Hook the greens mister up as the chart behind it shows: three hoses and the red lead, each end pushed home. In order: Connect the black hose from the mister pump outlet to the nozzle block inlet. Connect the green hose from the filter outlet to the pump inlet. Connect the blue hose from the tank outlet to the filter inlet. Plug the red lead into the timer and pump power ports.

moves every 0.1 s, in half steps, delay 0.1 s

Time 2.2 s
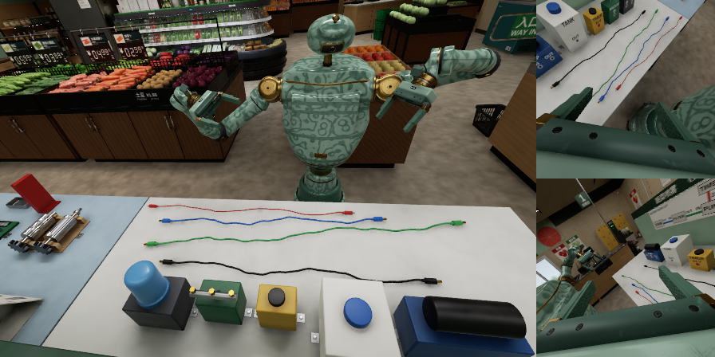C538 R463583441585509448448533421110e431635510 L594598432440575473463504593110e688572483

hold
B501498500
B505494502
B510489504
R497502498 L497500498 B514483505
B518478507
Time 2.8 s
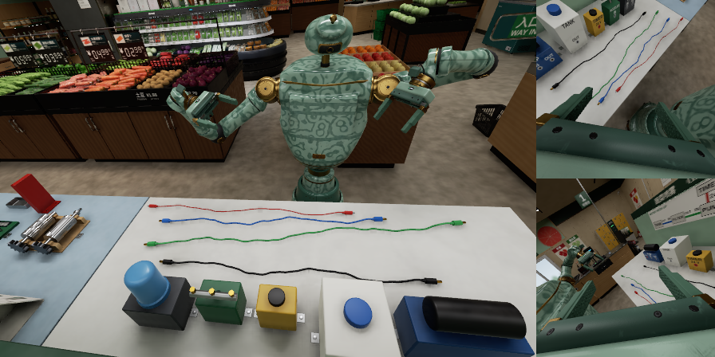C538 R460582438585509449449533421110e428635508 L591598430440575472462504592110e685572482

B522473508
B526469509
B528467510
B529465511
B530464511
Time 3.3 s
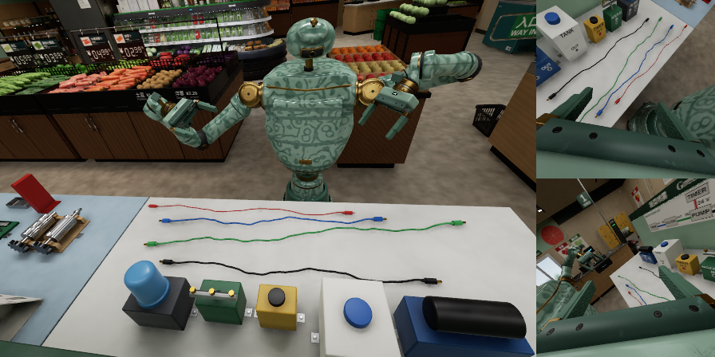C538 R444583425587509452452533419110e411635495 L575598421441575470459504591110e669573477

B531464511
B530465511
B528467510
B525471509
B521474508
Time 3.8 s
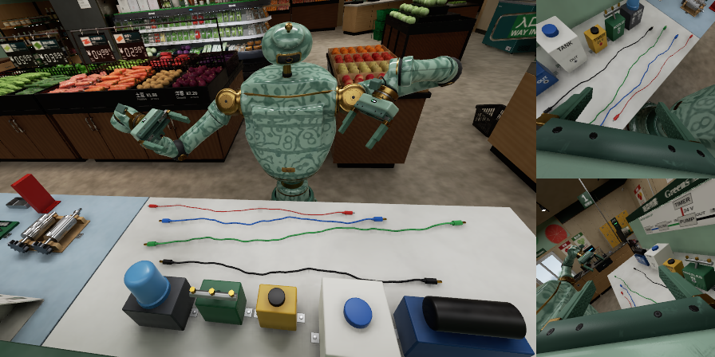C538 R426583409589509456455533417110e390635477 L557598411442575468455504589110e648572470

B518478506
B514483505
B509489503
hold
hold
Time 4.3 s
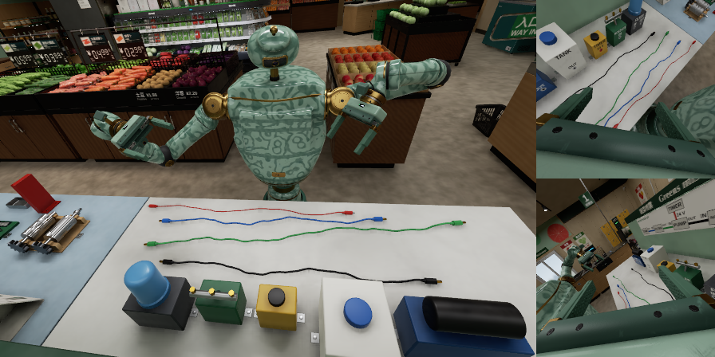C538 R417583401590509457457533416110e379635468 L548598405443575467454504589110e637572466

hold
hold
hold
hold
hold
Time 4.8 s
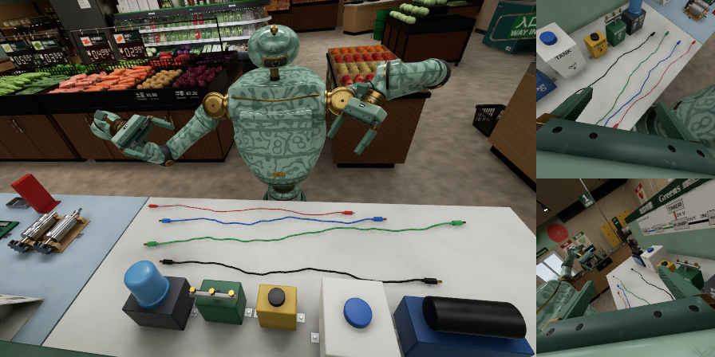C538 R417583401590509457457533416110e379635467 L549598405443575467454504589110e637572466

R507502497496504500500 L500498493499502502500
R511508493490508501500 L497494482497502501500
R520516487483514504500 L495490466494504501500
R528520482478520505500 L492486453491508504500
R531522479474522505500 L493484439490510505500
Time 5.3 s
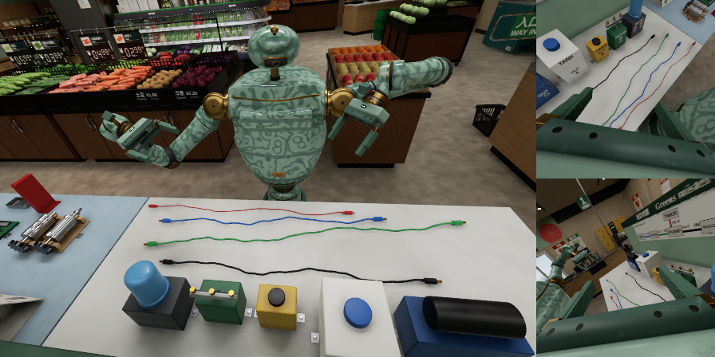C538 R421585399586506449449524417110e382639468 L548597400441574466456506590110e636570464

R531524479474524505500 L494484430487510506500
R531526479474524508500 L495484424485508509500
R531526479474524508500 L498482419484508511500
R531526479474526508500 L504484418483508513500
R529526480474526508500e561548516 L508490418483506516500
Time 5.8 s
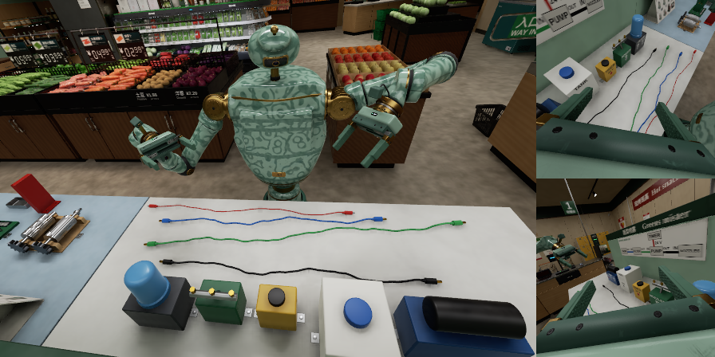C538 R430592393572495431430500428110e393653472 L547592380433565463464515592110e632564455

R529528480476526509500 L514496420483504520500
R529528480476526509500 L522500422482502522500
R529528480476526509500 L533506431484498523500
R528530482477526511500 L539514440485496524500
R528532482478526510500 L547522451487492525500
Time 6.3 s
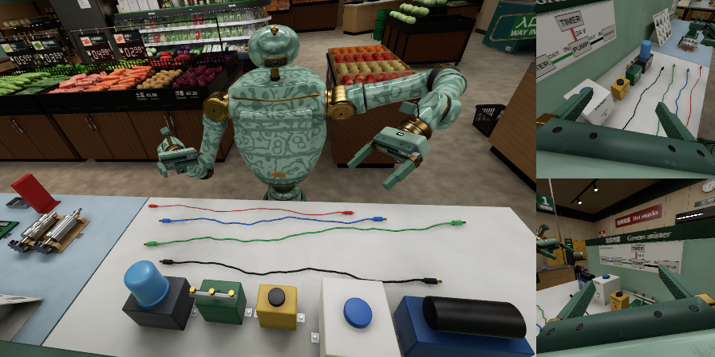C538 R438599388553482417416479451110e411665478 L553593359422546457463521590110e632571446

R526532481478528510500 L552528461490488527500
R524534480478528510500 L556534474493486526500
R523536481479526508500 L558538482494484525500
R520536482478526505500 L558540489495482523500
R518536483478524505500 L559544496498480522500
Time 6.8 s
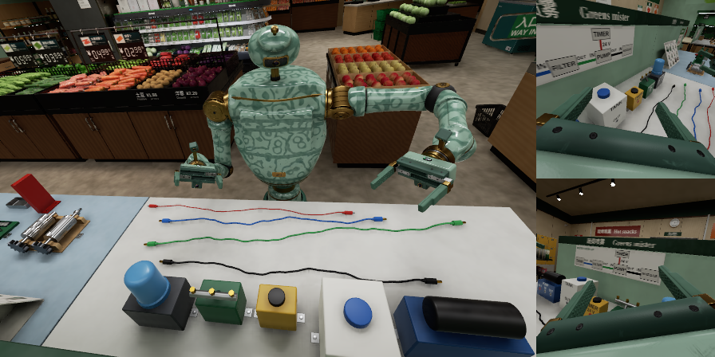C538 R444608382532467411409464480110e432671486 L568603351420523444447518583110e636586448

R512532484481520505500 L557548502500480519500
R508528486485516502500 L555548506501478517500
R505522489487512499500 L551548508502476515500
R499524490491510499500 L550550510503476514500
R495530490492510498500 L549548512504474512500
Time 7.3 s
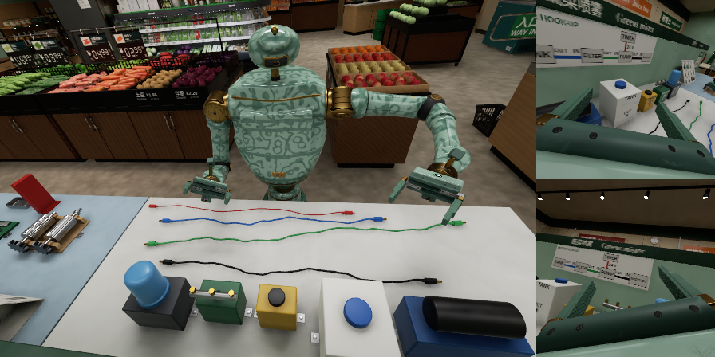C538 R447616378519453414408461502110e429671491 L584617352431511429429507570110e639600460

R490532489491510495500 L545546511505474510500e499536544
R481538488492508490500 L542544512506474509500
R476544490495504485500 L538542511506474506500
R462552489503502480500 L533540511507472504500
R451554488510500476500 L529538511510472504500
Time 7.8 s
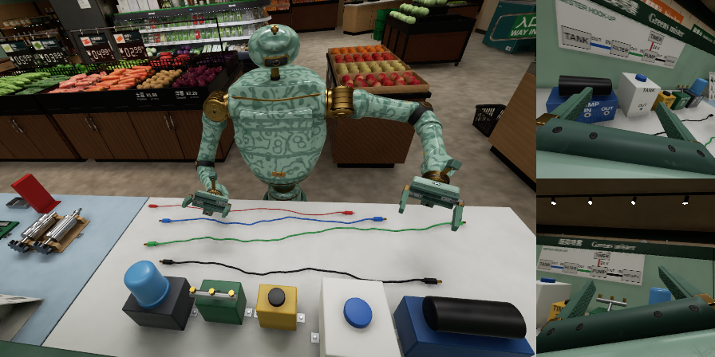C538 R443628375508448415405470509110e410665488 L596629355450510414414497550110e638610471

R446550493517500473500 L527536510510472504500
R447544495523502474500 L525532509509474501500
R455536496526504481500 L522530506509474501500
R463528499524506484500 L519530507512474500500
R471522501522508488500 L516528505512474500500
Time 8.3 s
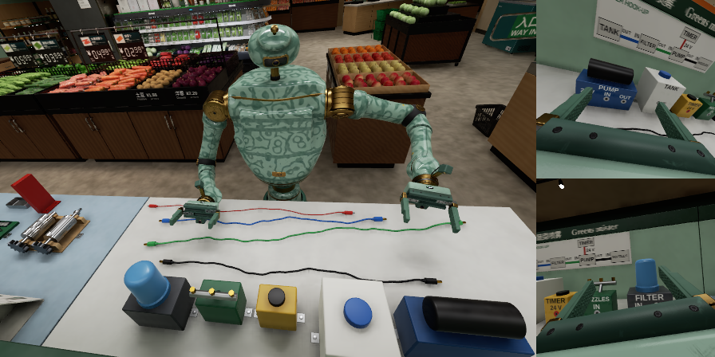C538 R429640373497464407401490507110e411665493 L603639357473517405404492526110e637616478

R477516502518506490500 L514526504512474500500
R481510505515506491500 L511524505512474500500
R480510502517508492500 L508522502514474499500
R478514501519508493500 L506522501514474499500e502504482
R478516501520510491500 L506522501514476499500e500504477
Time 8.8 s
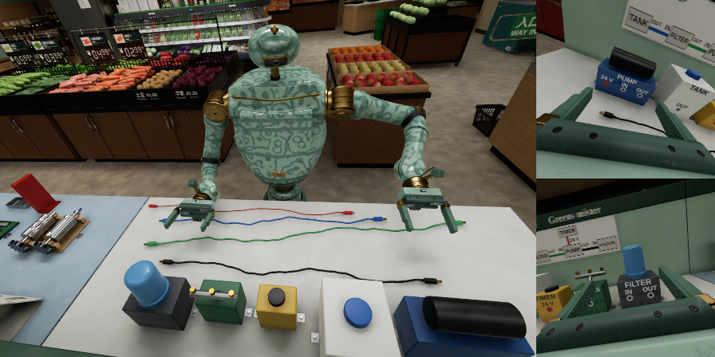C538 R423644373488481403401497512110e414666496 L606646358497529404400490500110e636617477

R477516502523512489500 L504520500516476501500e502500471
R476514504526514488500 L502518501516476501500e502492462
R475518506529516487500 L502518501515476502500
R475520506531518488500 L500516500515476502500
R475518506531518488500 L500514500518476502500
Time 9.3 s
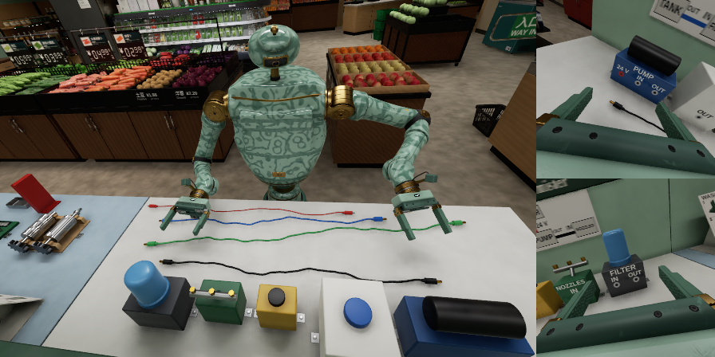C538 R417649374475506403403503525110e406663494 L607652359518542411403491476110e636617468

R477516507532518487500 L500514500518476502500
R479516508530518486500 L497514501517476503500
R481516507530520486500e540518461 L494512499517478503500
R483516508532520487500e551520456 L492510498518478504500
R485516509530518486500e551516452 L492512498517478506500
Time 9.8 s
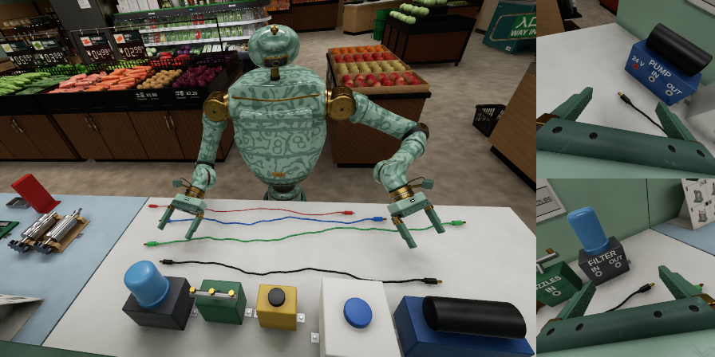C538 R411653376462537415410505543110e410665485 L605656358535556425412494454110e632625457

R484514511530518486500 L490510496517478506500
R484514511530520486500 L489510495517478506500
R487512510528520485500 L487508494516478508500
R488512512529520483500 L487508494517480510500
R491512511528518482500 L486506496515480509500
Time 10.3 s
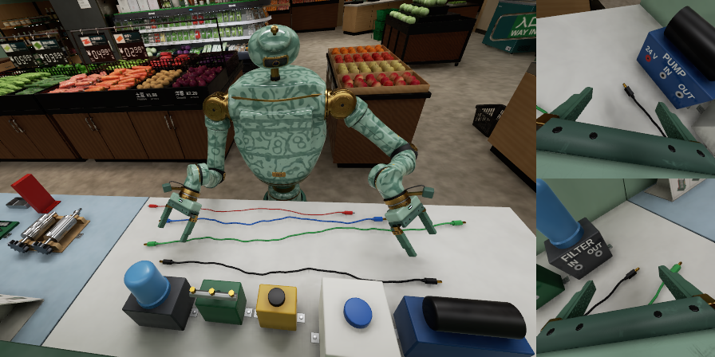C538 R407658379456564436419503559110e425668471 L602659357544570444423497436110e620639445

R494510510526516485500 L486506496514482508500
R495506509519512488500e553488453 L489504495512486507500
R497504505512508491500e543490468 L492500498509492505500
L497500501503496502500
L499500502
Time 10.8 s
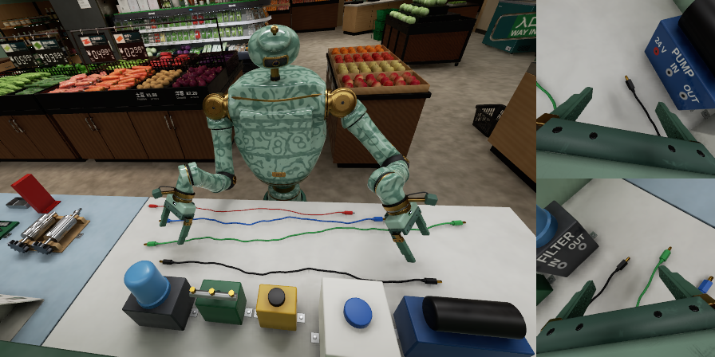C538 R405660380459579454426501567110e439666458 L599660356545579458432500427110e610644436

hold
R499500502
hold
hold
hold
R499498502
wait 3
R501502498500506500496 L501500498500496500496
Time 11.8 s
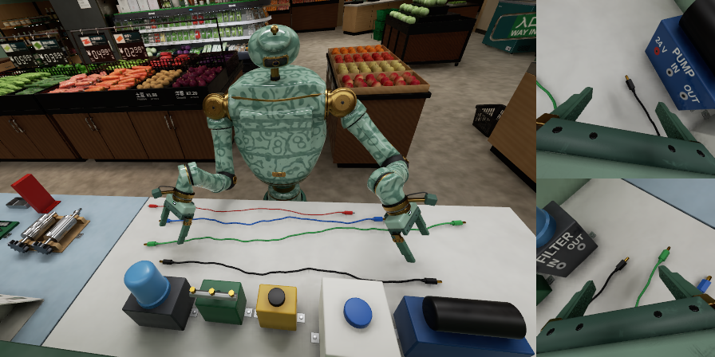C538 R405660381458579454426500567110e440665457 L599660356545579458432500426110e609644436

R500504496501514498487 L501504494500492500487
R499506490501522498500 L502508489500486500500
R498508485500530500490 L504512486502480501477
R500512481500536500500 L502512485502476501500
R500512481501538498490 L503512483500476500490
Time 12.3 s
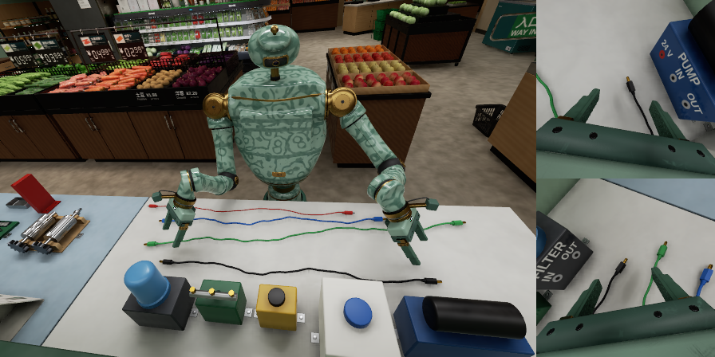C538 R405662378451579464441501581087e443664454 L599662353550579465442500418087e605645432

R499512483501538498500 L503514483499476502500
R501512484501538498490 L503514483499476502490
R502512482500538500500 L501512484500476500500
R502512482500536500490 L501514484500476500490
R502512482501536498500 L501514484499476502500
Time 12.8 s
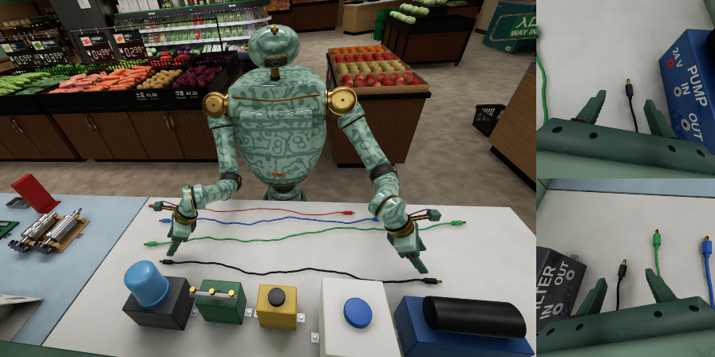C538 R405665372442580484474500597057e449658444 L600666348556580478463500407057e595646425

R503510483501538498491 L502512485499476502491
R502510485501536498500 L502512485502476501500
R502510485500532500496 L501512487502478501496
R502508489500524500500 L500508488500484500500
R504504493498516499500 L500504493499490502500
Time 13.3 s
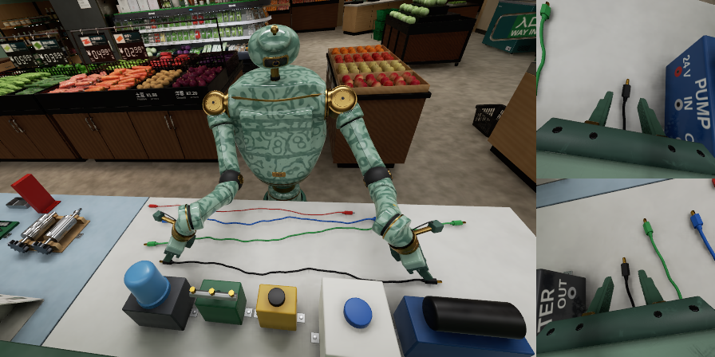C538 R405669368441581505507499600044e452648433 L600670344559581491484501401044e587644417

R502500497498508499500
R500498500
hold
hold
R489512503500500500495 L510512499498500499495
R477526502500500500489 L521526496498500499489
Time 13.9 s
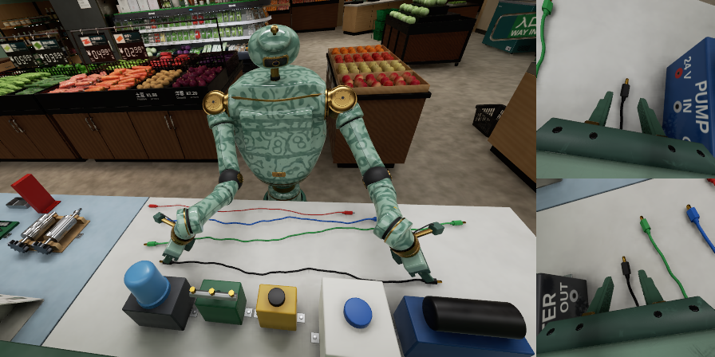C538 R405669367442581507513500599044e453645430 L600670343558581493487500401044e586643416

R469540504500498500500 L528540496
R468546506 L528546496
R478544505 L520542498
R490534501 L507532500
R497522501 L502522501
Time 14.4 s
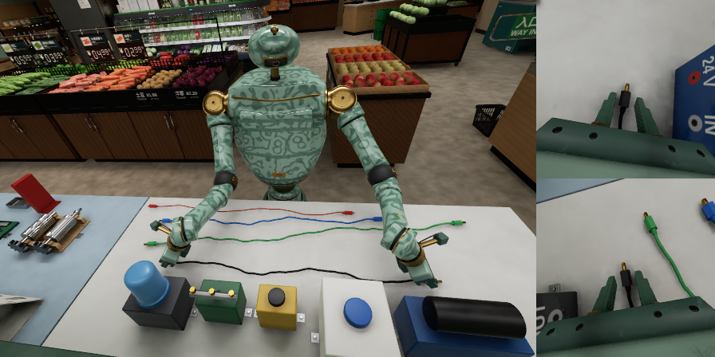C538 R398680368442581507512500599033e446649433 L607681342559580492488500401033e590641417

R499512502 L500512500
hold
hold
R500506500501500498491 L502506501502500501491
R500502500501500498467 L502504501500500500467
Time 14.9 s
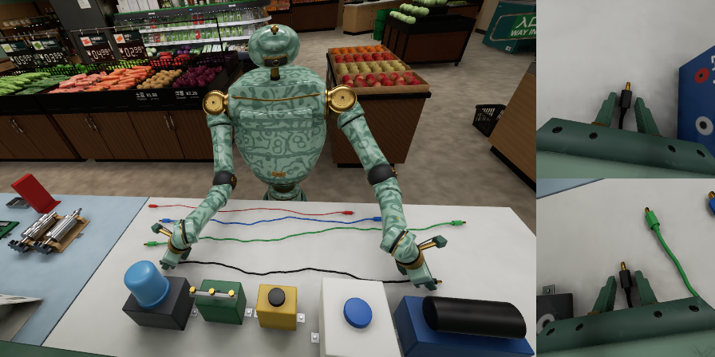C538 R398682368442581506512501599033e445650434 L607683342559580492487500401033e590641417

L500502500
R500502500
hold
R500500500
R500494500 L501496498
R500486500500498500500 L501486498499502502500
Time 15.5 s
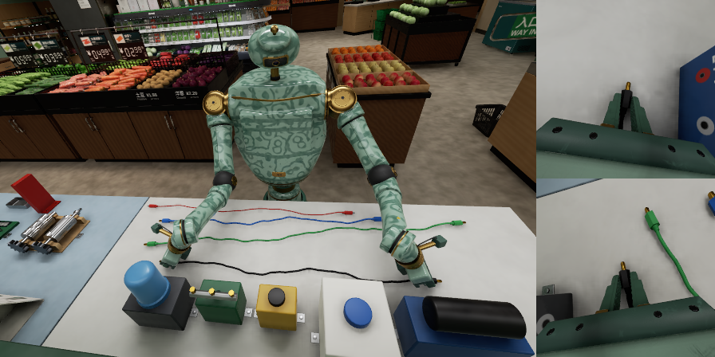C538 R398682368442581507512500599018e446650434 L607683343559580493488500401017e590642417

R503468499500490500500 L500466500500510500500
R507454500500484500500 L497452501500516500500
R514448497500476500500 L496448500500524500500
R523450493502468501500 L491452499501532498500
R534456490502466501500 L488458500501536498500
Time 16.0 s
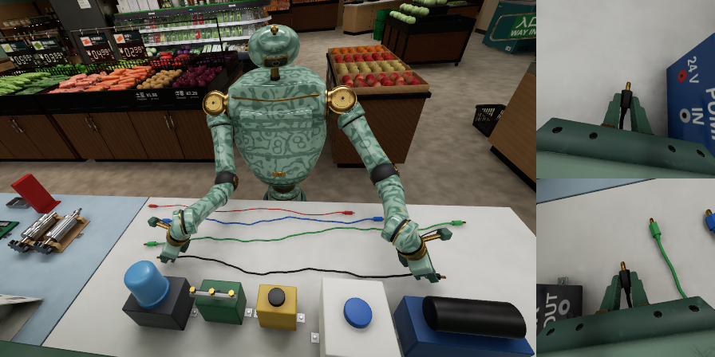C538 R400673367442581499500500600018e447650434 L606674342557581485475499403017e594641419

R544462490500464500500 L485464498500536500500
R551472489500464500500 L482472498502536501500
R557480488500464500500 L479478499502538501500
R559484487500464500500 L479484499500538500500
R561486488500464500500 L479488499500536500500
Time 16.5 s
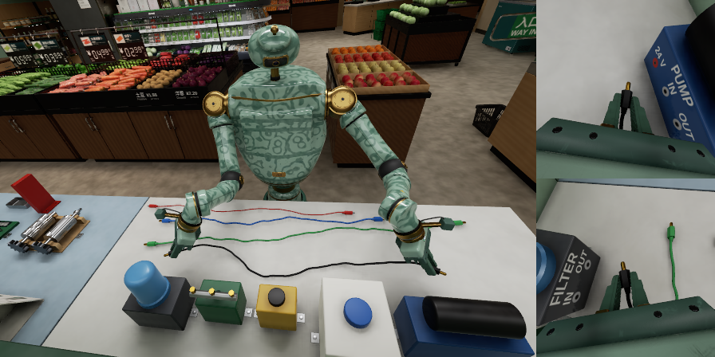C538 R412664364445581480466500594018e452653438 L602665341549581467443501418017e602640424

R561488488498464499500 L479488499500536500500
R561492488499464497500 L478490501500536500500
R561492488501464498500 L476492501500538500500
R561494488500464500500 L477492500500538500500
R564494488500464500500 L478494501501536503500
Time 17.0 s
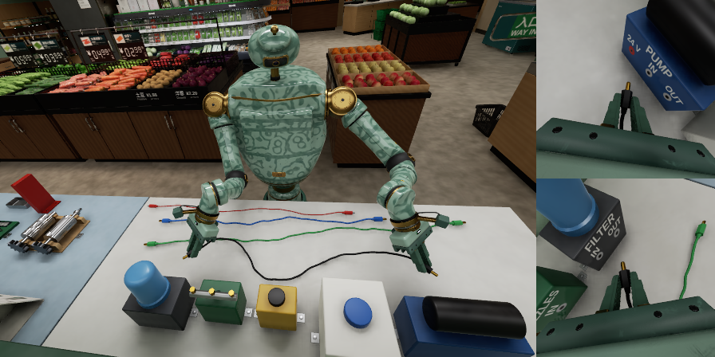C538 R429661361455581463436500577018e456655442 L596662341535580452418501442017e610637429

R563496489501464498500e496506507 L477496502501536503500
R563496489499464497500e482506503 L477496502500538500500
R563498489500462500500e480506502 L476496501500538500500
R563500489500462500500e487504502 L476498501500536500500
R560504490501464498500 L478504501500536500500
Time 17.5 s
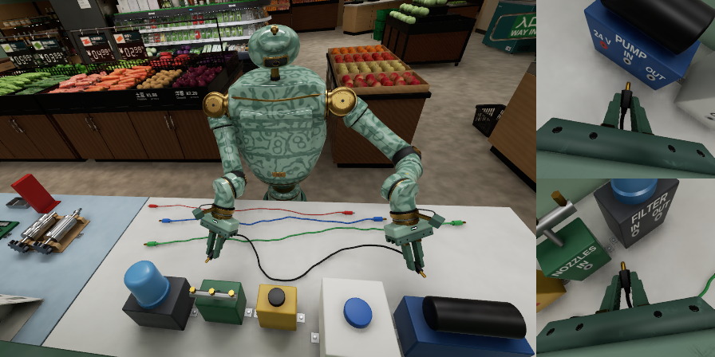C538 R447660358470581449413499550018e454657444 L590661341516581443403501475017e617634433

R548516490499464497500 L480516497500536500500
R533530488499466497500 L484530495500536500500
R517544487501472498500 L488542493500530500500
R505548484500478500500 L493548489500522500500
R498538487498486499500 L496538488500514500500
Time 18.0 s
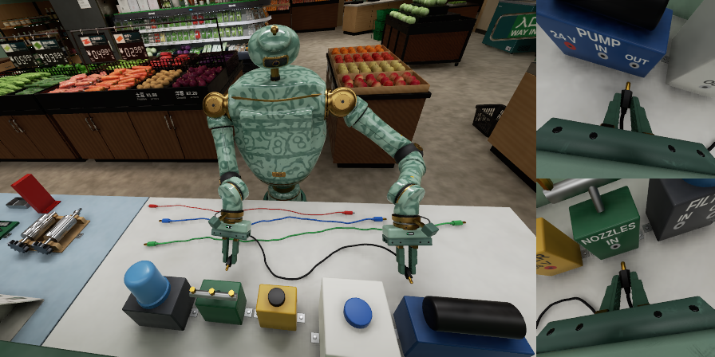C538 R459666354489581443402500519018e447659445 L585668340497581441400501507017e619634436

R497522493 L498522492
R497510498 L499508497
R498502499
hold
hold
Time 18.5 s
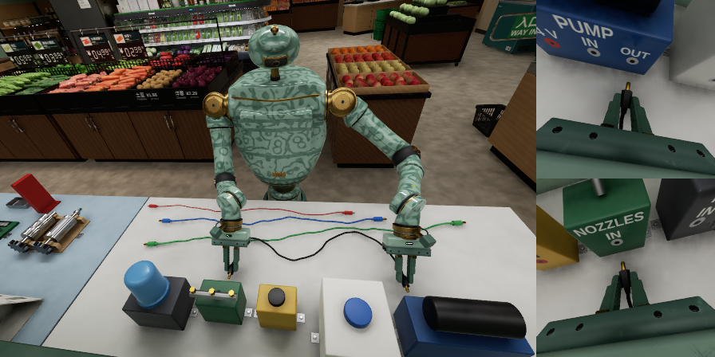C538 R459672352492581442401500513018e442659446 L585674338493581442401501513017e617635436

hold
hold
hold
L499498502
hold
hold
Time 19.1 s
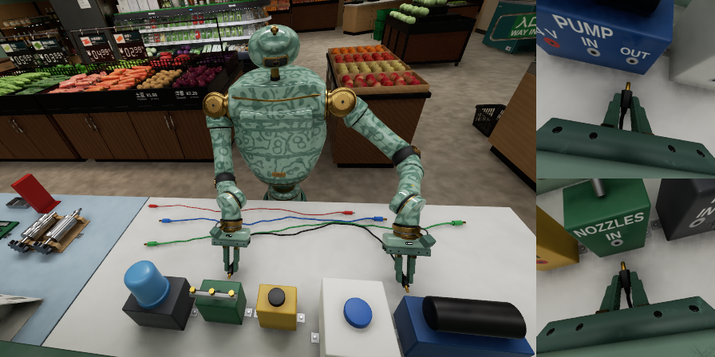C538 R459672352492581442401500513018e442659446 L584674338493581442401501513017e617635436

R500498493 L501496491
R498496480 L498496480499500502500
R498496468 L495496466
R497496463497500501500 L496494460
R497496470 L497496467498500499500
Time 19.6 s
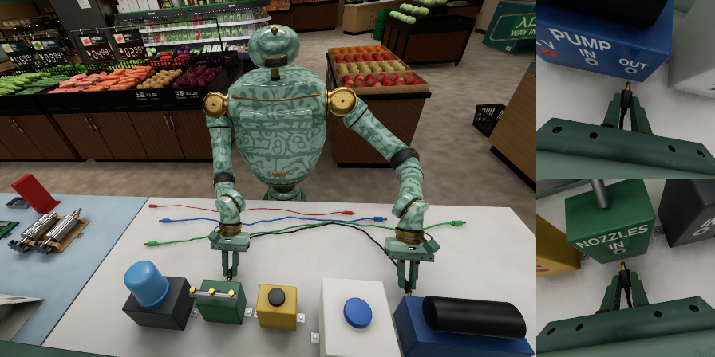C538 R459672347492581442401500513018e442657442 L584673332492581441401500513017e615636433

R498496480 L498496477
R498498487 L498496485
R499498490 L498498487
R498500492 L498498492497500501500
R497498493 L500496493
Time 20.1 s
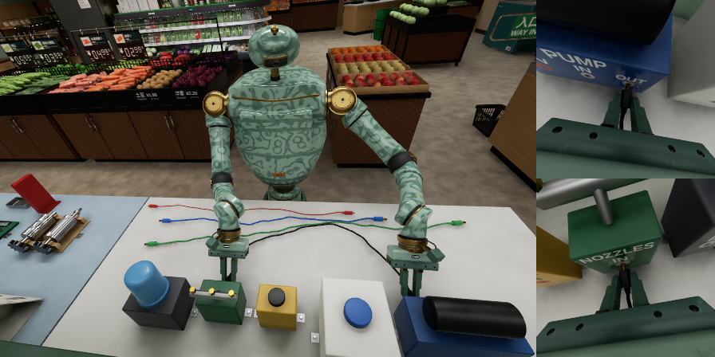C538 R458672342492581441401500513018e441654438 L583673327493580441401501513017e610636428

R499498494
R498498496497500501500
hold
hold
R499498490 L499496490
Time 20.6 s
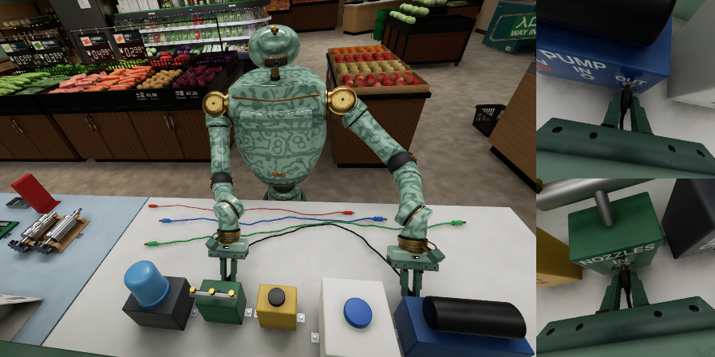C538 R458672342492580441401500513018e441654438 L583673326492580441401500513017e610636427

R497496482 L497496482
R497496475 L497496475
R497496475496500500500 L498494473494500501500e481506486
R498496473 L496496472
R499496478 L499496476
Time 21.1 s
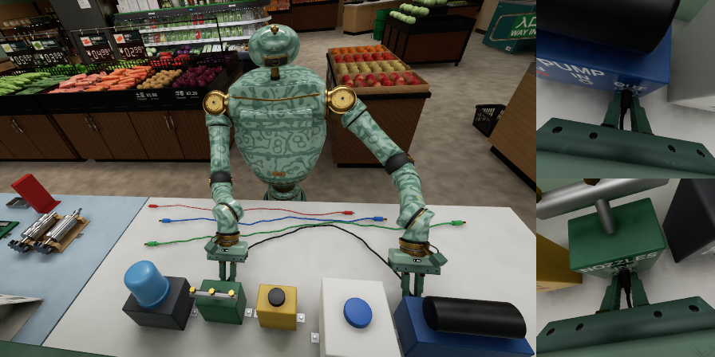C538 R458672339492581442401500513018e441651435 L583673324492581441401500514018e607636425

R500496481 L499496483
R501498487 L498496487496498500500
R501498494496500500500 L500496493497498501500
R501498498498500499500 L500498500497500501500
R502498501 L501498503497500501500
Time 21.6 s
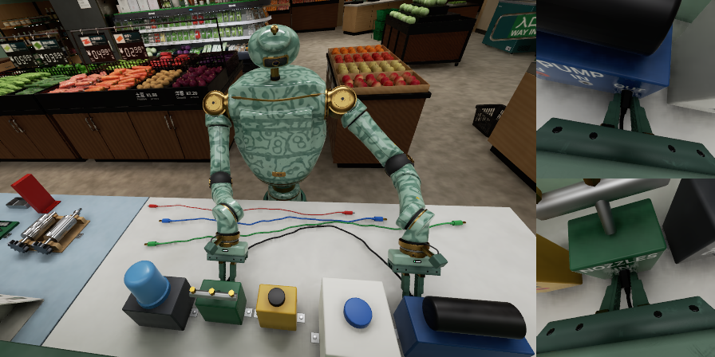C538 R458672339492581442401500513018e441651435 L583673324493581442401501513017e607637425

R502498504
L501496503
hold
hold
R502498504501500498518 L501498503500500500518
hold
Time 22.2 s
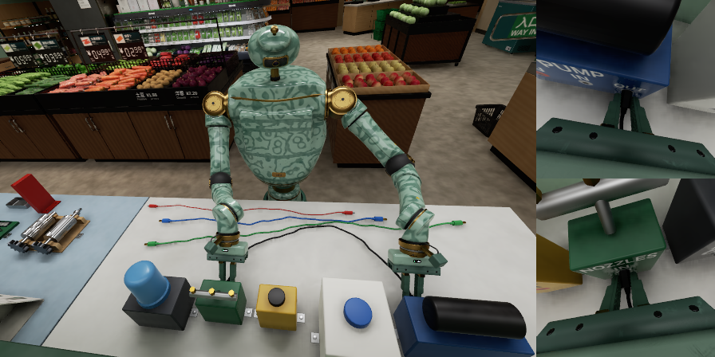C538 R458672339492581441401500513018e441652436 L583673324493581441401501513017e608637425

R501498503
hold
R500494504 L501492506
R502486513 L502482515
R503474525 L504470531
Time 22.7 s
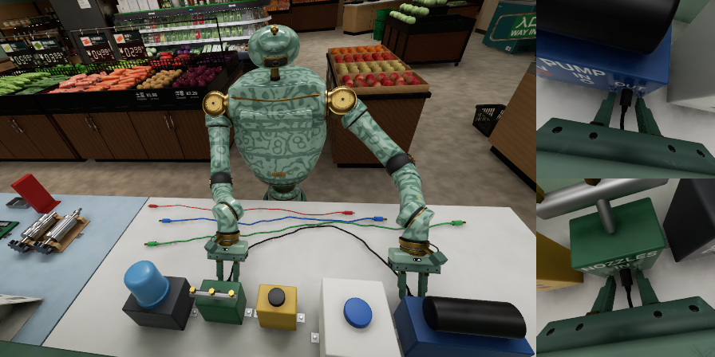C538 R458671340493581442401500513036e441652436 L583672325493581441401501513035e608637426

R503460537 L509460546500498500500
R496460545502504501500e525516520 L520460552500490500500
R480468544502512501500 L530472551500482500500
R465482537502520501500 L539486547502474501503
R450496532502526501500 L547498545502466501500
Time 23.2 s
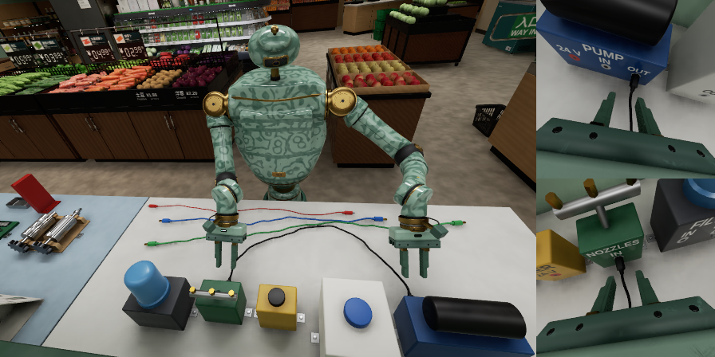C538 R456662350489581442402501519036e445656440 L589663337499580440400501503035e618633434

R442502530500530500503 L550504545500464500500
R439506531500532500500 L553506544500462500500
R440506529502532501500 L553506544500462500500
R440506529502532501500 L551506543500462500500e518492528
R439506531499532502500 L551506543500462500500e517490527
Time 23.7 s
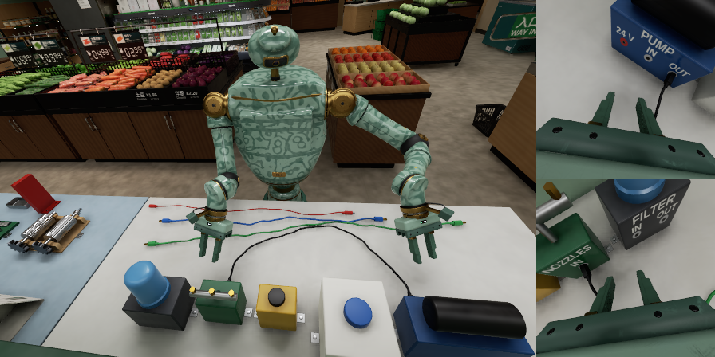C538 R440663358474581448411501546039e446659445 L603664349519580443405500469038e626628443

R439506531499532502500 L552506546502462501500e516486524
R439504531502532501500 L552504546502462501500
R439504531502532501500 L553506547501462498500
R440504529500532500503 L552508546501462498503
R441506532500532500500 L551506548500462500500
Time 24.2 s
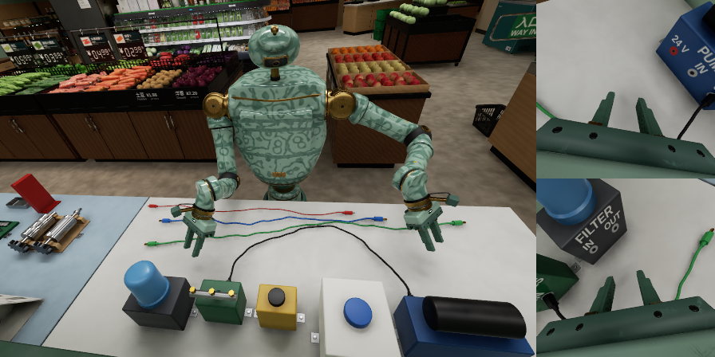C538 R423664366459581458429501570039e445661448 L617666362538580453422500437038e631624450

R441506532502532501500 L551506548500462500500
R441504532502530501500 L551506548502462501500
R442504530500530500500 L551506548503462499500
R442504530500532500500 L550506549501462498500e510476513
R443504531502532501500 L550506549500462500500e510472513
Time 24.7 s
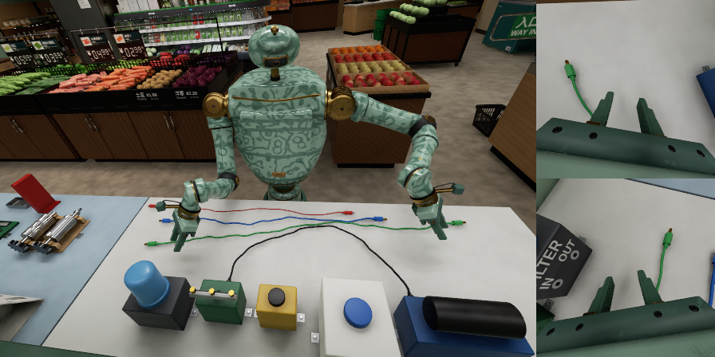C538 R407666374449582472452501588042e444662449 L630668374552580469449500414041e635617455

R443504531502530501500 L550506549502462501500
R442504533500530500500 L550506549502462501500
R442506533500532500500 L548506548500462500500e509464508
R443504531501530503503 L546506547501464498503e506484513
R446504530501528503500 L544506546503466499500
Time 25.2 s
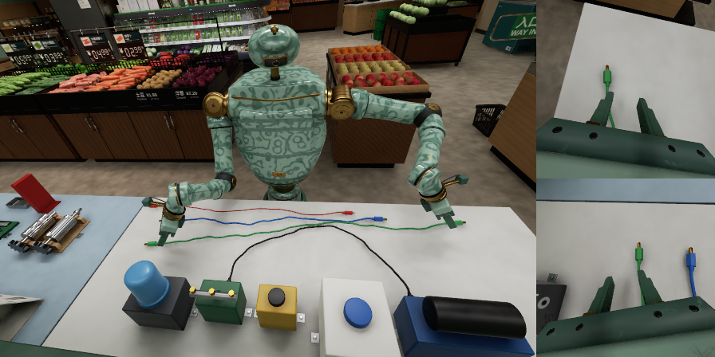C538 R391668383444582489480500598042e442660448 L644669388559580489482499402041e638607458

R456504525500524500500 L537504539502470501500
R471500517500518500500 L526502530500478500500
R484500511500510500500 L516500519501488498500
R492500505500504500500
hold
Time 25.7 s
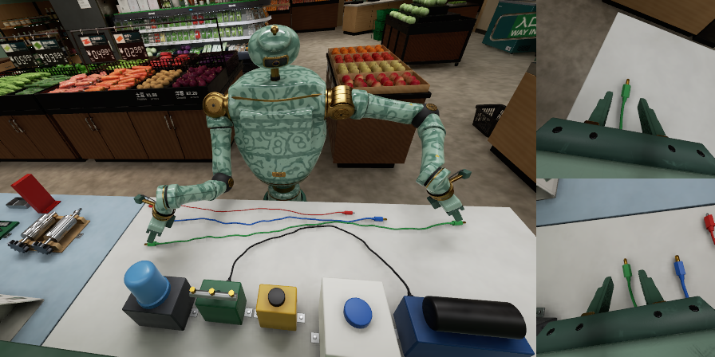C538 R382669388442582499497500600045e439660446 L651670396560580501502500400044e638609462

hold
hold
R493512500500500500495 L510512499500500500495
R485528502500502500489 L521526496498500499489
R478542501 L526540495
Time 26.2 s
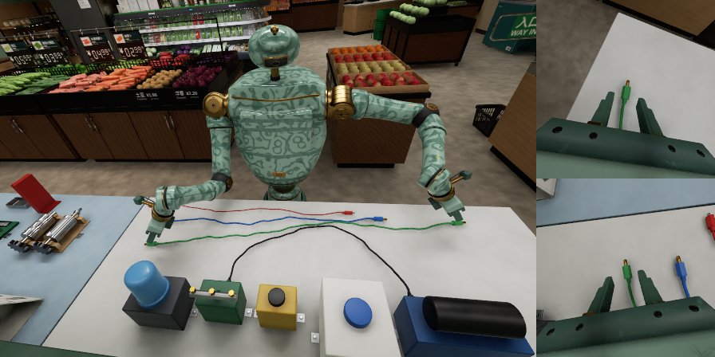C538 R381671388442582499498500600034e438660446 L653672395560580502502500400033e638608462

R478550501 L528546496
R485544502498500499500 L520542498499500502500
R493534503 L507534500
R497520501 L500524500
R499512502 L500512500
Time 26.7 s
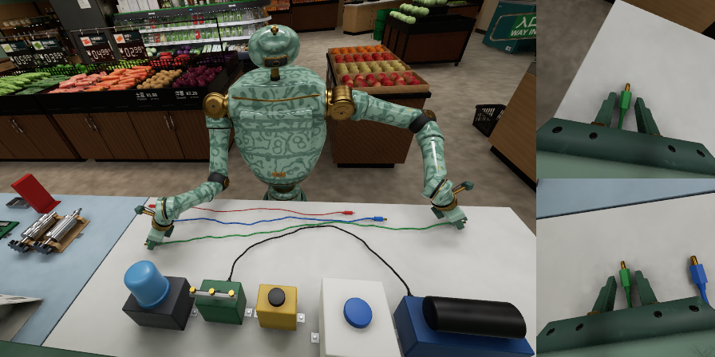C538 R377682388443582499498500600034e433662451 L658683395560580501502500400034e637614461

L500510500
R500506500
hold
hold
R500504500500500500491 L500506500499500502490
R500502500500500500467 L500502500499500502466
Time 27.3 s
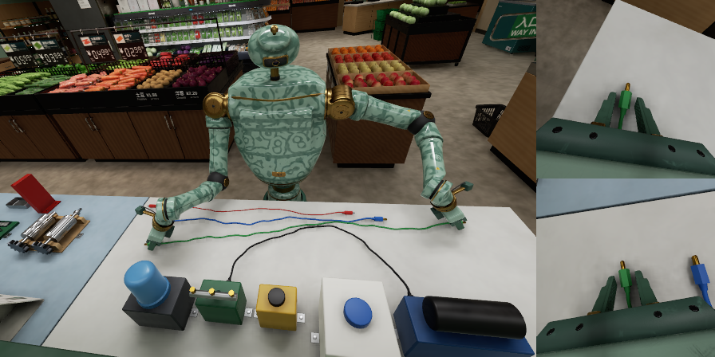C538 R377682388442582499498501600033e433662452 L658683395561580501502500400033e636615461

hold
hold
hold
R500500500
R500494500 L501494498
R500486500500498500500 L501486498500502500500
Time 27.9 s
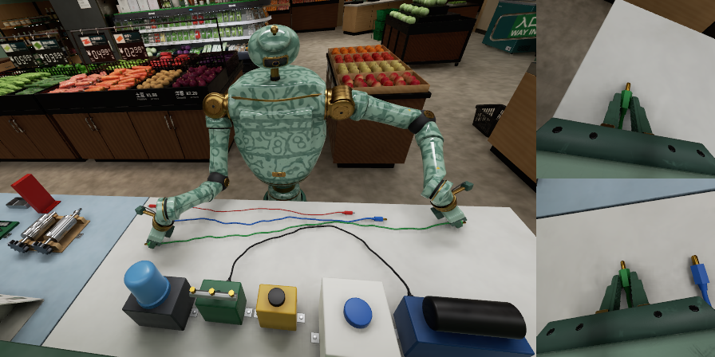C538 R377682388442582499498501600018e433662452 L657683395560580501502500400017e636614461

R499472497500492500500 L499472494500508500500
R499462494500486500500 L498462485500518500500
R500462488500480500500 L493462465500526500500
R500468481502474501500 L489468446500532500500
R500474477500470500500 L487474433498536499500
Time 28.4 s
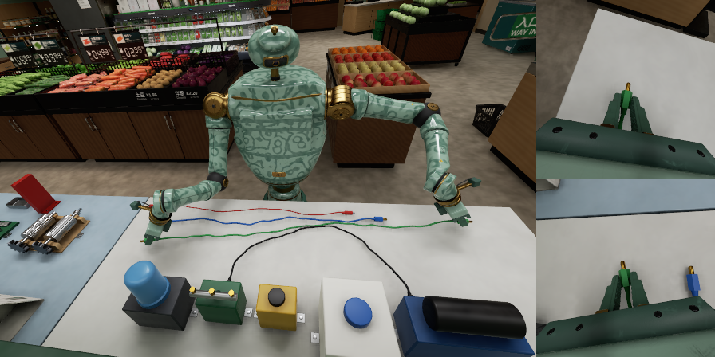C538 R377674386443582491486500599018e432662451 L657675389559580492487500401017e638607460

R502478478500470500500 L483480428498536499500
R505480477500470500500 L480480426498538499500
R507480476500470500500 L477480427497538501500
R509482477498470499500 L473482429499538502500
R512482477498470499500 L469482429498538499500
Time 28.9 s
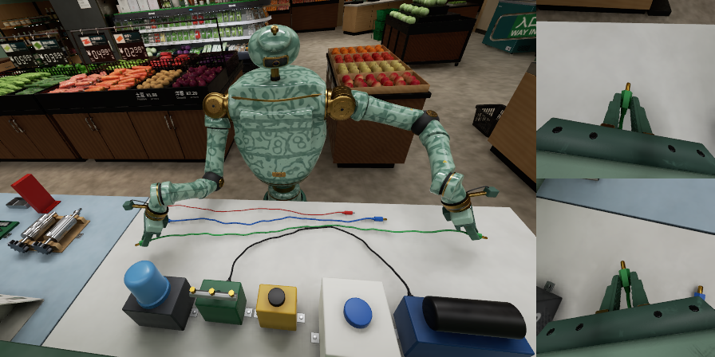C538 R378668379447582476458499591018e428661451 L652669369553580472453500411017e636612456

R514482478500470500500 L464482433498538499500
R516482477500470500500 L460482435498538499500
R521482478498470499500 L455482439498536499500
R525484478498470499500 L449482442499536502500
R532486478500468500500 L444484449499538502500
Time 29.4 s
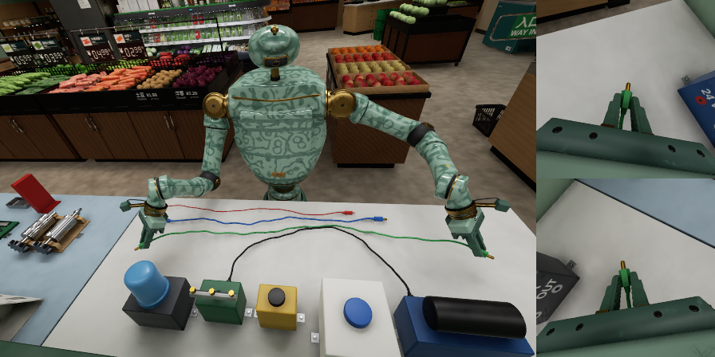C538 R383664373457581462434500575018e424660451 L641664351541580455426500433017e631620448

R537486478500468500500 L438486455498538499500
R538486481501470498500 L434488462498538499500
R541488483501470498500 L430488469499538502500e484516483
R545490483500470500500 L426492478499536502500
R549494485498470499500 L425494484500536500500
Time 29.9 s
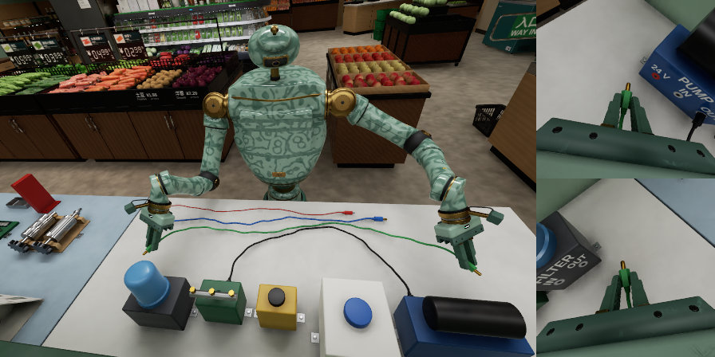C538 R394660367470582451415499552018e423659450 L623661340522580443407500464017e627625442

R550496488498470499500 L425496492500538500500
R550500488500470500500 L428500495500538500500
R540516489501470498500e498506508 L441516497500536500500
R529532487501470498500e488506516 L457532494500536500500
R516544486500474500500e479506522 L475542491499530502500
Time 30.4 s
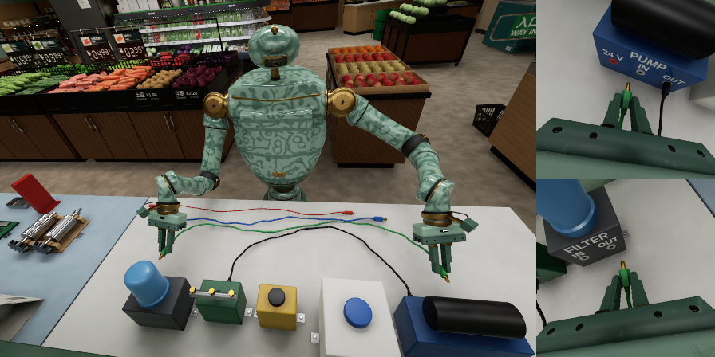C538 R406662364485582445403500526018e423660451 L605663337501580439400500498017e625627440

R504546486498480499500e477504521 L488546488499522502500
R499536490498488499500 L495536490500514500500
R500522493 L498520492
R499510497 L499510497
hold
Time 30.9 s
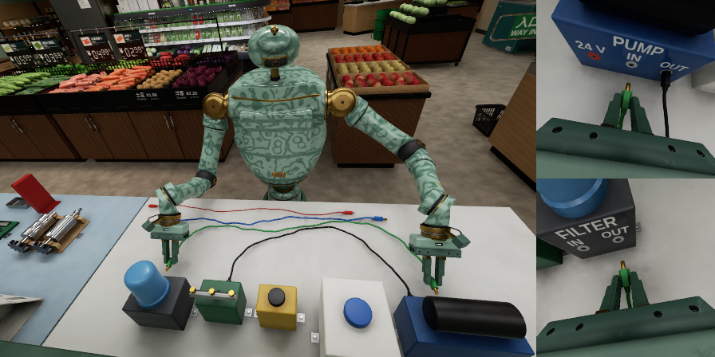C538 R408672360492582443401500513018e419661455 L602673335492580440401500513017e622631439

hold
hold
R498498492 L501498491
R496498479500498500500 L499498478
R496500465 L497498467
R496500457497500501500 L494498464497500501500
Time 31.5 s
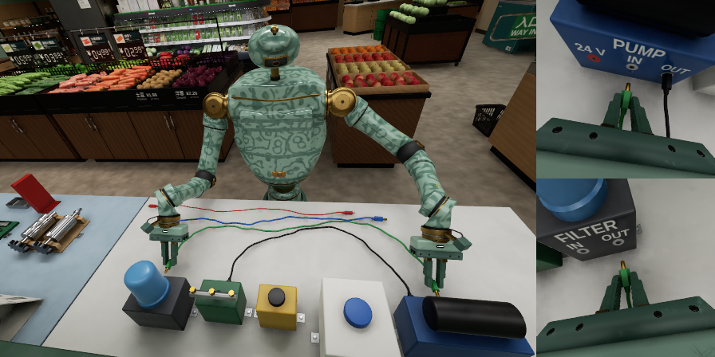C538 R407672358492582443401500513018e418660453 L602673332492580440401500513017e620632437

R496498465 L497498470
R497498475 L498498480
R499498483 L497498486
R498500487498500499500 L499498490
R498498492 L500498493
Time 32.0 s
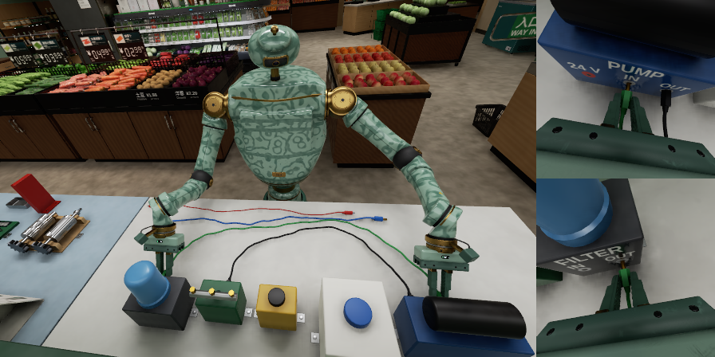C538 R407672349492581442401500513018e417656447 L601673325492579439401500513017e615633430

R499498494 L501498494498498499500
L501498494
hold
hold
R499498490497500501500 L500498488
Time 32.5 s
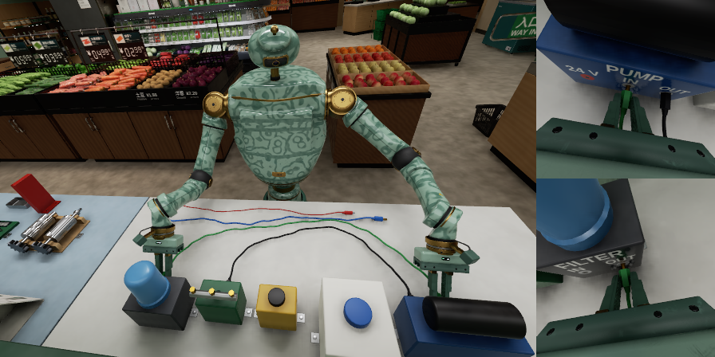C538 R406672348493581442401500513018e417655446 L601673324492579439401500513017e614633429

R498498480 L500496481497500501500
R497496475e505490484 L499496476
R497496475496500500500e507492485 L498496473494498501500
R498496473 L499496471
R499496476 L499496476
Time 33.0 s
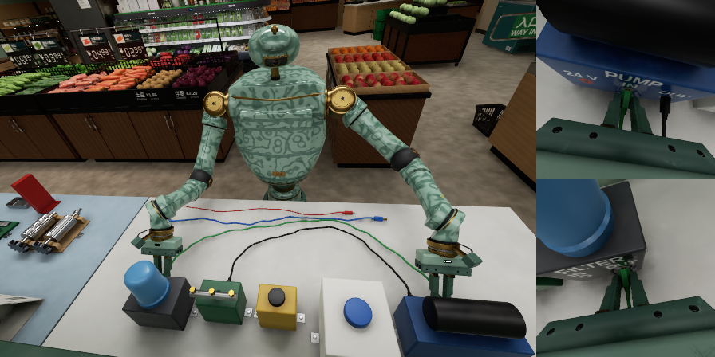C538 R406672346493581442401500512018e418653444 L600673322492579440401500513017e612633426

R499496483 L500496481
R501496487496500500500 L501496487496498500500
R501496494497500501500 L501496494
R503498499 L501498498497500501500
R502498501498500499500 L502498501
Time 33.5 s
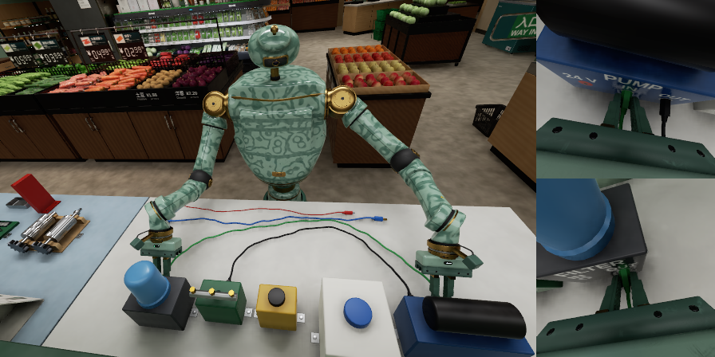C538 R406672345493582443401500512018e418653444 L600673321492580440401500513017e612633426

R502498504 L502498501
L502498501
R502498504500500500500
hold
hold
R502498504500500500518 L503498502500500500518
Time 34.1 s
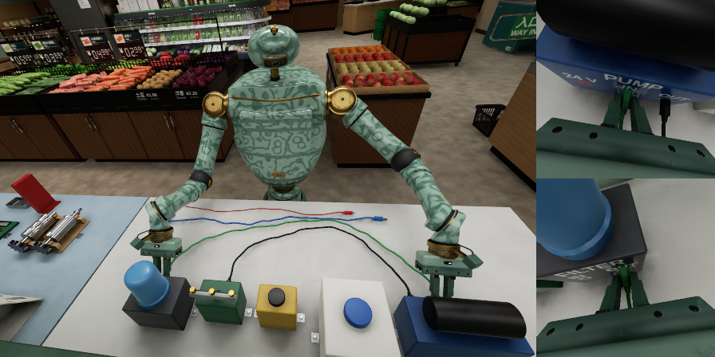C538 R406672345493581442401500512018e418654444 L600673321492579439401499513017e612633427

hold
L501498503
hold
R500496504 L499494506
R502486513 L502484515
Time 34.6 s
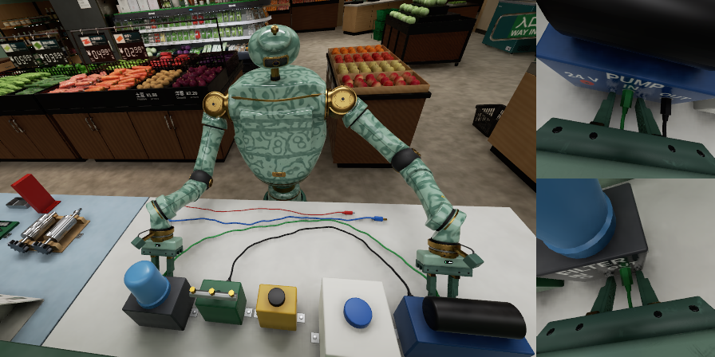C538 R406672346493581442401500512036e418654444 L601673322492579440401499513035e613633427

R503474525 L504470528500498500500
R506462536 L506458544
R504460543500504500500 L506460551500492500500e537486539
R503466544500510500500 L505470550500484500500
R501480540500516500500 L502484546500476500500
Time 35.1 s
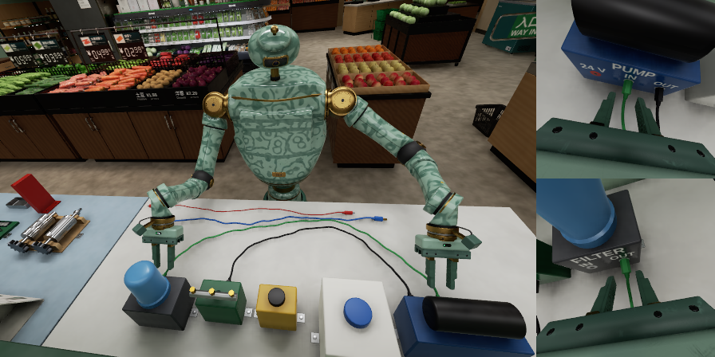C538 R407664353492581442401500514036e418656447 L602665330494579439400500510035e620630434

R499494537500524500500e528518512 L503498544502468501500
R498502534502528501503e533518511 L503504542502464501503
R498506534502530501500e531516514 L503506542500464500500
R496506533499530502500e530514516 L503506542500464500500
R497506536499530502500e530514516 L502504543500464500500
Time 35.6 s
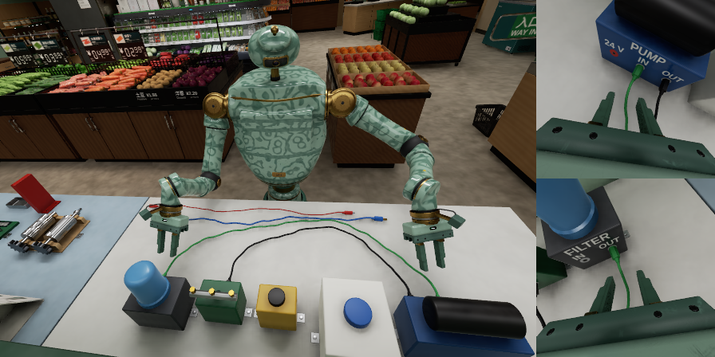C538 R407662363479581445406500535039e425661452 L602664342512579440402500481038e625629442

R497506536502530501500 L503504544500464500500
R498506534502528501500 L504506543500464500500
R498506534499528502500 L503506542503464499500
R497504536499530502500 L502506543503464499500
R499506537500530500503 L501506545500464500503
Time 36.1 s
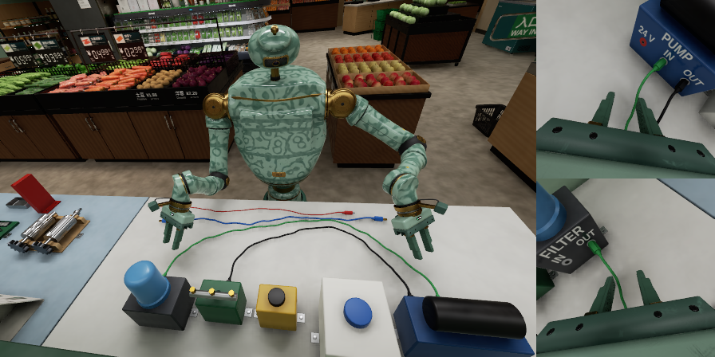C538 R406664373464580452420499560039e433664456 L603665354531579447414500449038e625631444

R499506537502530501500 L502506546500464500500
R498504534501530503500 L503506544502464501500
R500506535499530502500 L502506543502464501500e479530499
R499506537499528502500 L501506545501464498500
R499506537500528500500 L499506547501462498500
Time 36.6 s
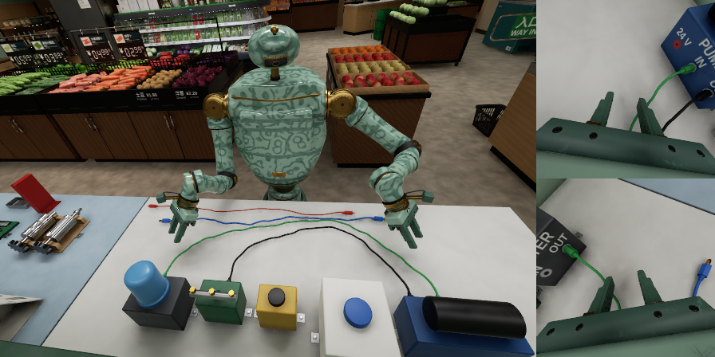C538 R405666383451580464440500580042e441666459 L603667366546579460435499424041e622636445

R499506537500530500500 L499506547500462500500e483520497
R499504537501530503500 L501506545500464500500e497500493
R499504537501530503500 L499506544502464501500e512474484
R499506537500530500500 L494506543502466501500e527442472
R499504528500522500500e507500507 L499506537503472499500
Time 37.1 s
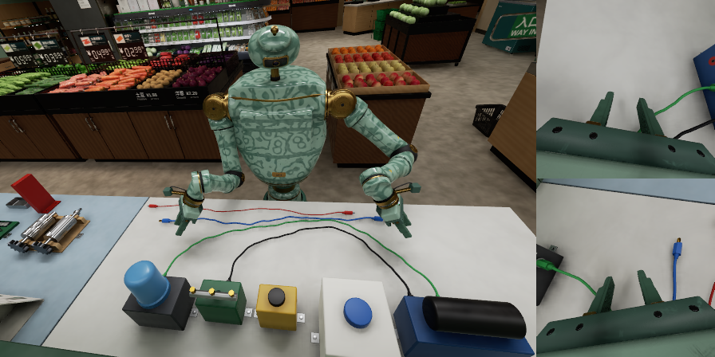C538 R405667393443579479465500594042e449667461 L603668379557579478465499406041e620638443

R501502514500510500500e485502505
R500500504500504500503e477504502 L501500506502494501503
R498500511500508500500e490502501 L499502513502490501500
R500502523500518500500 L498504529500478500500
R500504526500520500500 L499502532500476500500
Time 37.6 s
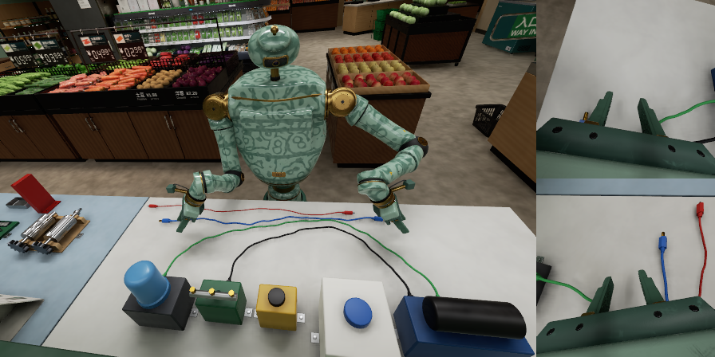C538 R405668397440579486477500597045e448667463 L603669384560579488480500402044e624628439

R500504519500514500500 L500502526502482501500
R501502510500508500500 L499502516502490501500
hold
hold
hold
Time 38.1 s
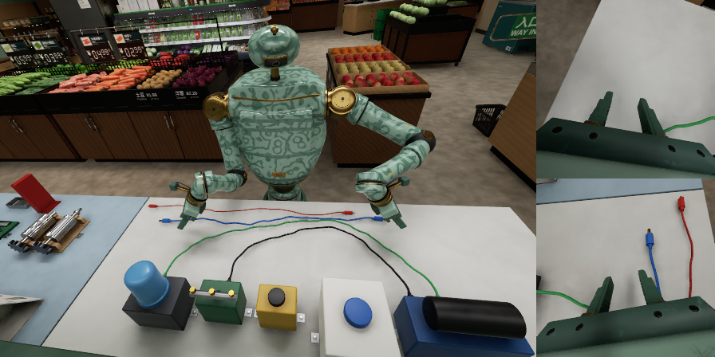C538 R405669402439579493488500599045e451667463 L603670390561579496494500400044e626621436

Re490502501
Re477504502
Re470504503
hold
hold
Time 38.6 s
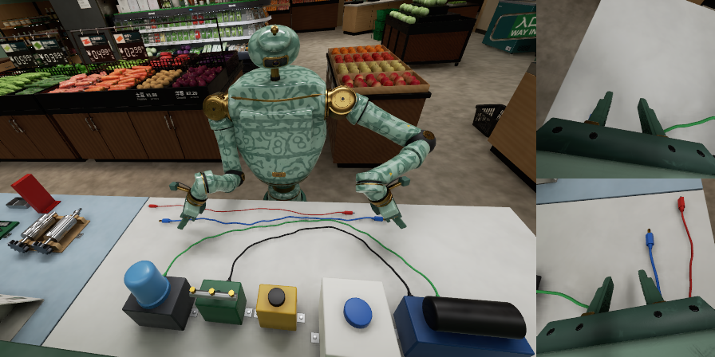C538 R405669401439579493488500599045e447668464 L603670390561579496494500400044e626621436

R499498502
hold
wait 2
B499497500
B494489500
B487479500
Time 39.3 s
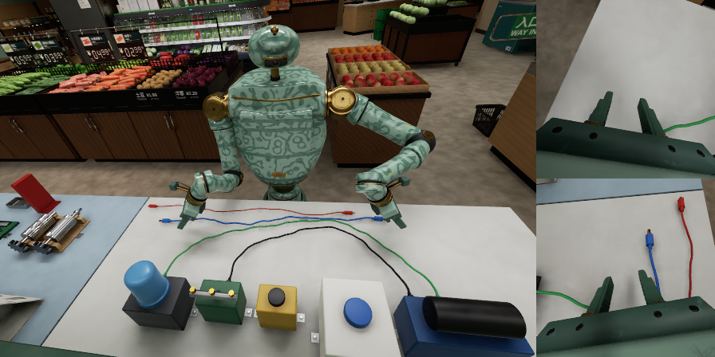C538 R404669402439579493488500599045e446668464 L603670390561579496494500400044e625621437

R494500506500500500500 B483470500
B480466500
B480466500
B483471500
B488480500
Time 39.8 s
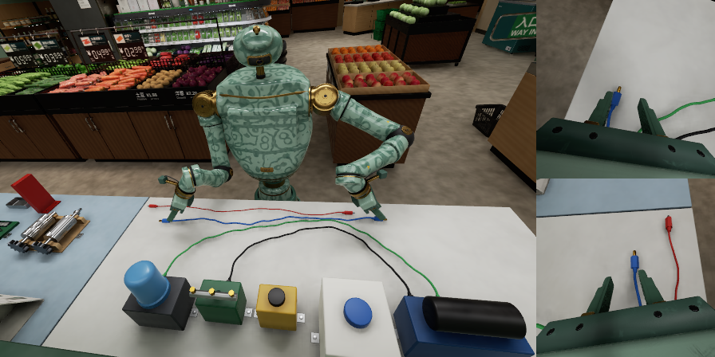C538 R390669413439579493488500599045e432668475 L588670401561579496494500400044e611621448

B494490499
hold
hold
hold
hold
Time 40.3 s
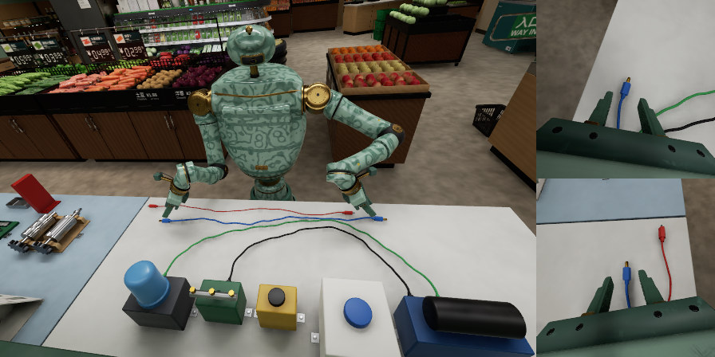C538 R385669417439579493488500599045e427668479 L583670405561579496493500400044e606621451

R493514500500500500497 L512510500500506500495e504512517
R485528498500500500493 L524524499500512500489e508520533
R480542497 L533538499500514500500e514514539
R479548499 L537544497498516499500e515504537
R486544501 L526544495498512499500
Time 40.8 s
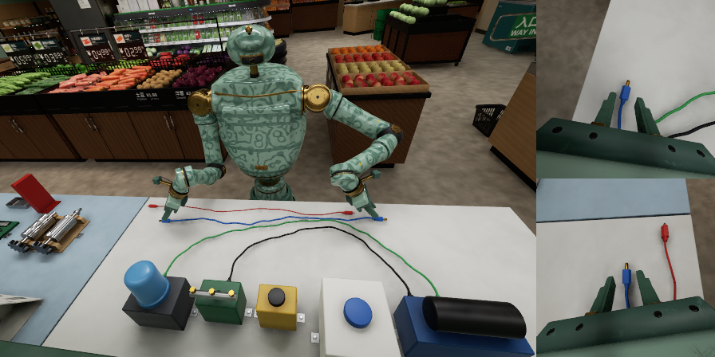C538 R382675417439579493488500599038e423669482 L588675405561579492487501401033e608624457

R494532499 L513536498
R498522499 L502524501499502502500
R499512502 L500512500
R499508502 L500506500
hold
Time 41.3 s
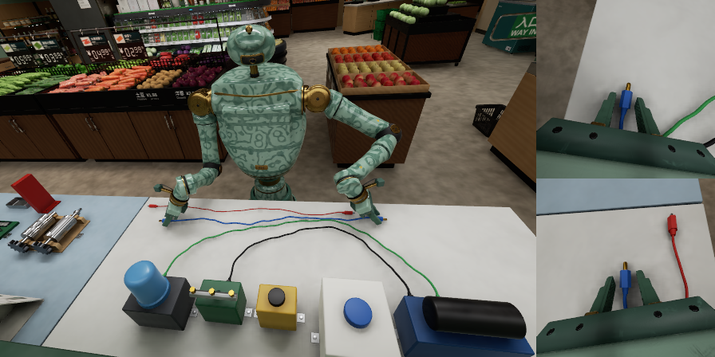C538 R380682416439579492488501599038e418670486 L591683404560579488481500402033e609625461

hold
R500504500501502498490 L500504500500500500491
R500502500501502498462 L500500500500500500466
R500502500
hold
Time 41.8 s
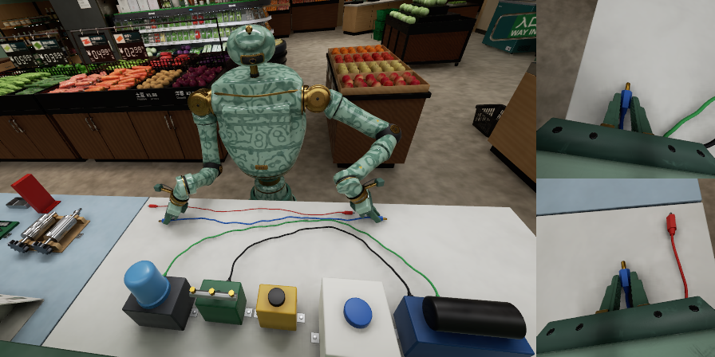C538 R380682416439579493489501599018e418670485 L592683404561579489481501402018e608626461

hold
hold
R498494499 L500494500
R498486499502498501500 L498484499500502500500
R499472494500492500500 L498470492500508500500
R499462486500486500500 L497462482500514500500
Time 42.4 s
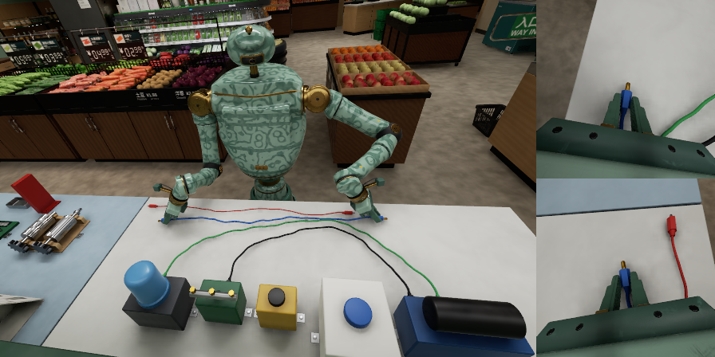C538 R380681416439579493489500599018e419670485 L591681404561579488480500402017e609625461

R498462468500480500500 L493462463500524500500
R497466451500474500500 L489468442500530500500
R499474441500470500500 L484472427498534499500
R502478436500468500500 L481476420498536499500
R505478435498468499500 L477478420498536499500
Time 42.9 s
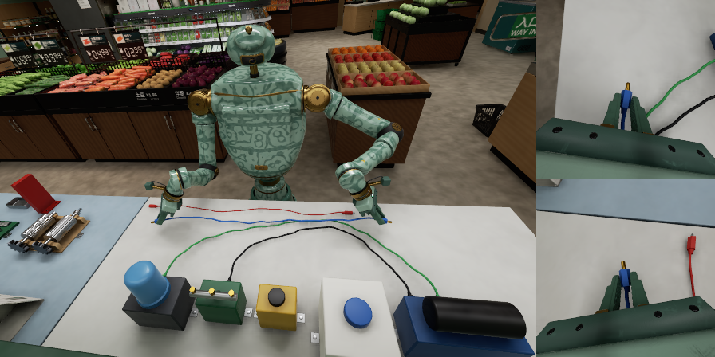C538 R380672406441579481468499595018e414667478 L589672391556579475458500409017e608623458

R510478434498468499500 L474478420497536501500
R516478432498468499500 L468478422499538502500
R522480434498468499500 L465480424500538500500
R528480435498468499500 L459480425498536499500
R537480436498468499500 L454480430497536501500
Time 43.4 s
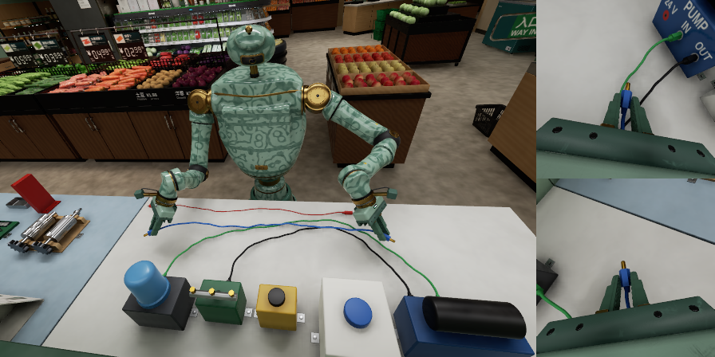C538 R383666387450579465442499581018e406661468 L581667369544579458430501429017e602627449

R548482438498468499500 L448482435497538501500
R556484440498466499500 L443484444498538499500
R564484446498466499500 L438484452500536500500
R572486452498468499500 L433486461499536502500
R576490460498468499500 L432490470499536502500
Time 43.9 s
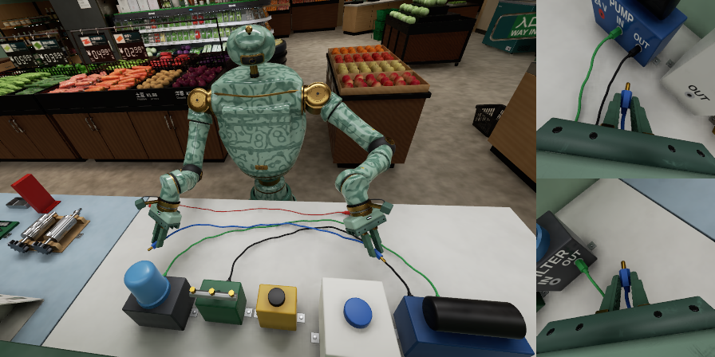C538 R397662371463579451420500560018e403655459 L567662352527579445410501456017e595628440

R582492466501468498500 L433492480499538502500
R582496473501468498500 L432496489500538500500
R579500478498468499500 L435502495500536500500
R564516480498468499500 L447516495499534502500
R545532483499470497500 L461532495499532502500
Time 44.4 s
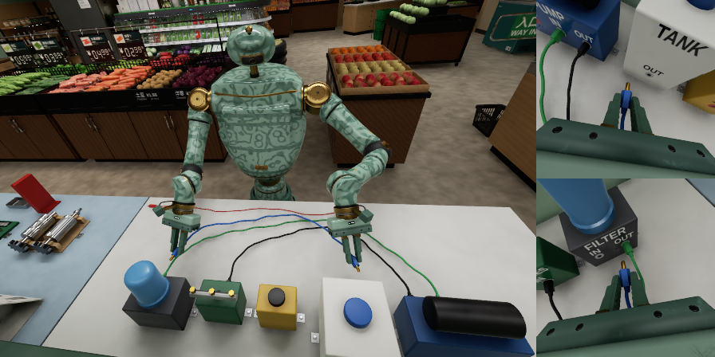C538 R418660362479579442406499534018e406651453 L549661347507579439401501490017e590629436

R524544484499476497500 L477544491500528500500
R508548486498482499500 L490546489500522500500
R501538491500488500500 L496538491500512500500
R499522494 L499524494499504502500
R499510497
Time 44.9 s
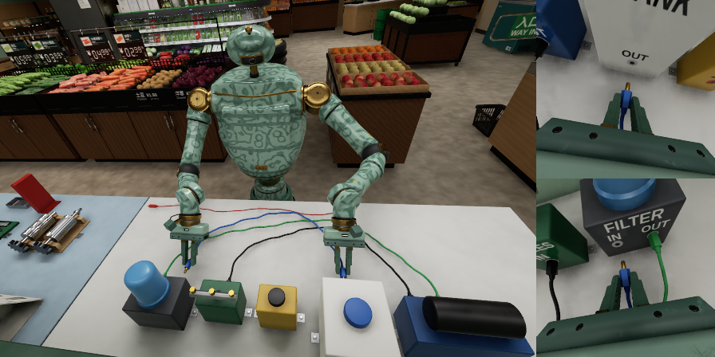C538 R425671357491579439401500514018e402651454 L543672344493579439401501512017e588631437

L502502501500500500500
hold
R501498503
R500498500 L498498499
R501498491 L499498490
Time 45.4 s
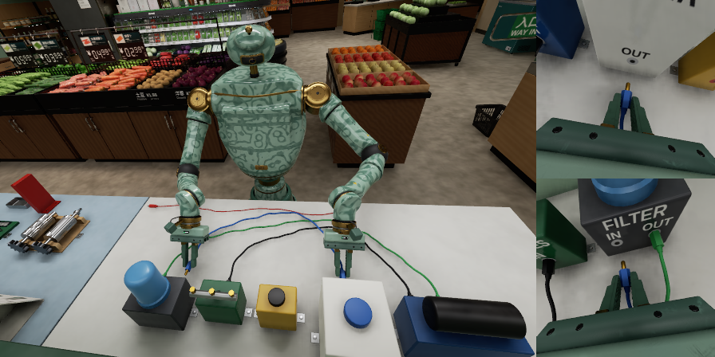C538 R425672357492579439401500514018e402651454 L543673343492579439401500513017e588632437

R500498481498498499500 L496498479
R500496469 L495496466
R499494464497498501500 L493496458497500501500
R500496469 L494496464
R500498481 L497498475
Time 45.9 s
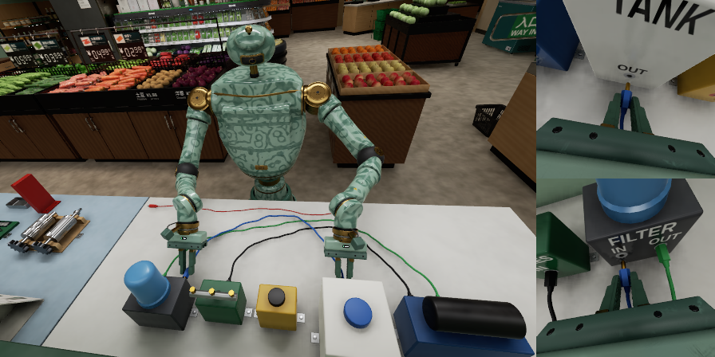C538 R425672350492578438401500512018e403647450 L541673335492578438401500513017e583632432

R498498487 L498498485
R499498490 L497498489
R498498492 L498498492
R500498493498498499500 L500498493
L499498494
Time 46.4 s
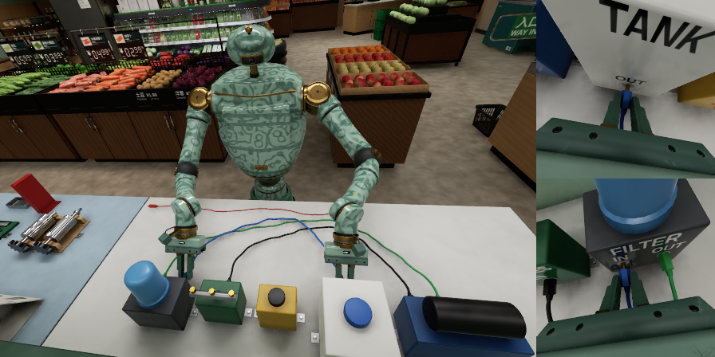C538 R424672346492578438401500512018e404645447 L541673331492578438401500513017e579631429

hold
hold
R502496489 L499498490497500501500
R500496481497500501500 L497496482
R499496476496500500500 L497496475496500500500
R499496476 L497496475
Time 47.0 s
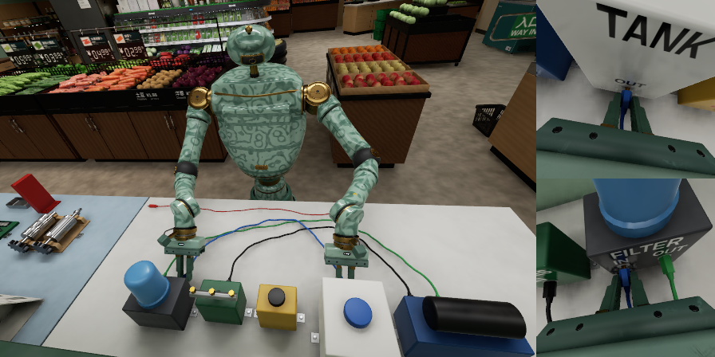C538 R424672345492578438401500512018e405643446 L541673330492578438401500513017e578631428

R500496474 L496494472
R500496474 L497496475
R501496484 L497496482
R503496488 L497496486
R503496495496500500500 L499496494496500502500
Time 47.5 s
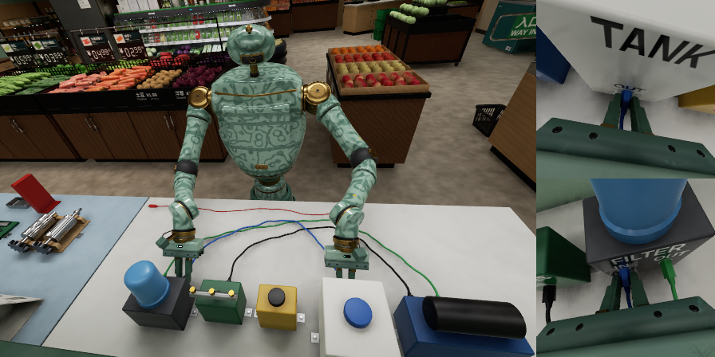C538 R424672343492579439401500512018e405642444 L541673329493579439401501513017e576630427

R504498500498500499500 L500496500499500502500
R503498502 L499496502
R502498504 L499498502
hold
R504498505500498500500
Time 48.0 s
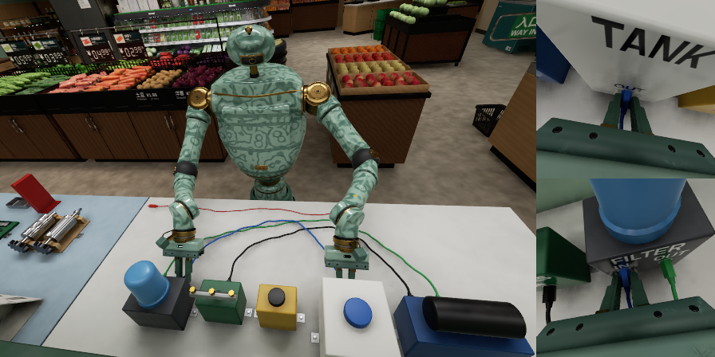C538 R424672343492578438401500512018e405643445 L541673329493579439401500513017e577630427

hold
hold
R504498505501500498518 L501496503500502500518
hold
R502498504500498500500 L501498503
R499498502
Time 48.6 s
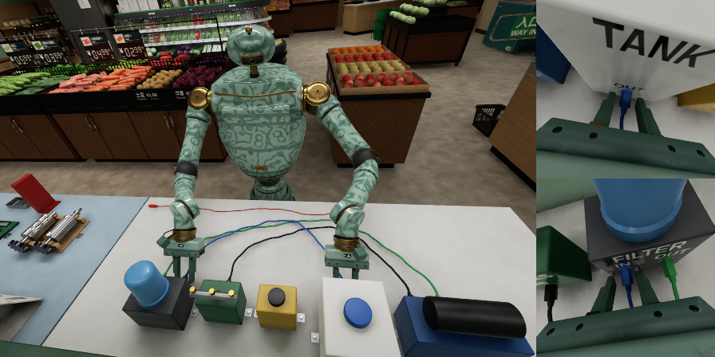C538 R424672344493579439401500512036e405643445 L541672329492579439401500513035e577630428

R500494507 L500496504
R502484515 L502486513
R503470530500502500500 L504472528
R501456545500504500500 L507460542500498500500
R490458558500510500500 L511458551500494500500
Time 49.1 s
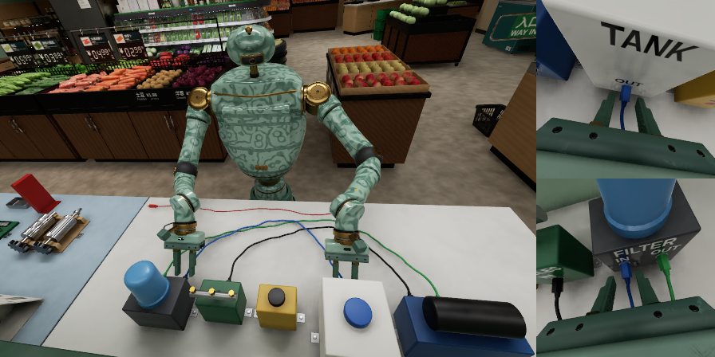C538 R424667349492578438401500512036e404644447 L541668333492579439401500513035e580630429

R477472564500518500500e499532532 L512468557500488500500e535502526
R464488567502526501500e506536536 L513482559500480500500
R454500568503534499500 L516496562502472501500
R446506568503538499500 L518504563502468501500
R446508568502538501500 L518506563502468501500
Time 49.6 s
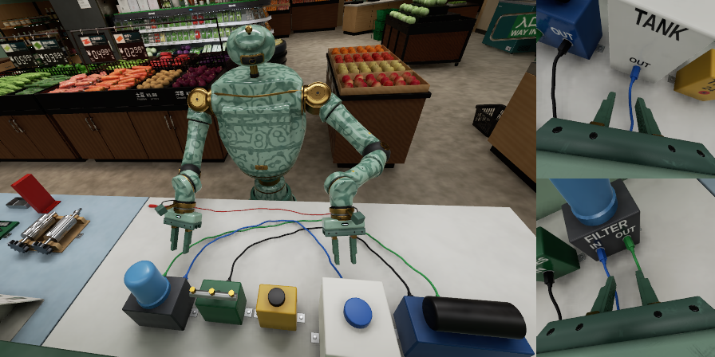C538 R416662366480579442406501534036e403653456 L545663349503578438400500495035e590630437

R445508570502538501503 L520506564502468501500
R447506571502538501500 L518506565503468499500
R447506571502540501500 L518506565503468499503
R447508571502540501500 L520506564500468500500
R447508571502538501500 L520508564500466500500
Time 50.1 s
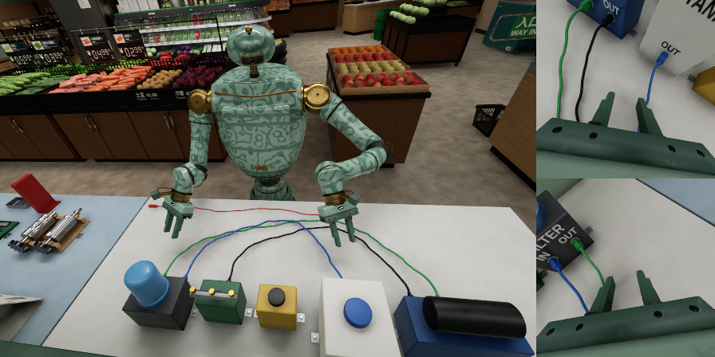C538 R401664385461579453424501565039e406661468 L550664366520579442406499466038e594631443

R449508572503538499500 L518508565503466499500
R449508572503538499500 L516506566503468499500
R449506572502538501500 L517506567503468499500
R450506573502538501500 L518508565502466501500
R450506573502540501500 L517508564502466501500
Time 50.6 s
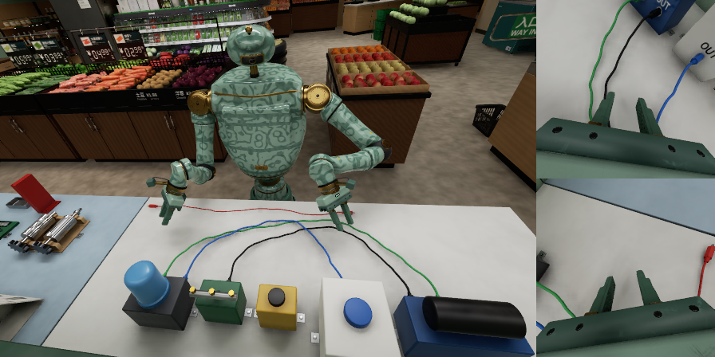C538 R387666404448580469451501587039e412667477 L554666384536579451420499440038e596634447

R450508573502540501500 L516508566503468499500e510488499
R450508573502538501500 L516508566501468498500e518460485
R450506573502538501503 L517508567503466499500e521444478
R452506571501538498500e526504511 L519506568502466501500e517436476
R454506570501538498500e529502506 L517506567502468501503e514436473
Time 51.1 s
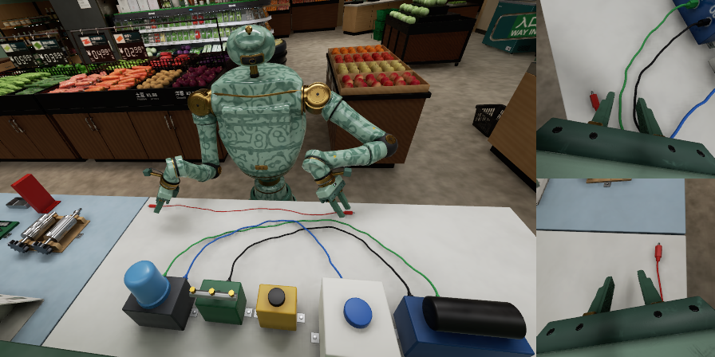C538 R373668424441580490484501599042e418669484 L558668402549579464442499419038e600628446

R455506569502536501500e517502506 L517508564504468500500e509442475
R462506559502530501500e511502505 L514506553504472500500e504454479
R475504541502522501500e513500498 L509504539503482499500e501470487
R485502524502514501500e512498496 L507502523503488499500
L504500509
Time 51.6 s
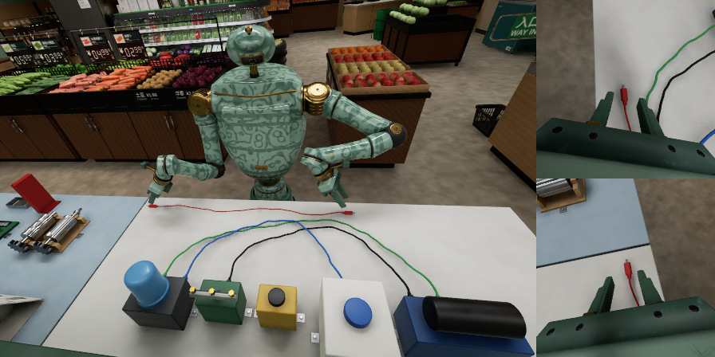C538 R363669439440580506511500599042e423670485 L562670416556580477462500408041e602615441

hold
L499500502500500500500
hold
hold
R490510501500500500495 L508512495500500500497e503504507
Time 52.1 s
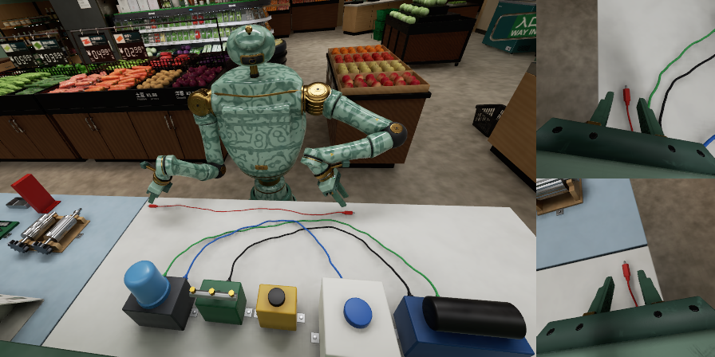C538 R363669439440580508513500599042e423670485 L562670417556580478463500407041e602614441

R479526504500500500489 L513526490e506510513
R474540505 L516540486e507520519
R474546505 L516548486
R482542503 L512544491
R492532502 L507534497
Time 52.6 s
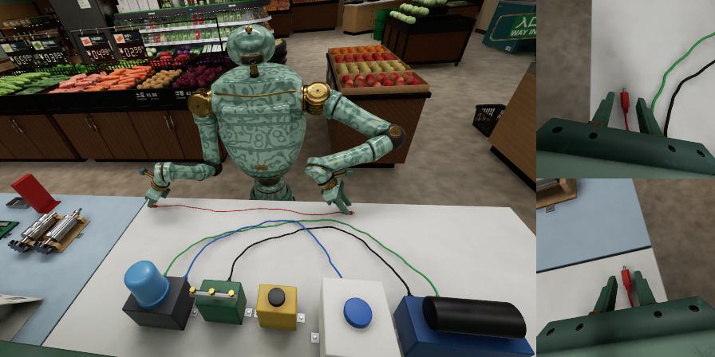C538 R357679440440580508513500599031e418671491 L566679414556580478463501407038e603618444

R497520501 L503522499
R500512500 L500512500499500502500
R500506500 L500508500
L500508500499500502497
L500508500500500500497
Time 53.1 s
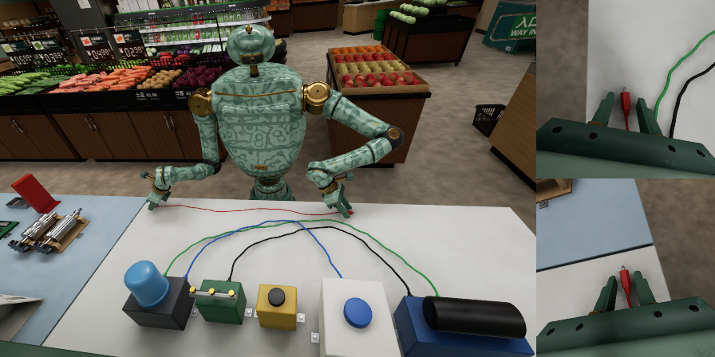C538 R356682440440580507513501599031e416671494 L566683413556580478463500407039e603620445

hold
hold
hold
R501504498501500498491 L499504497499500502492
R501500498501500498469 L499502497499500502464
L499502497
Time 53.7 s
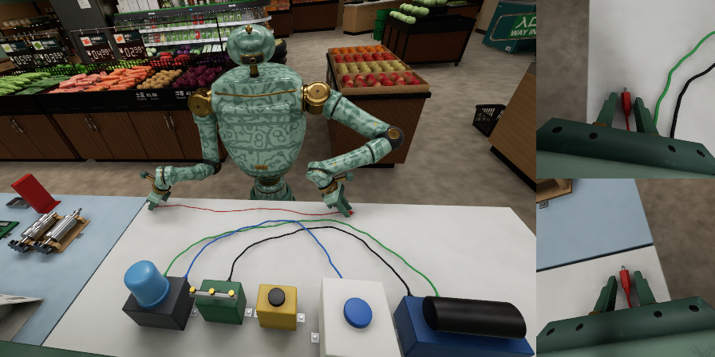C538 R357682440440580507513501599023e416671494 L567683414557579478463501407029e603620445

R500500500
L500502500499500502500
L500500500
R500494500 L500494500
R500484500500498500500 L498484499500502500500
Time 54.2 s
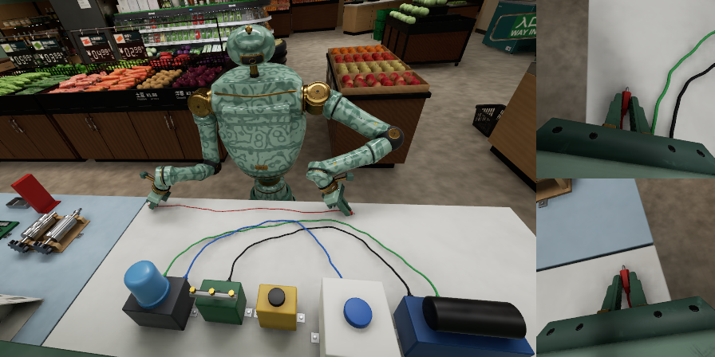C538 R357682440441580507513500599015e416671494 L566683413556580478463500407014e603620445

R501470494500490500500 L499470494500508500500
R504460486500482500500 L500462488500514500500
R510460473500474500500 L500462474500522500500
R514466462500468500500 L498464461500528500500
R518472452500464500500 L498470454498532499500
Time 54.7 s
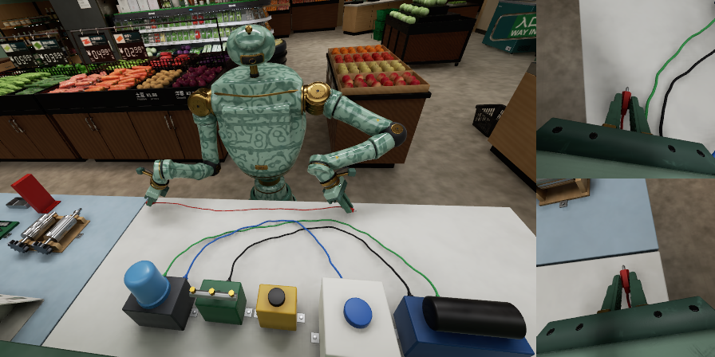C538 R358674436440580500500500600015e416671491 L566675410553580472453500412014e605616446

R520476449500462500500 L499476452498532499500
R524478446498462499500 L499480452500532500500
R525478447498462499500 L497480451499532502500
R529480450500462500500 L497480451499532502500
R530480451500462500500 L498480454500532500500
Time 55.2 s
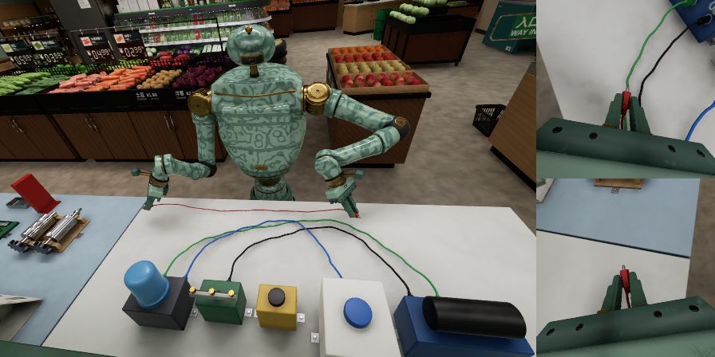C538 R364668422444580479465500594015e411669487 L566669397542580458429500429014e608613449

R530482451498462499500 L499482455498532499500
R533484450498462499500 L499482455497534501500
R535484451498462499500 L499484455499534502500
R536486454498462499500 L498486457499532502500
R538488453500462500500 L500488458500532500500
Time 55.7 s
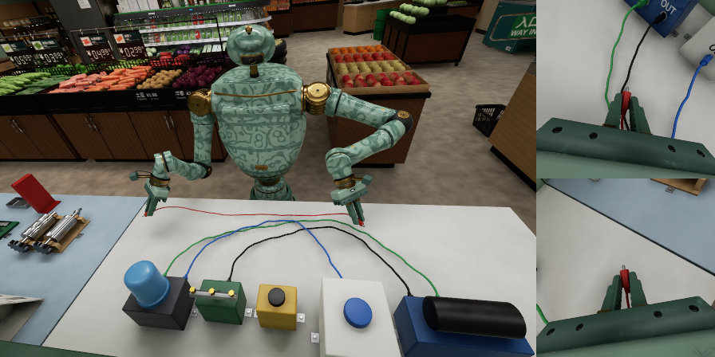C538 R373663408455580460434500575015e406667483 L566664384527580447411500454014e611608452

R540488454500462500500 L501488461500532500500
R542488458498462499500 L501490461499532502500
R542490458498462499500 L501492463499532502500
R544494459498462499500 L503492464500534500500
R546494460498462499500 L502494466500532500500
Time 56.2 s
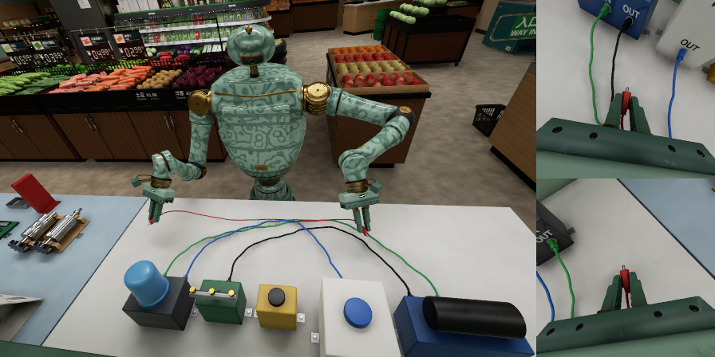C538 R384660396472580447411500546015e401665479 L566661372510580441401500483014e612606454

R545494465501464498500 L503494469499530502500
R543496468501468498500 L502496473499528502500
R534498476498476499500 L503498480500522500500
R521498485498482499500 L501498487498514499500
R509498494
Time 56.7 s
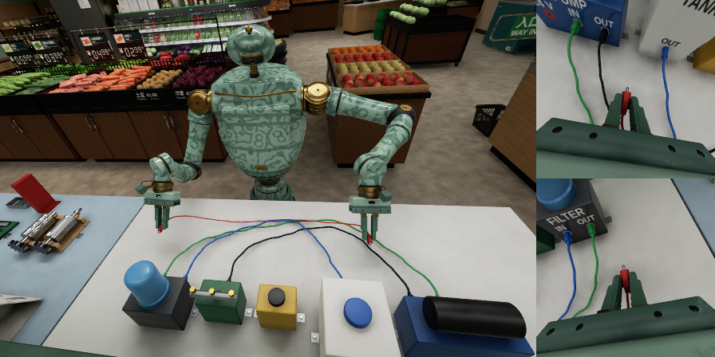C538 R396659386490580441401500517015e397661474 L567660364494580440401500510014e613605455

L500498500500502500500
hold
hold
hold
hold
B501503500
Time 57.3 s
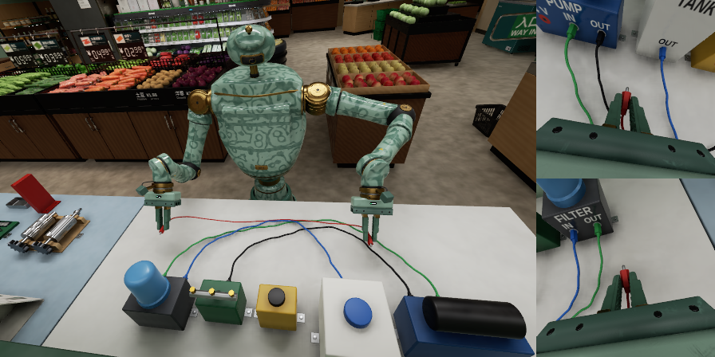C538 R397659386492580440401500513015e396661474 L567660363492580440401500513014e613605455

B505514500
B509528500
B513540500
B516548500
B517552499
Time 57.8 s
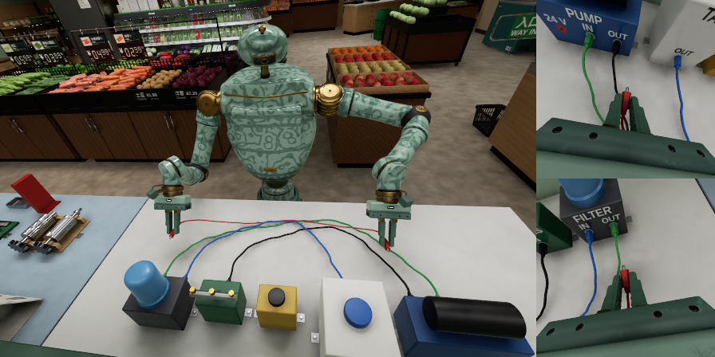C538 R410659379492580440401500513015e407661468 L580660357492580440401500513014e623605450

B517551499
B516545500
B512535500
B507522500
hold
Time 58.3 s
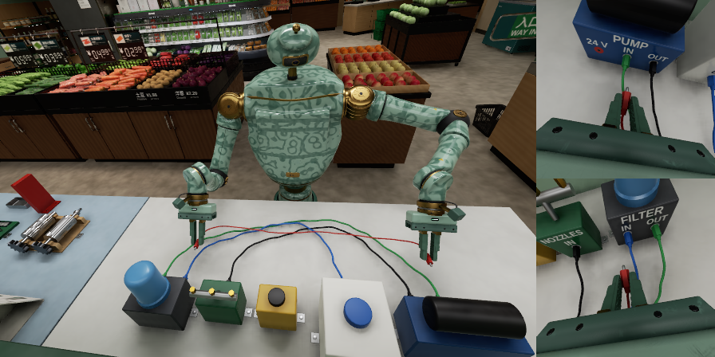C538 R433659368492580441401500514015e431661457 L602660345492580440401500513014e647605438

hold
hold
hold
hold
hold
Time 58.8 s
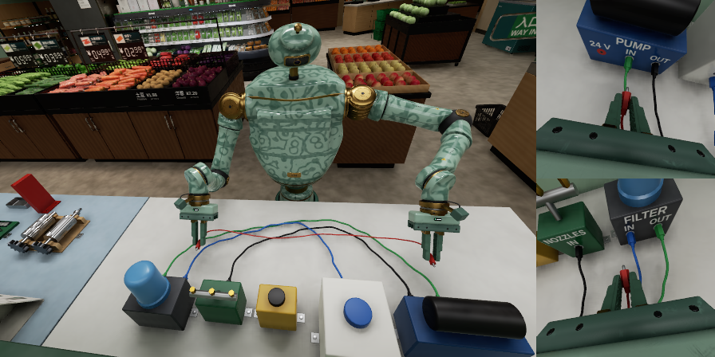C538 R433659368492580441401500513015e433661456 L603660345492580440401500513014e649605437

hold
hold
hold
R517498496 L504500498
R535500489 L509498494
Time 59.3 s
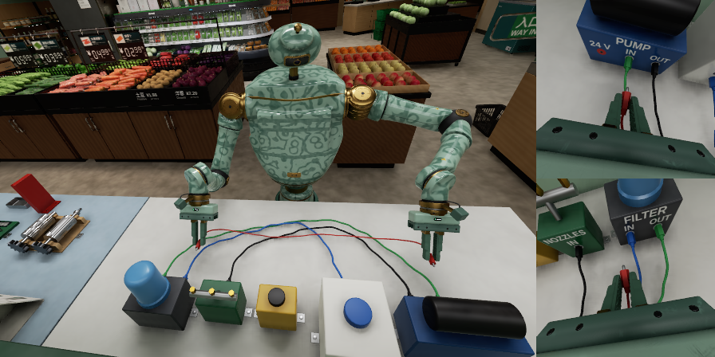C538 R433659368492580441401500513015e433661456 L603660345492580440401500513014e649605437

R561500481 L516500489
R583500476e549502469 L522500483
R597500473e560500467 L525500482
R602500471e560496467 L527498483
R604500472e559492468 L527498483
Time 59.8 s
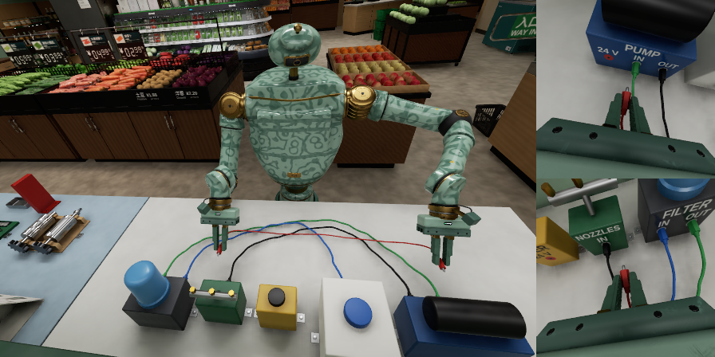C538 R454659361492580441401500514015e443661449 L608660341492580440401500513014e649605436

R605500475e560490471 L528498485
R606498476 L529498487
R605500478 L529500487
R602500479500498500500 L528502489
R597504480 L525504490
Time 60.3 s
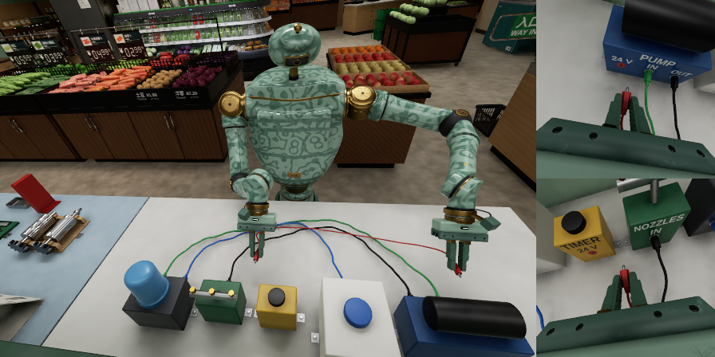C538 R483659354492580441401500514015e459658441 L616660337492580440401500513014e648605436

R580518481 L521516489
R555532482 L515530488
R528542485 L506542487
R507548485 L501548487
R497540489 L497536489
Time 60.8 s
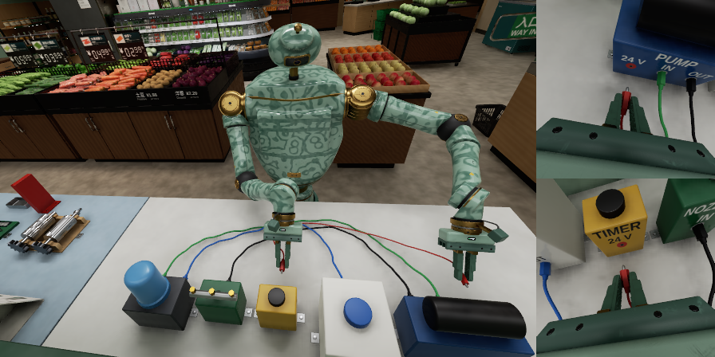C538 R499667349492580440401500513015e467654436 L620668334492580440401500513014e647607434

R497524493 L498522492
R497510498500500500500 L499508497
hold
hold
hold
R496498491 L497498489
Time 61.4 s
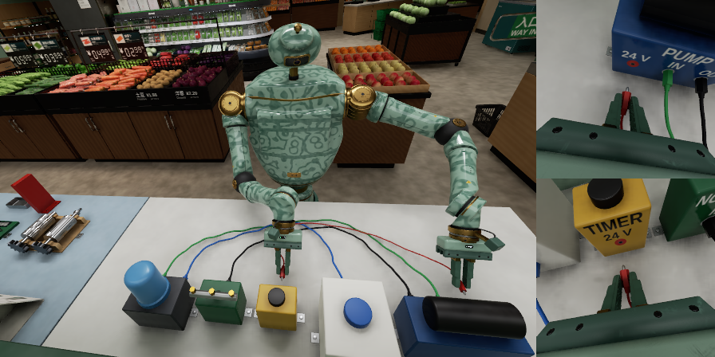C538 R499672348492580440401500513015e464654436 L620673332492580440401500513014e645610432

R495498478 L495498478
R493498465498500499500 L493496465
R492496460 L493494458497500501500
R491496464 L493494463
R494496475497500501500 L495496474
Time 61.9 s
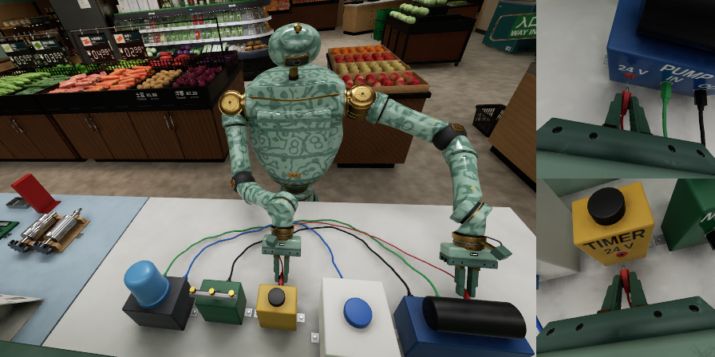C538 R498671341492580440401500513015e464650431 L619672325492580440401500514014e641612427

R496496483 L499498483
R497498489 L500498488
R499498490 L499498490
R499498490 L499498490
R498498492
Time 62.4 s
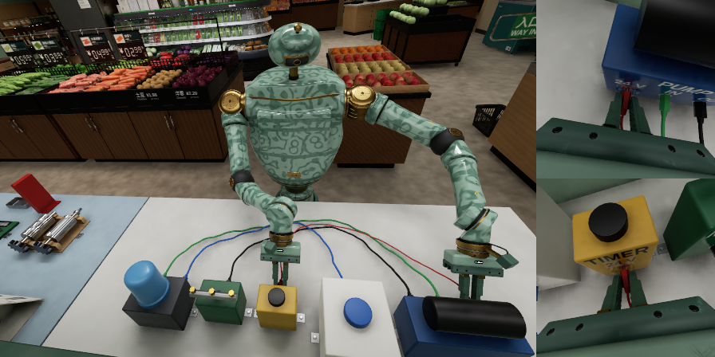C538 R497671336492579440401500513015e464646428 L618672321492580440401500514014e638614423

hold
hold
R497496486 L498498485496498500500
R496496479496500500500 L498498477
R495496474 L497496475494500501500
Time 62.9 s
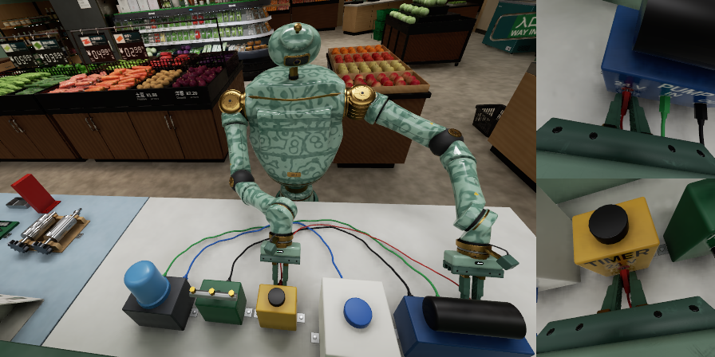C538 R497671336492580440401500513015e464646428 L618672320492579440401500513014e637614422

R496496472493500500500 L496496472
hold
R498496485 L498496485
R498496492497500501500 L500498493497500501500
R500496500498500499500 L500498500
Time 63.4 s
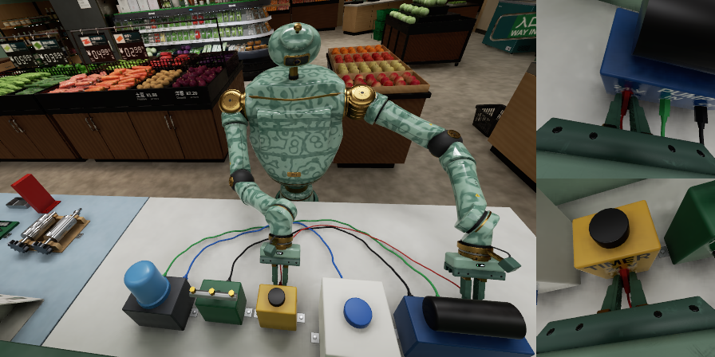C538 R497671334492580440401500513015e464645427 L618672319492580440401500513014e636614421

R501498503 L501498503
R501498503 L500498504500500500500
R501498503500500500500
hold
hold
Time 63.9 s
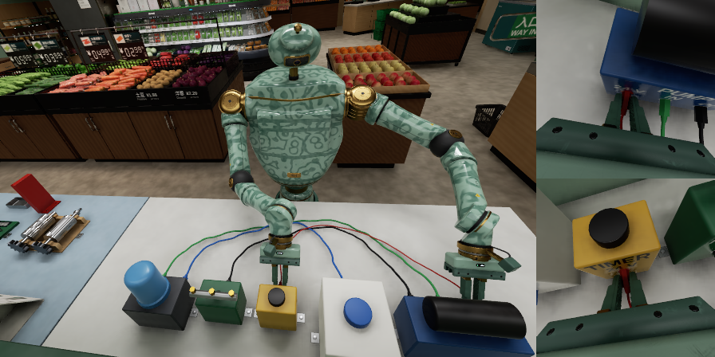C538 R497671334493580440401500513015e463646427 L618672319492580440401500513014e637614421

hold
R501498503500500500522 L500498504500500500521
hold
hold
R499498502
R499498502
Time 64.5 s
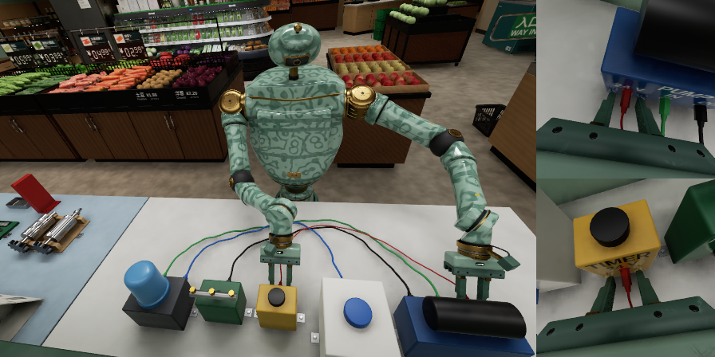C538 R497671335493580440401500512037e464645427 L618672319492580440401500513035e637614422

R501490510 L501490510
R502478523 L502476523
R506460539 L505460538500500500503
R508446552500500500512 L506446551500500500513
R509440562e532522529 L508438564
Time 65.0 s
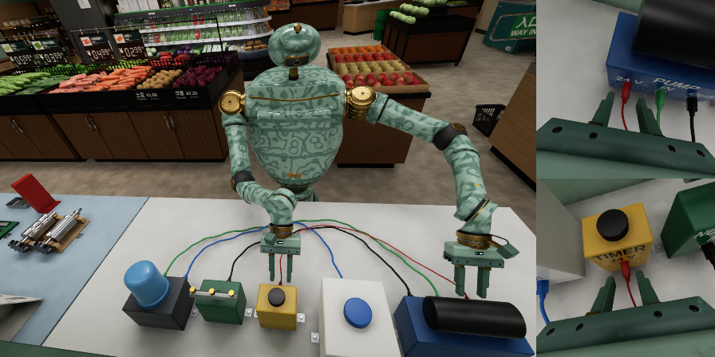C538 R498665341493580440401501512039e464648430 L619666325492580440401500513048e641611426

R509438569501500503516 L508436571500500500516
R510438572 L510438572
R510442567502502501505e540510520 L510442567502502501505
R508456552e529504513 L507456554
R503472533 L502472534
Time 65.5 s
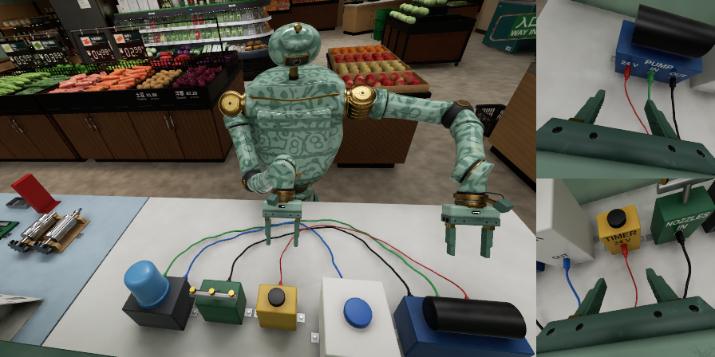C538 R500649359493579440401500513070e474653437 L622649343492579439401500513069e652600442

R502486515 L501486517
hold
hold
hold
hold
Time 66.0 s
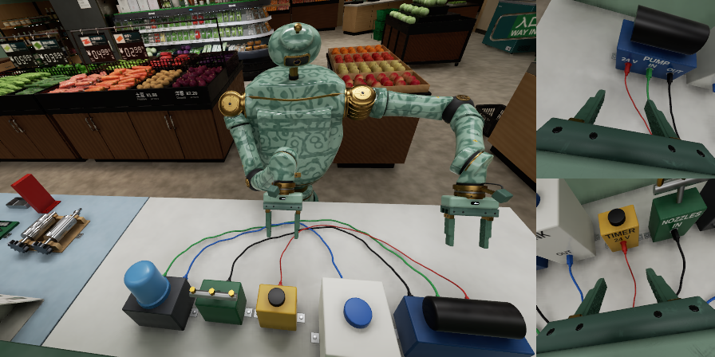C538 R500646362492580440401500513070e477653439 L622647346492580440401500513069e653597447

hold
hold
hold
hold
hold
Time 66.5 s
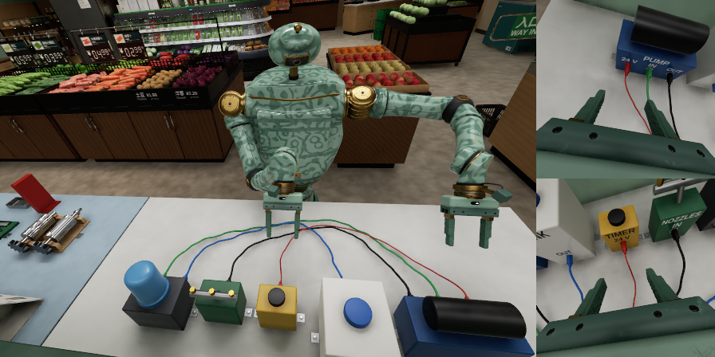C538 R500646362492580440401500513070e477653439 L622647346492580440401500513069e653597447

hold
hold
hold
hold
hold
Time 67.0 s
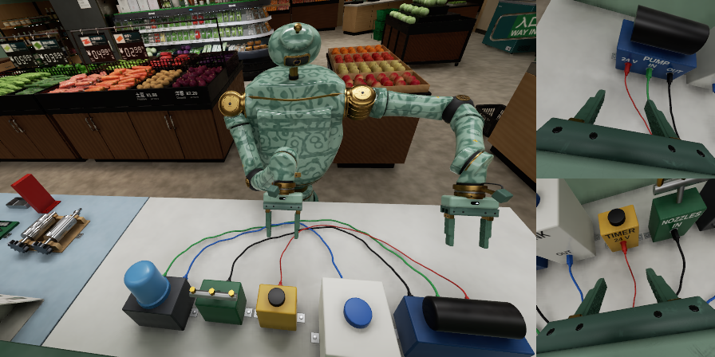C538 R500646362492580440401500513070e477653439 L622647346492580440401500513069e653597447

done
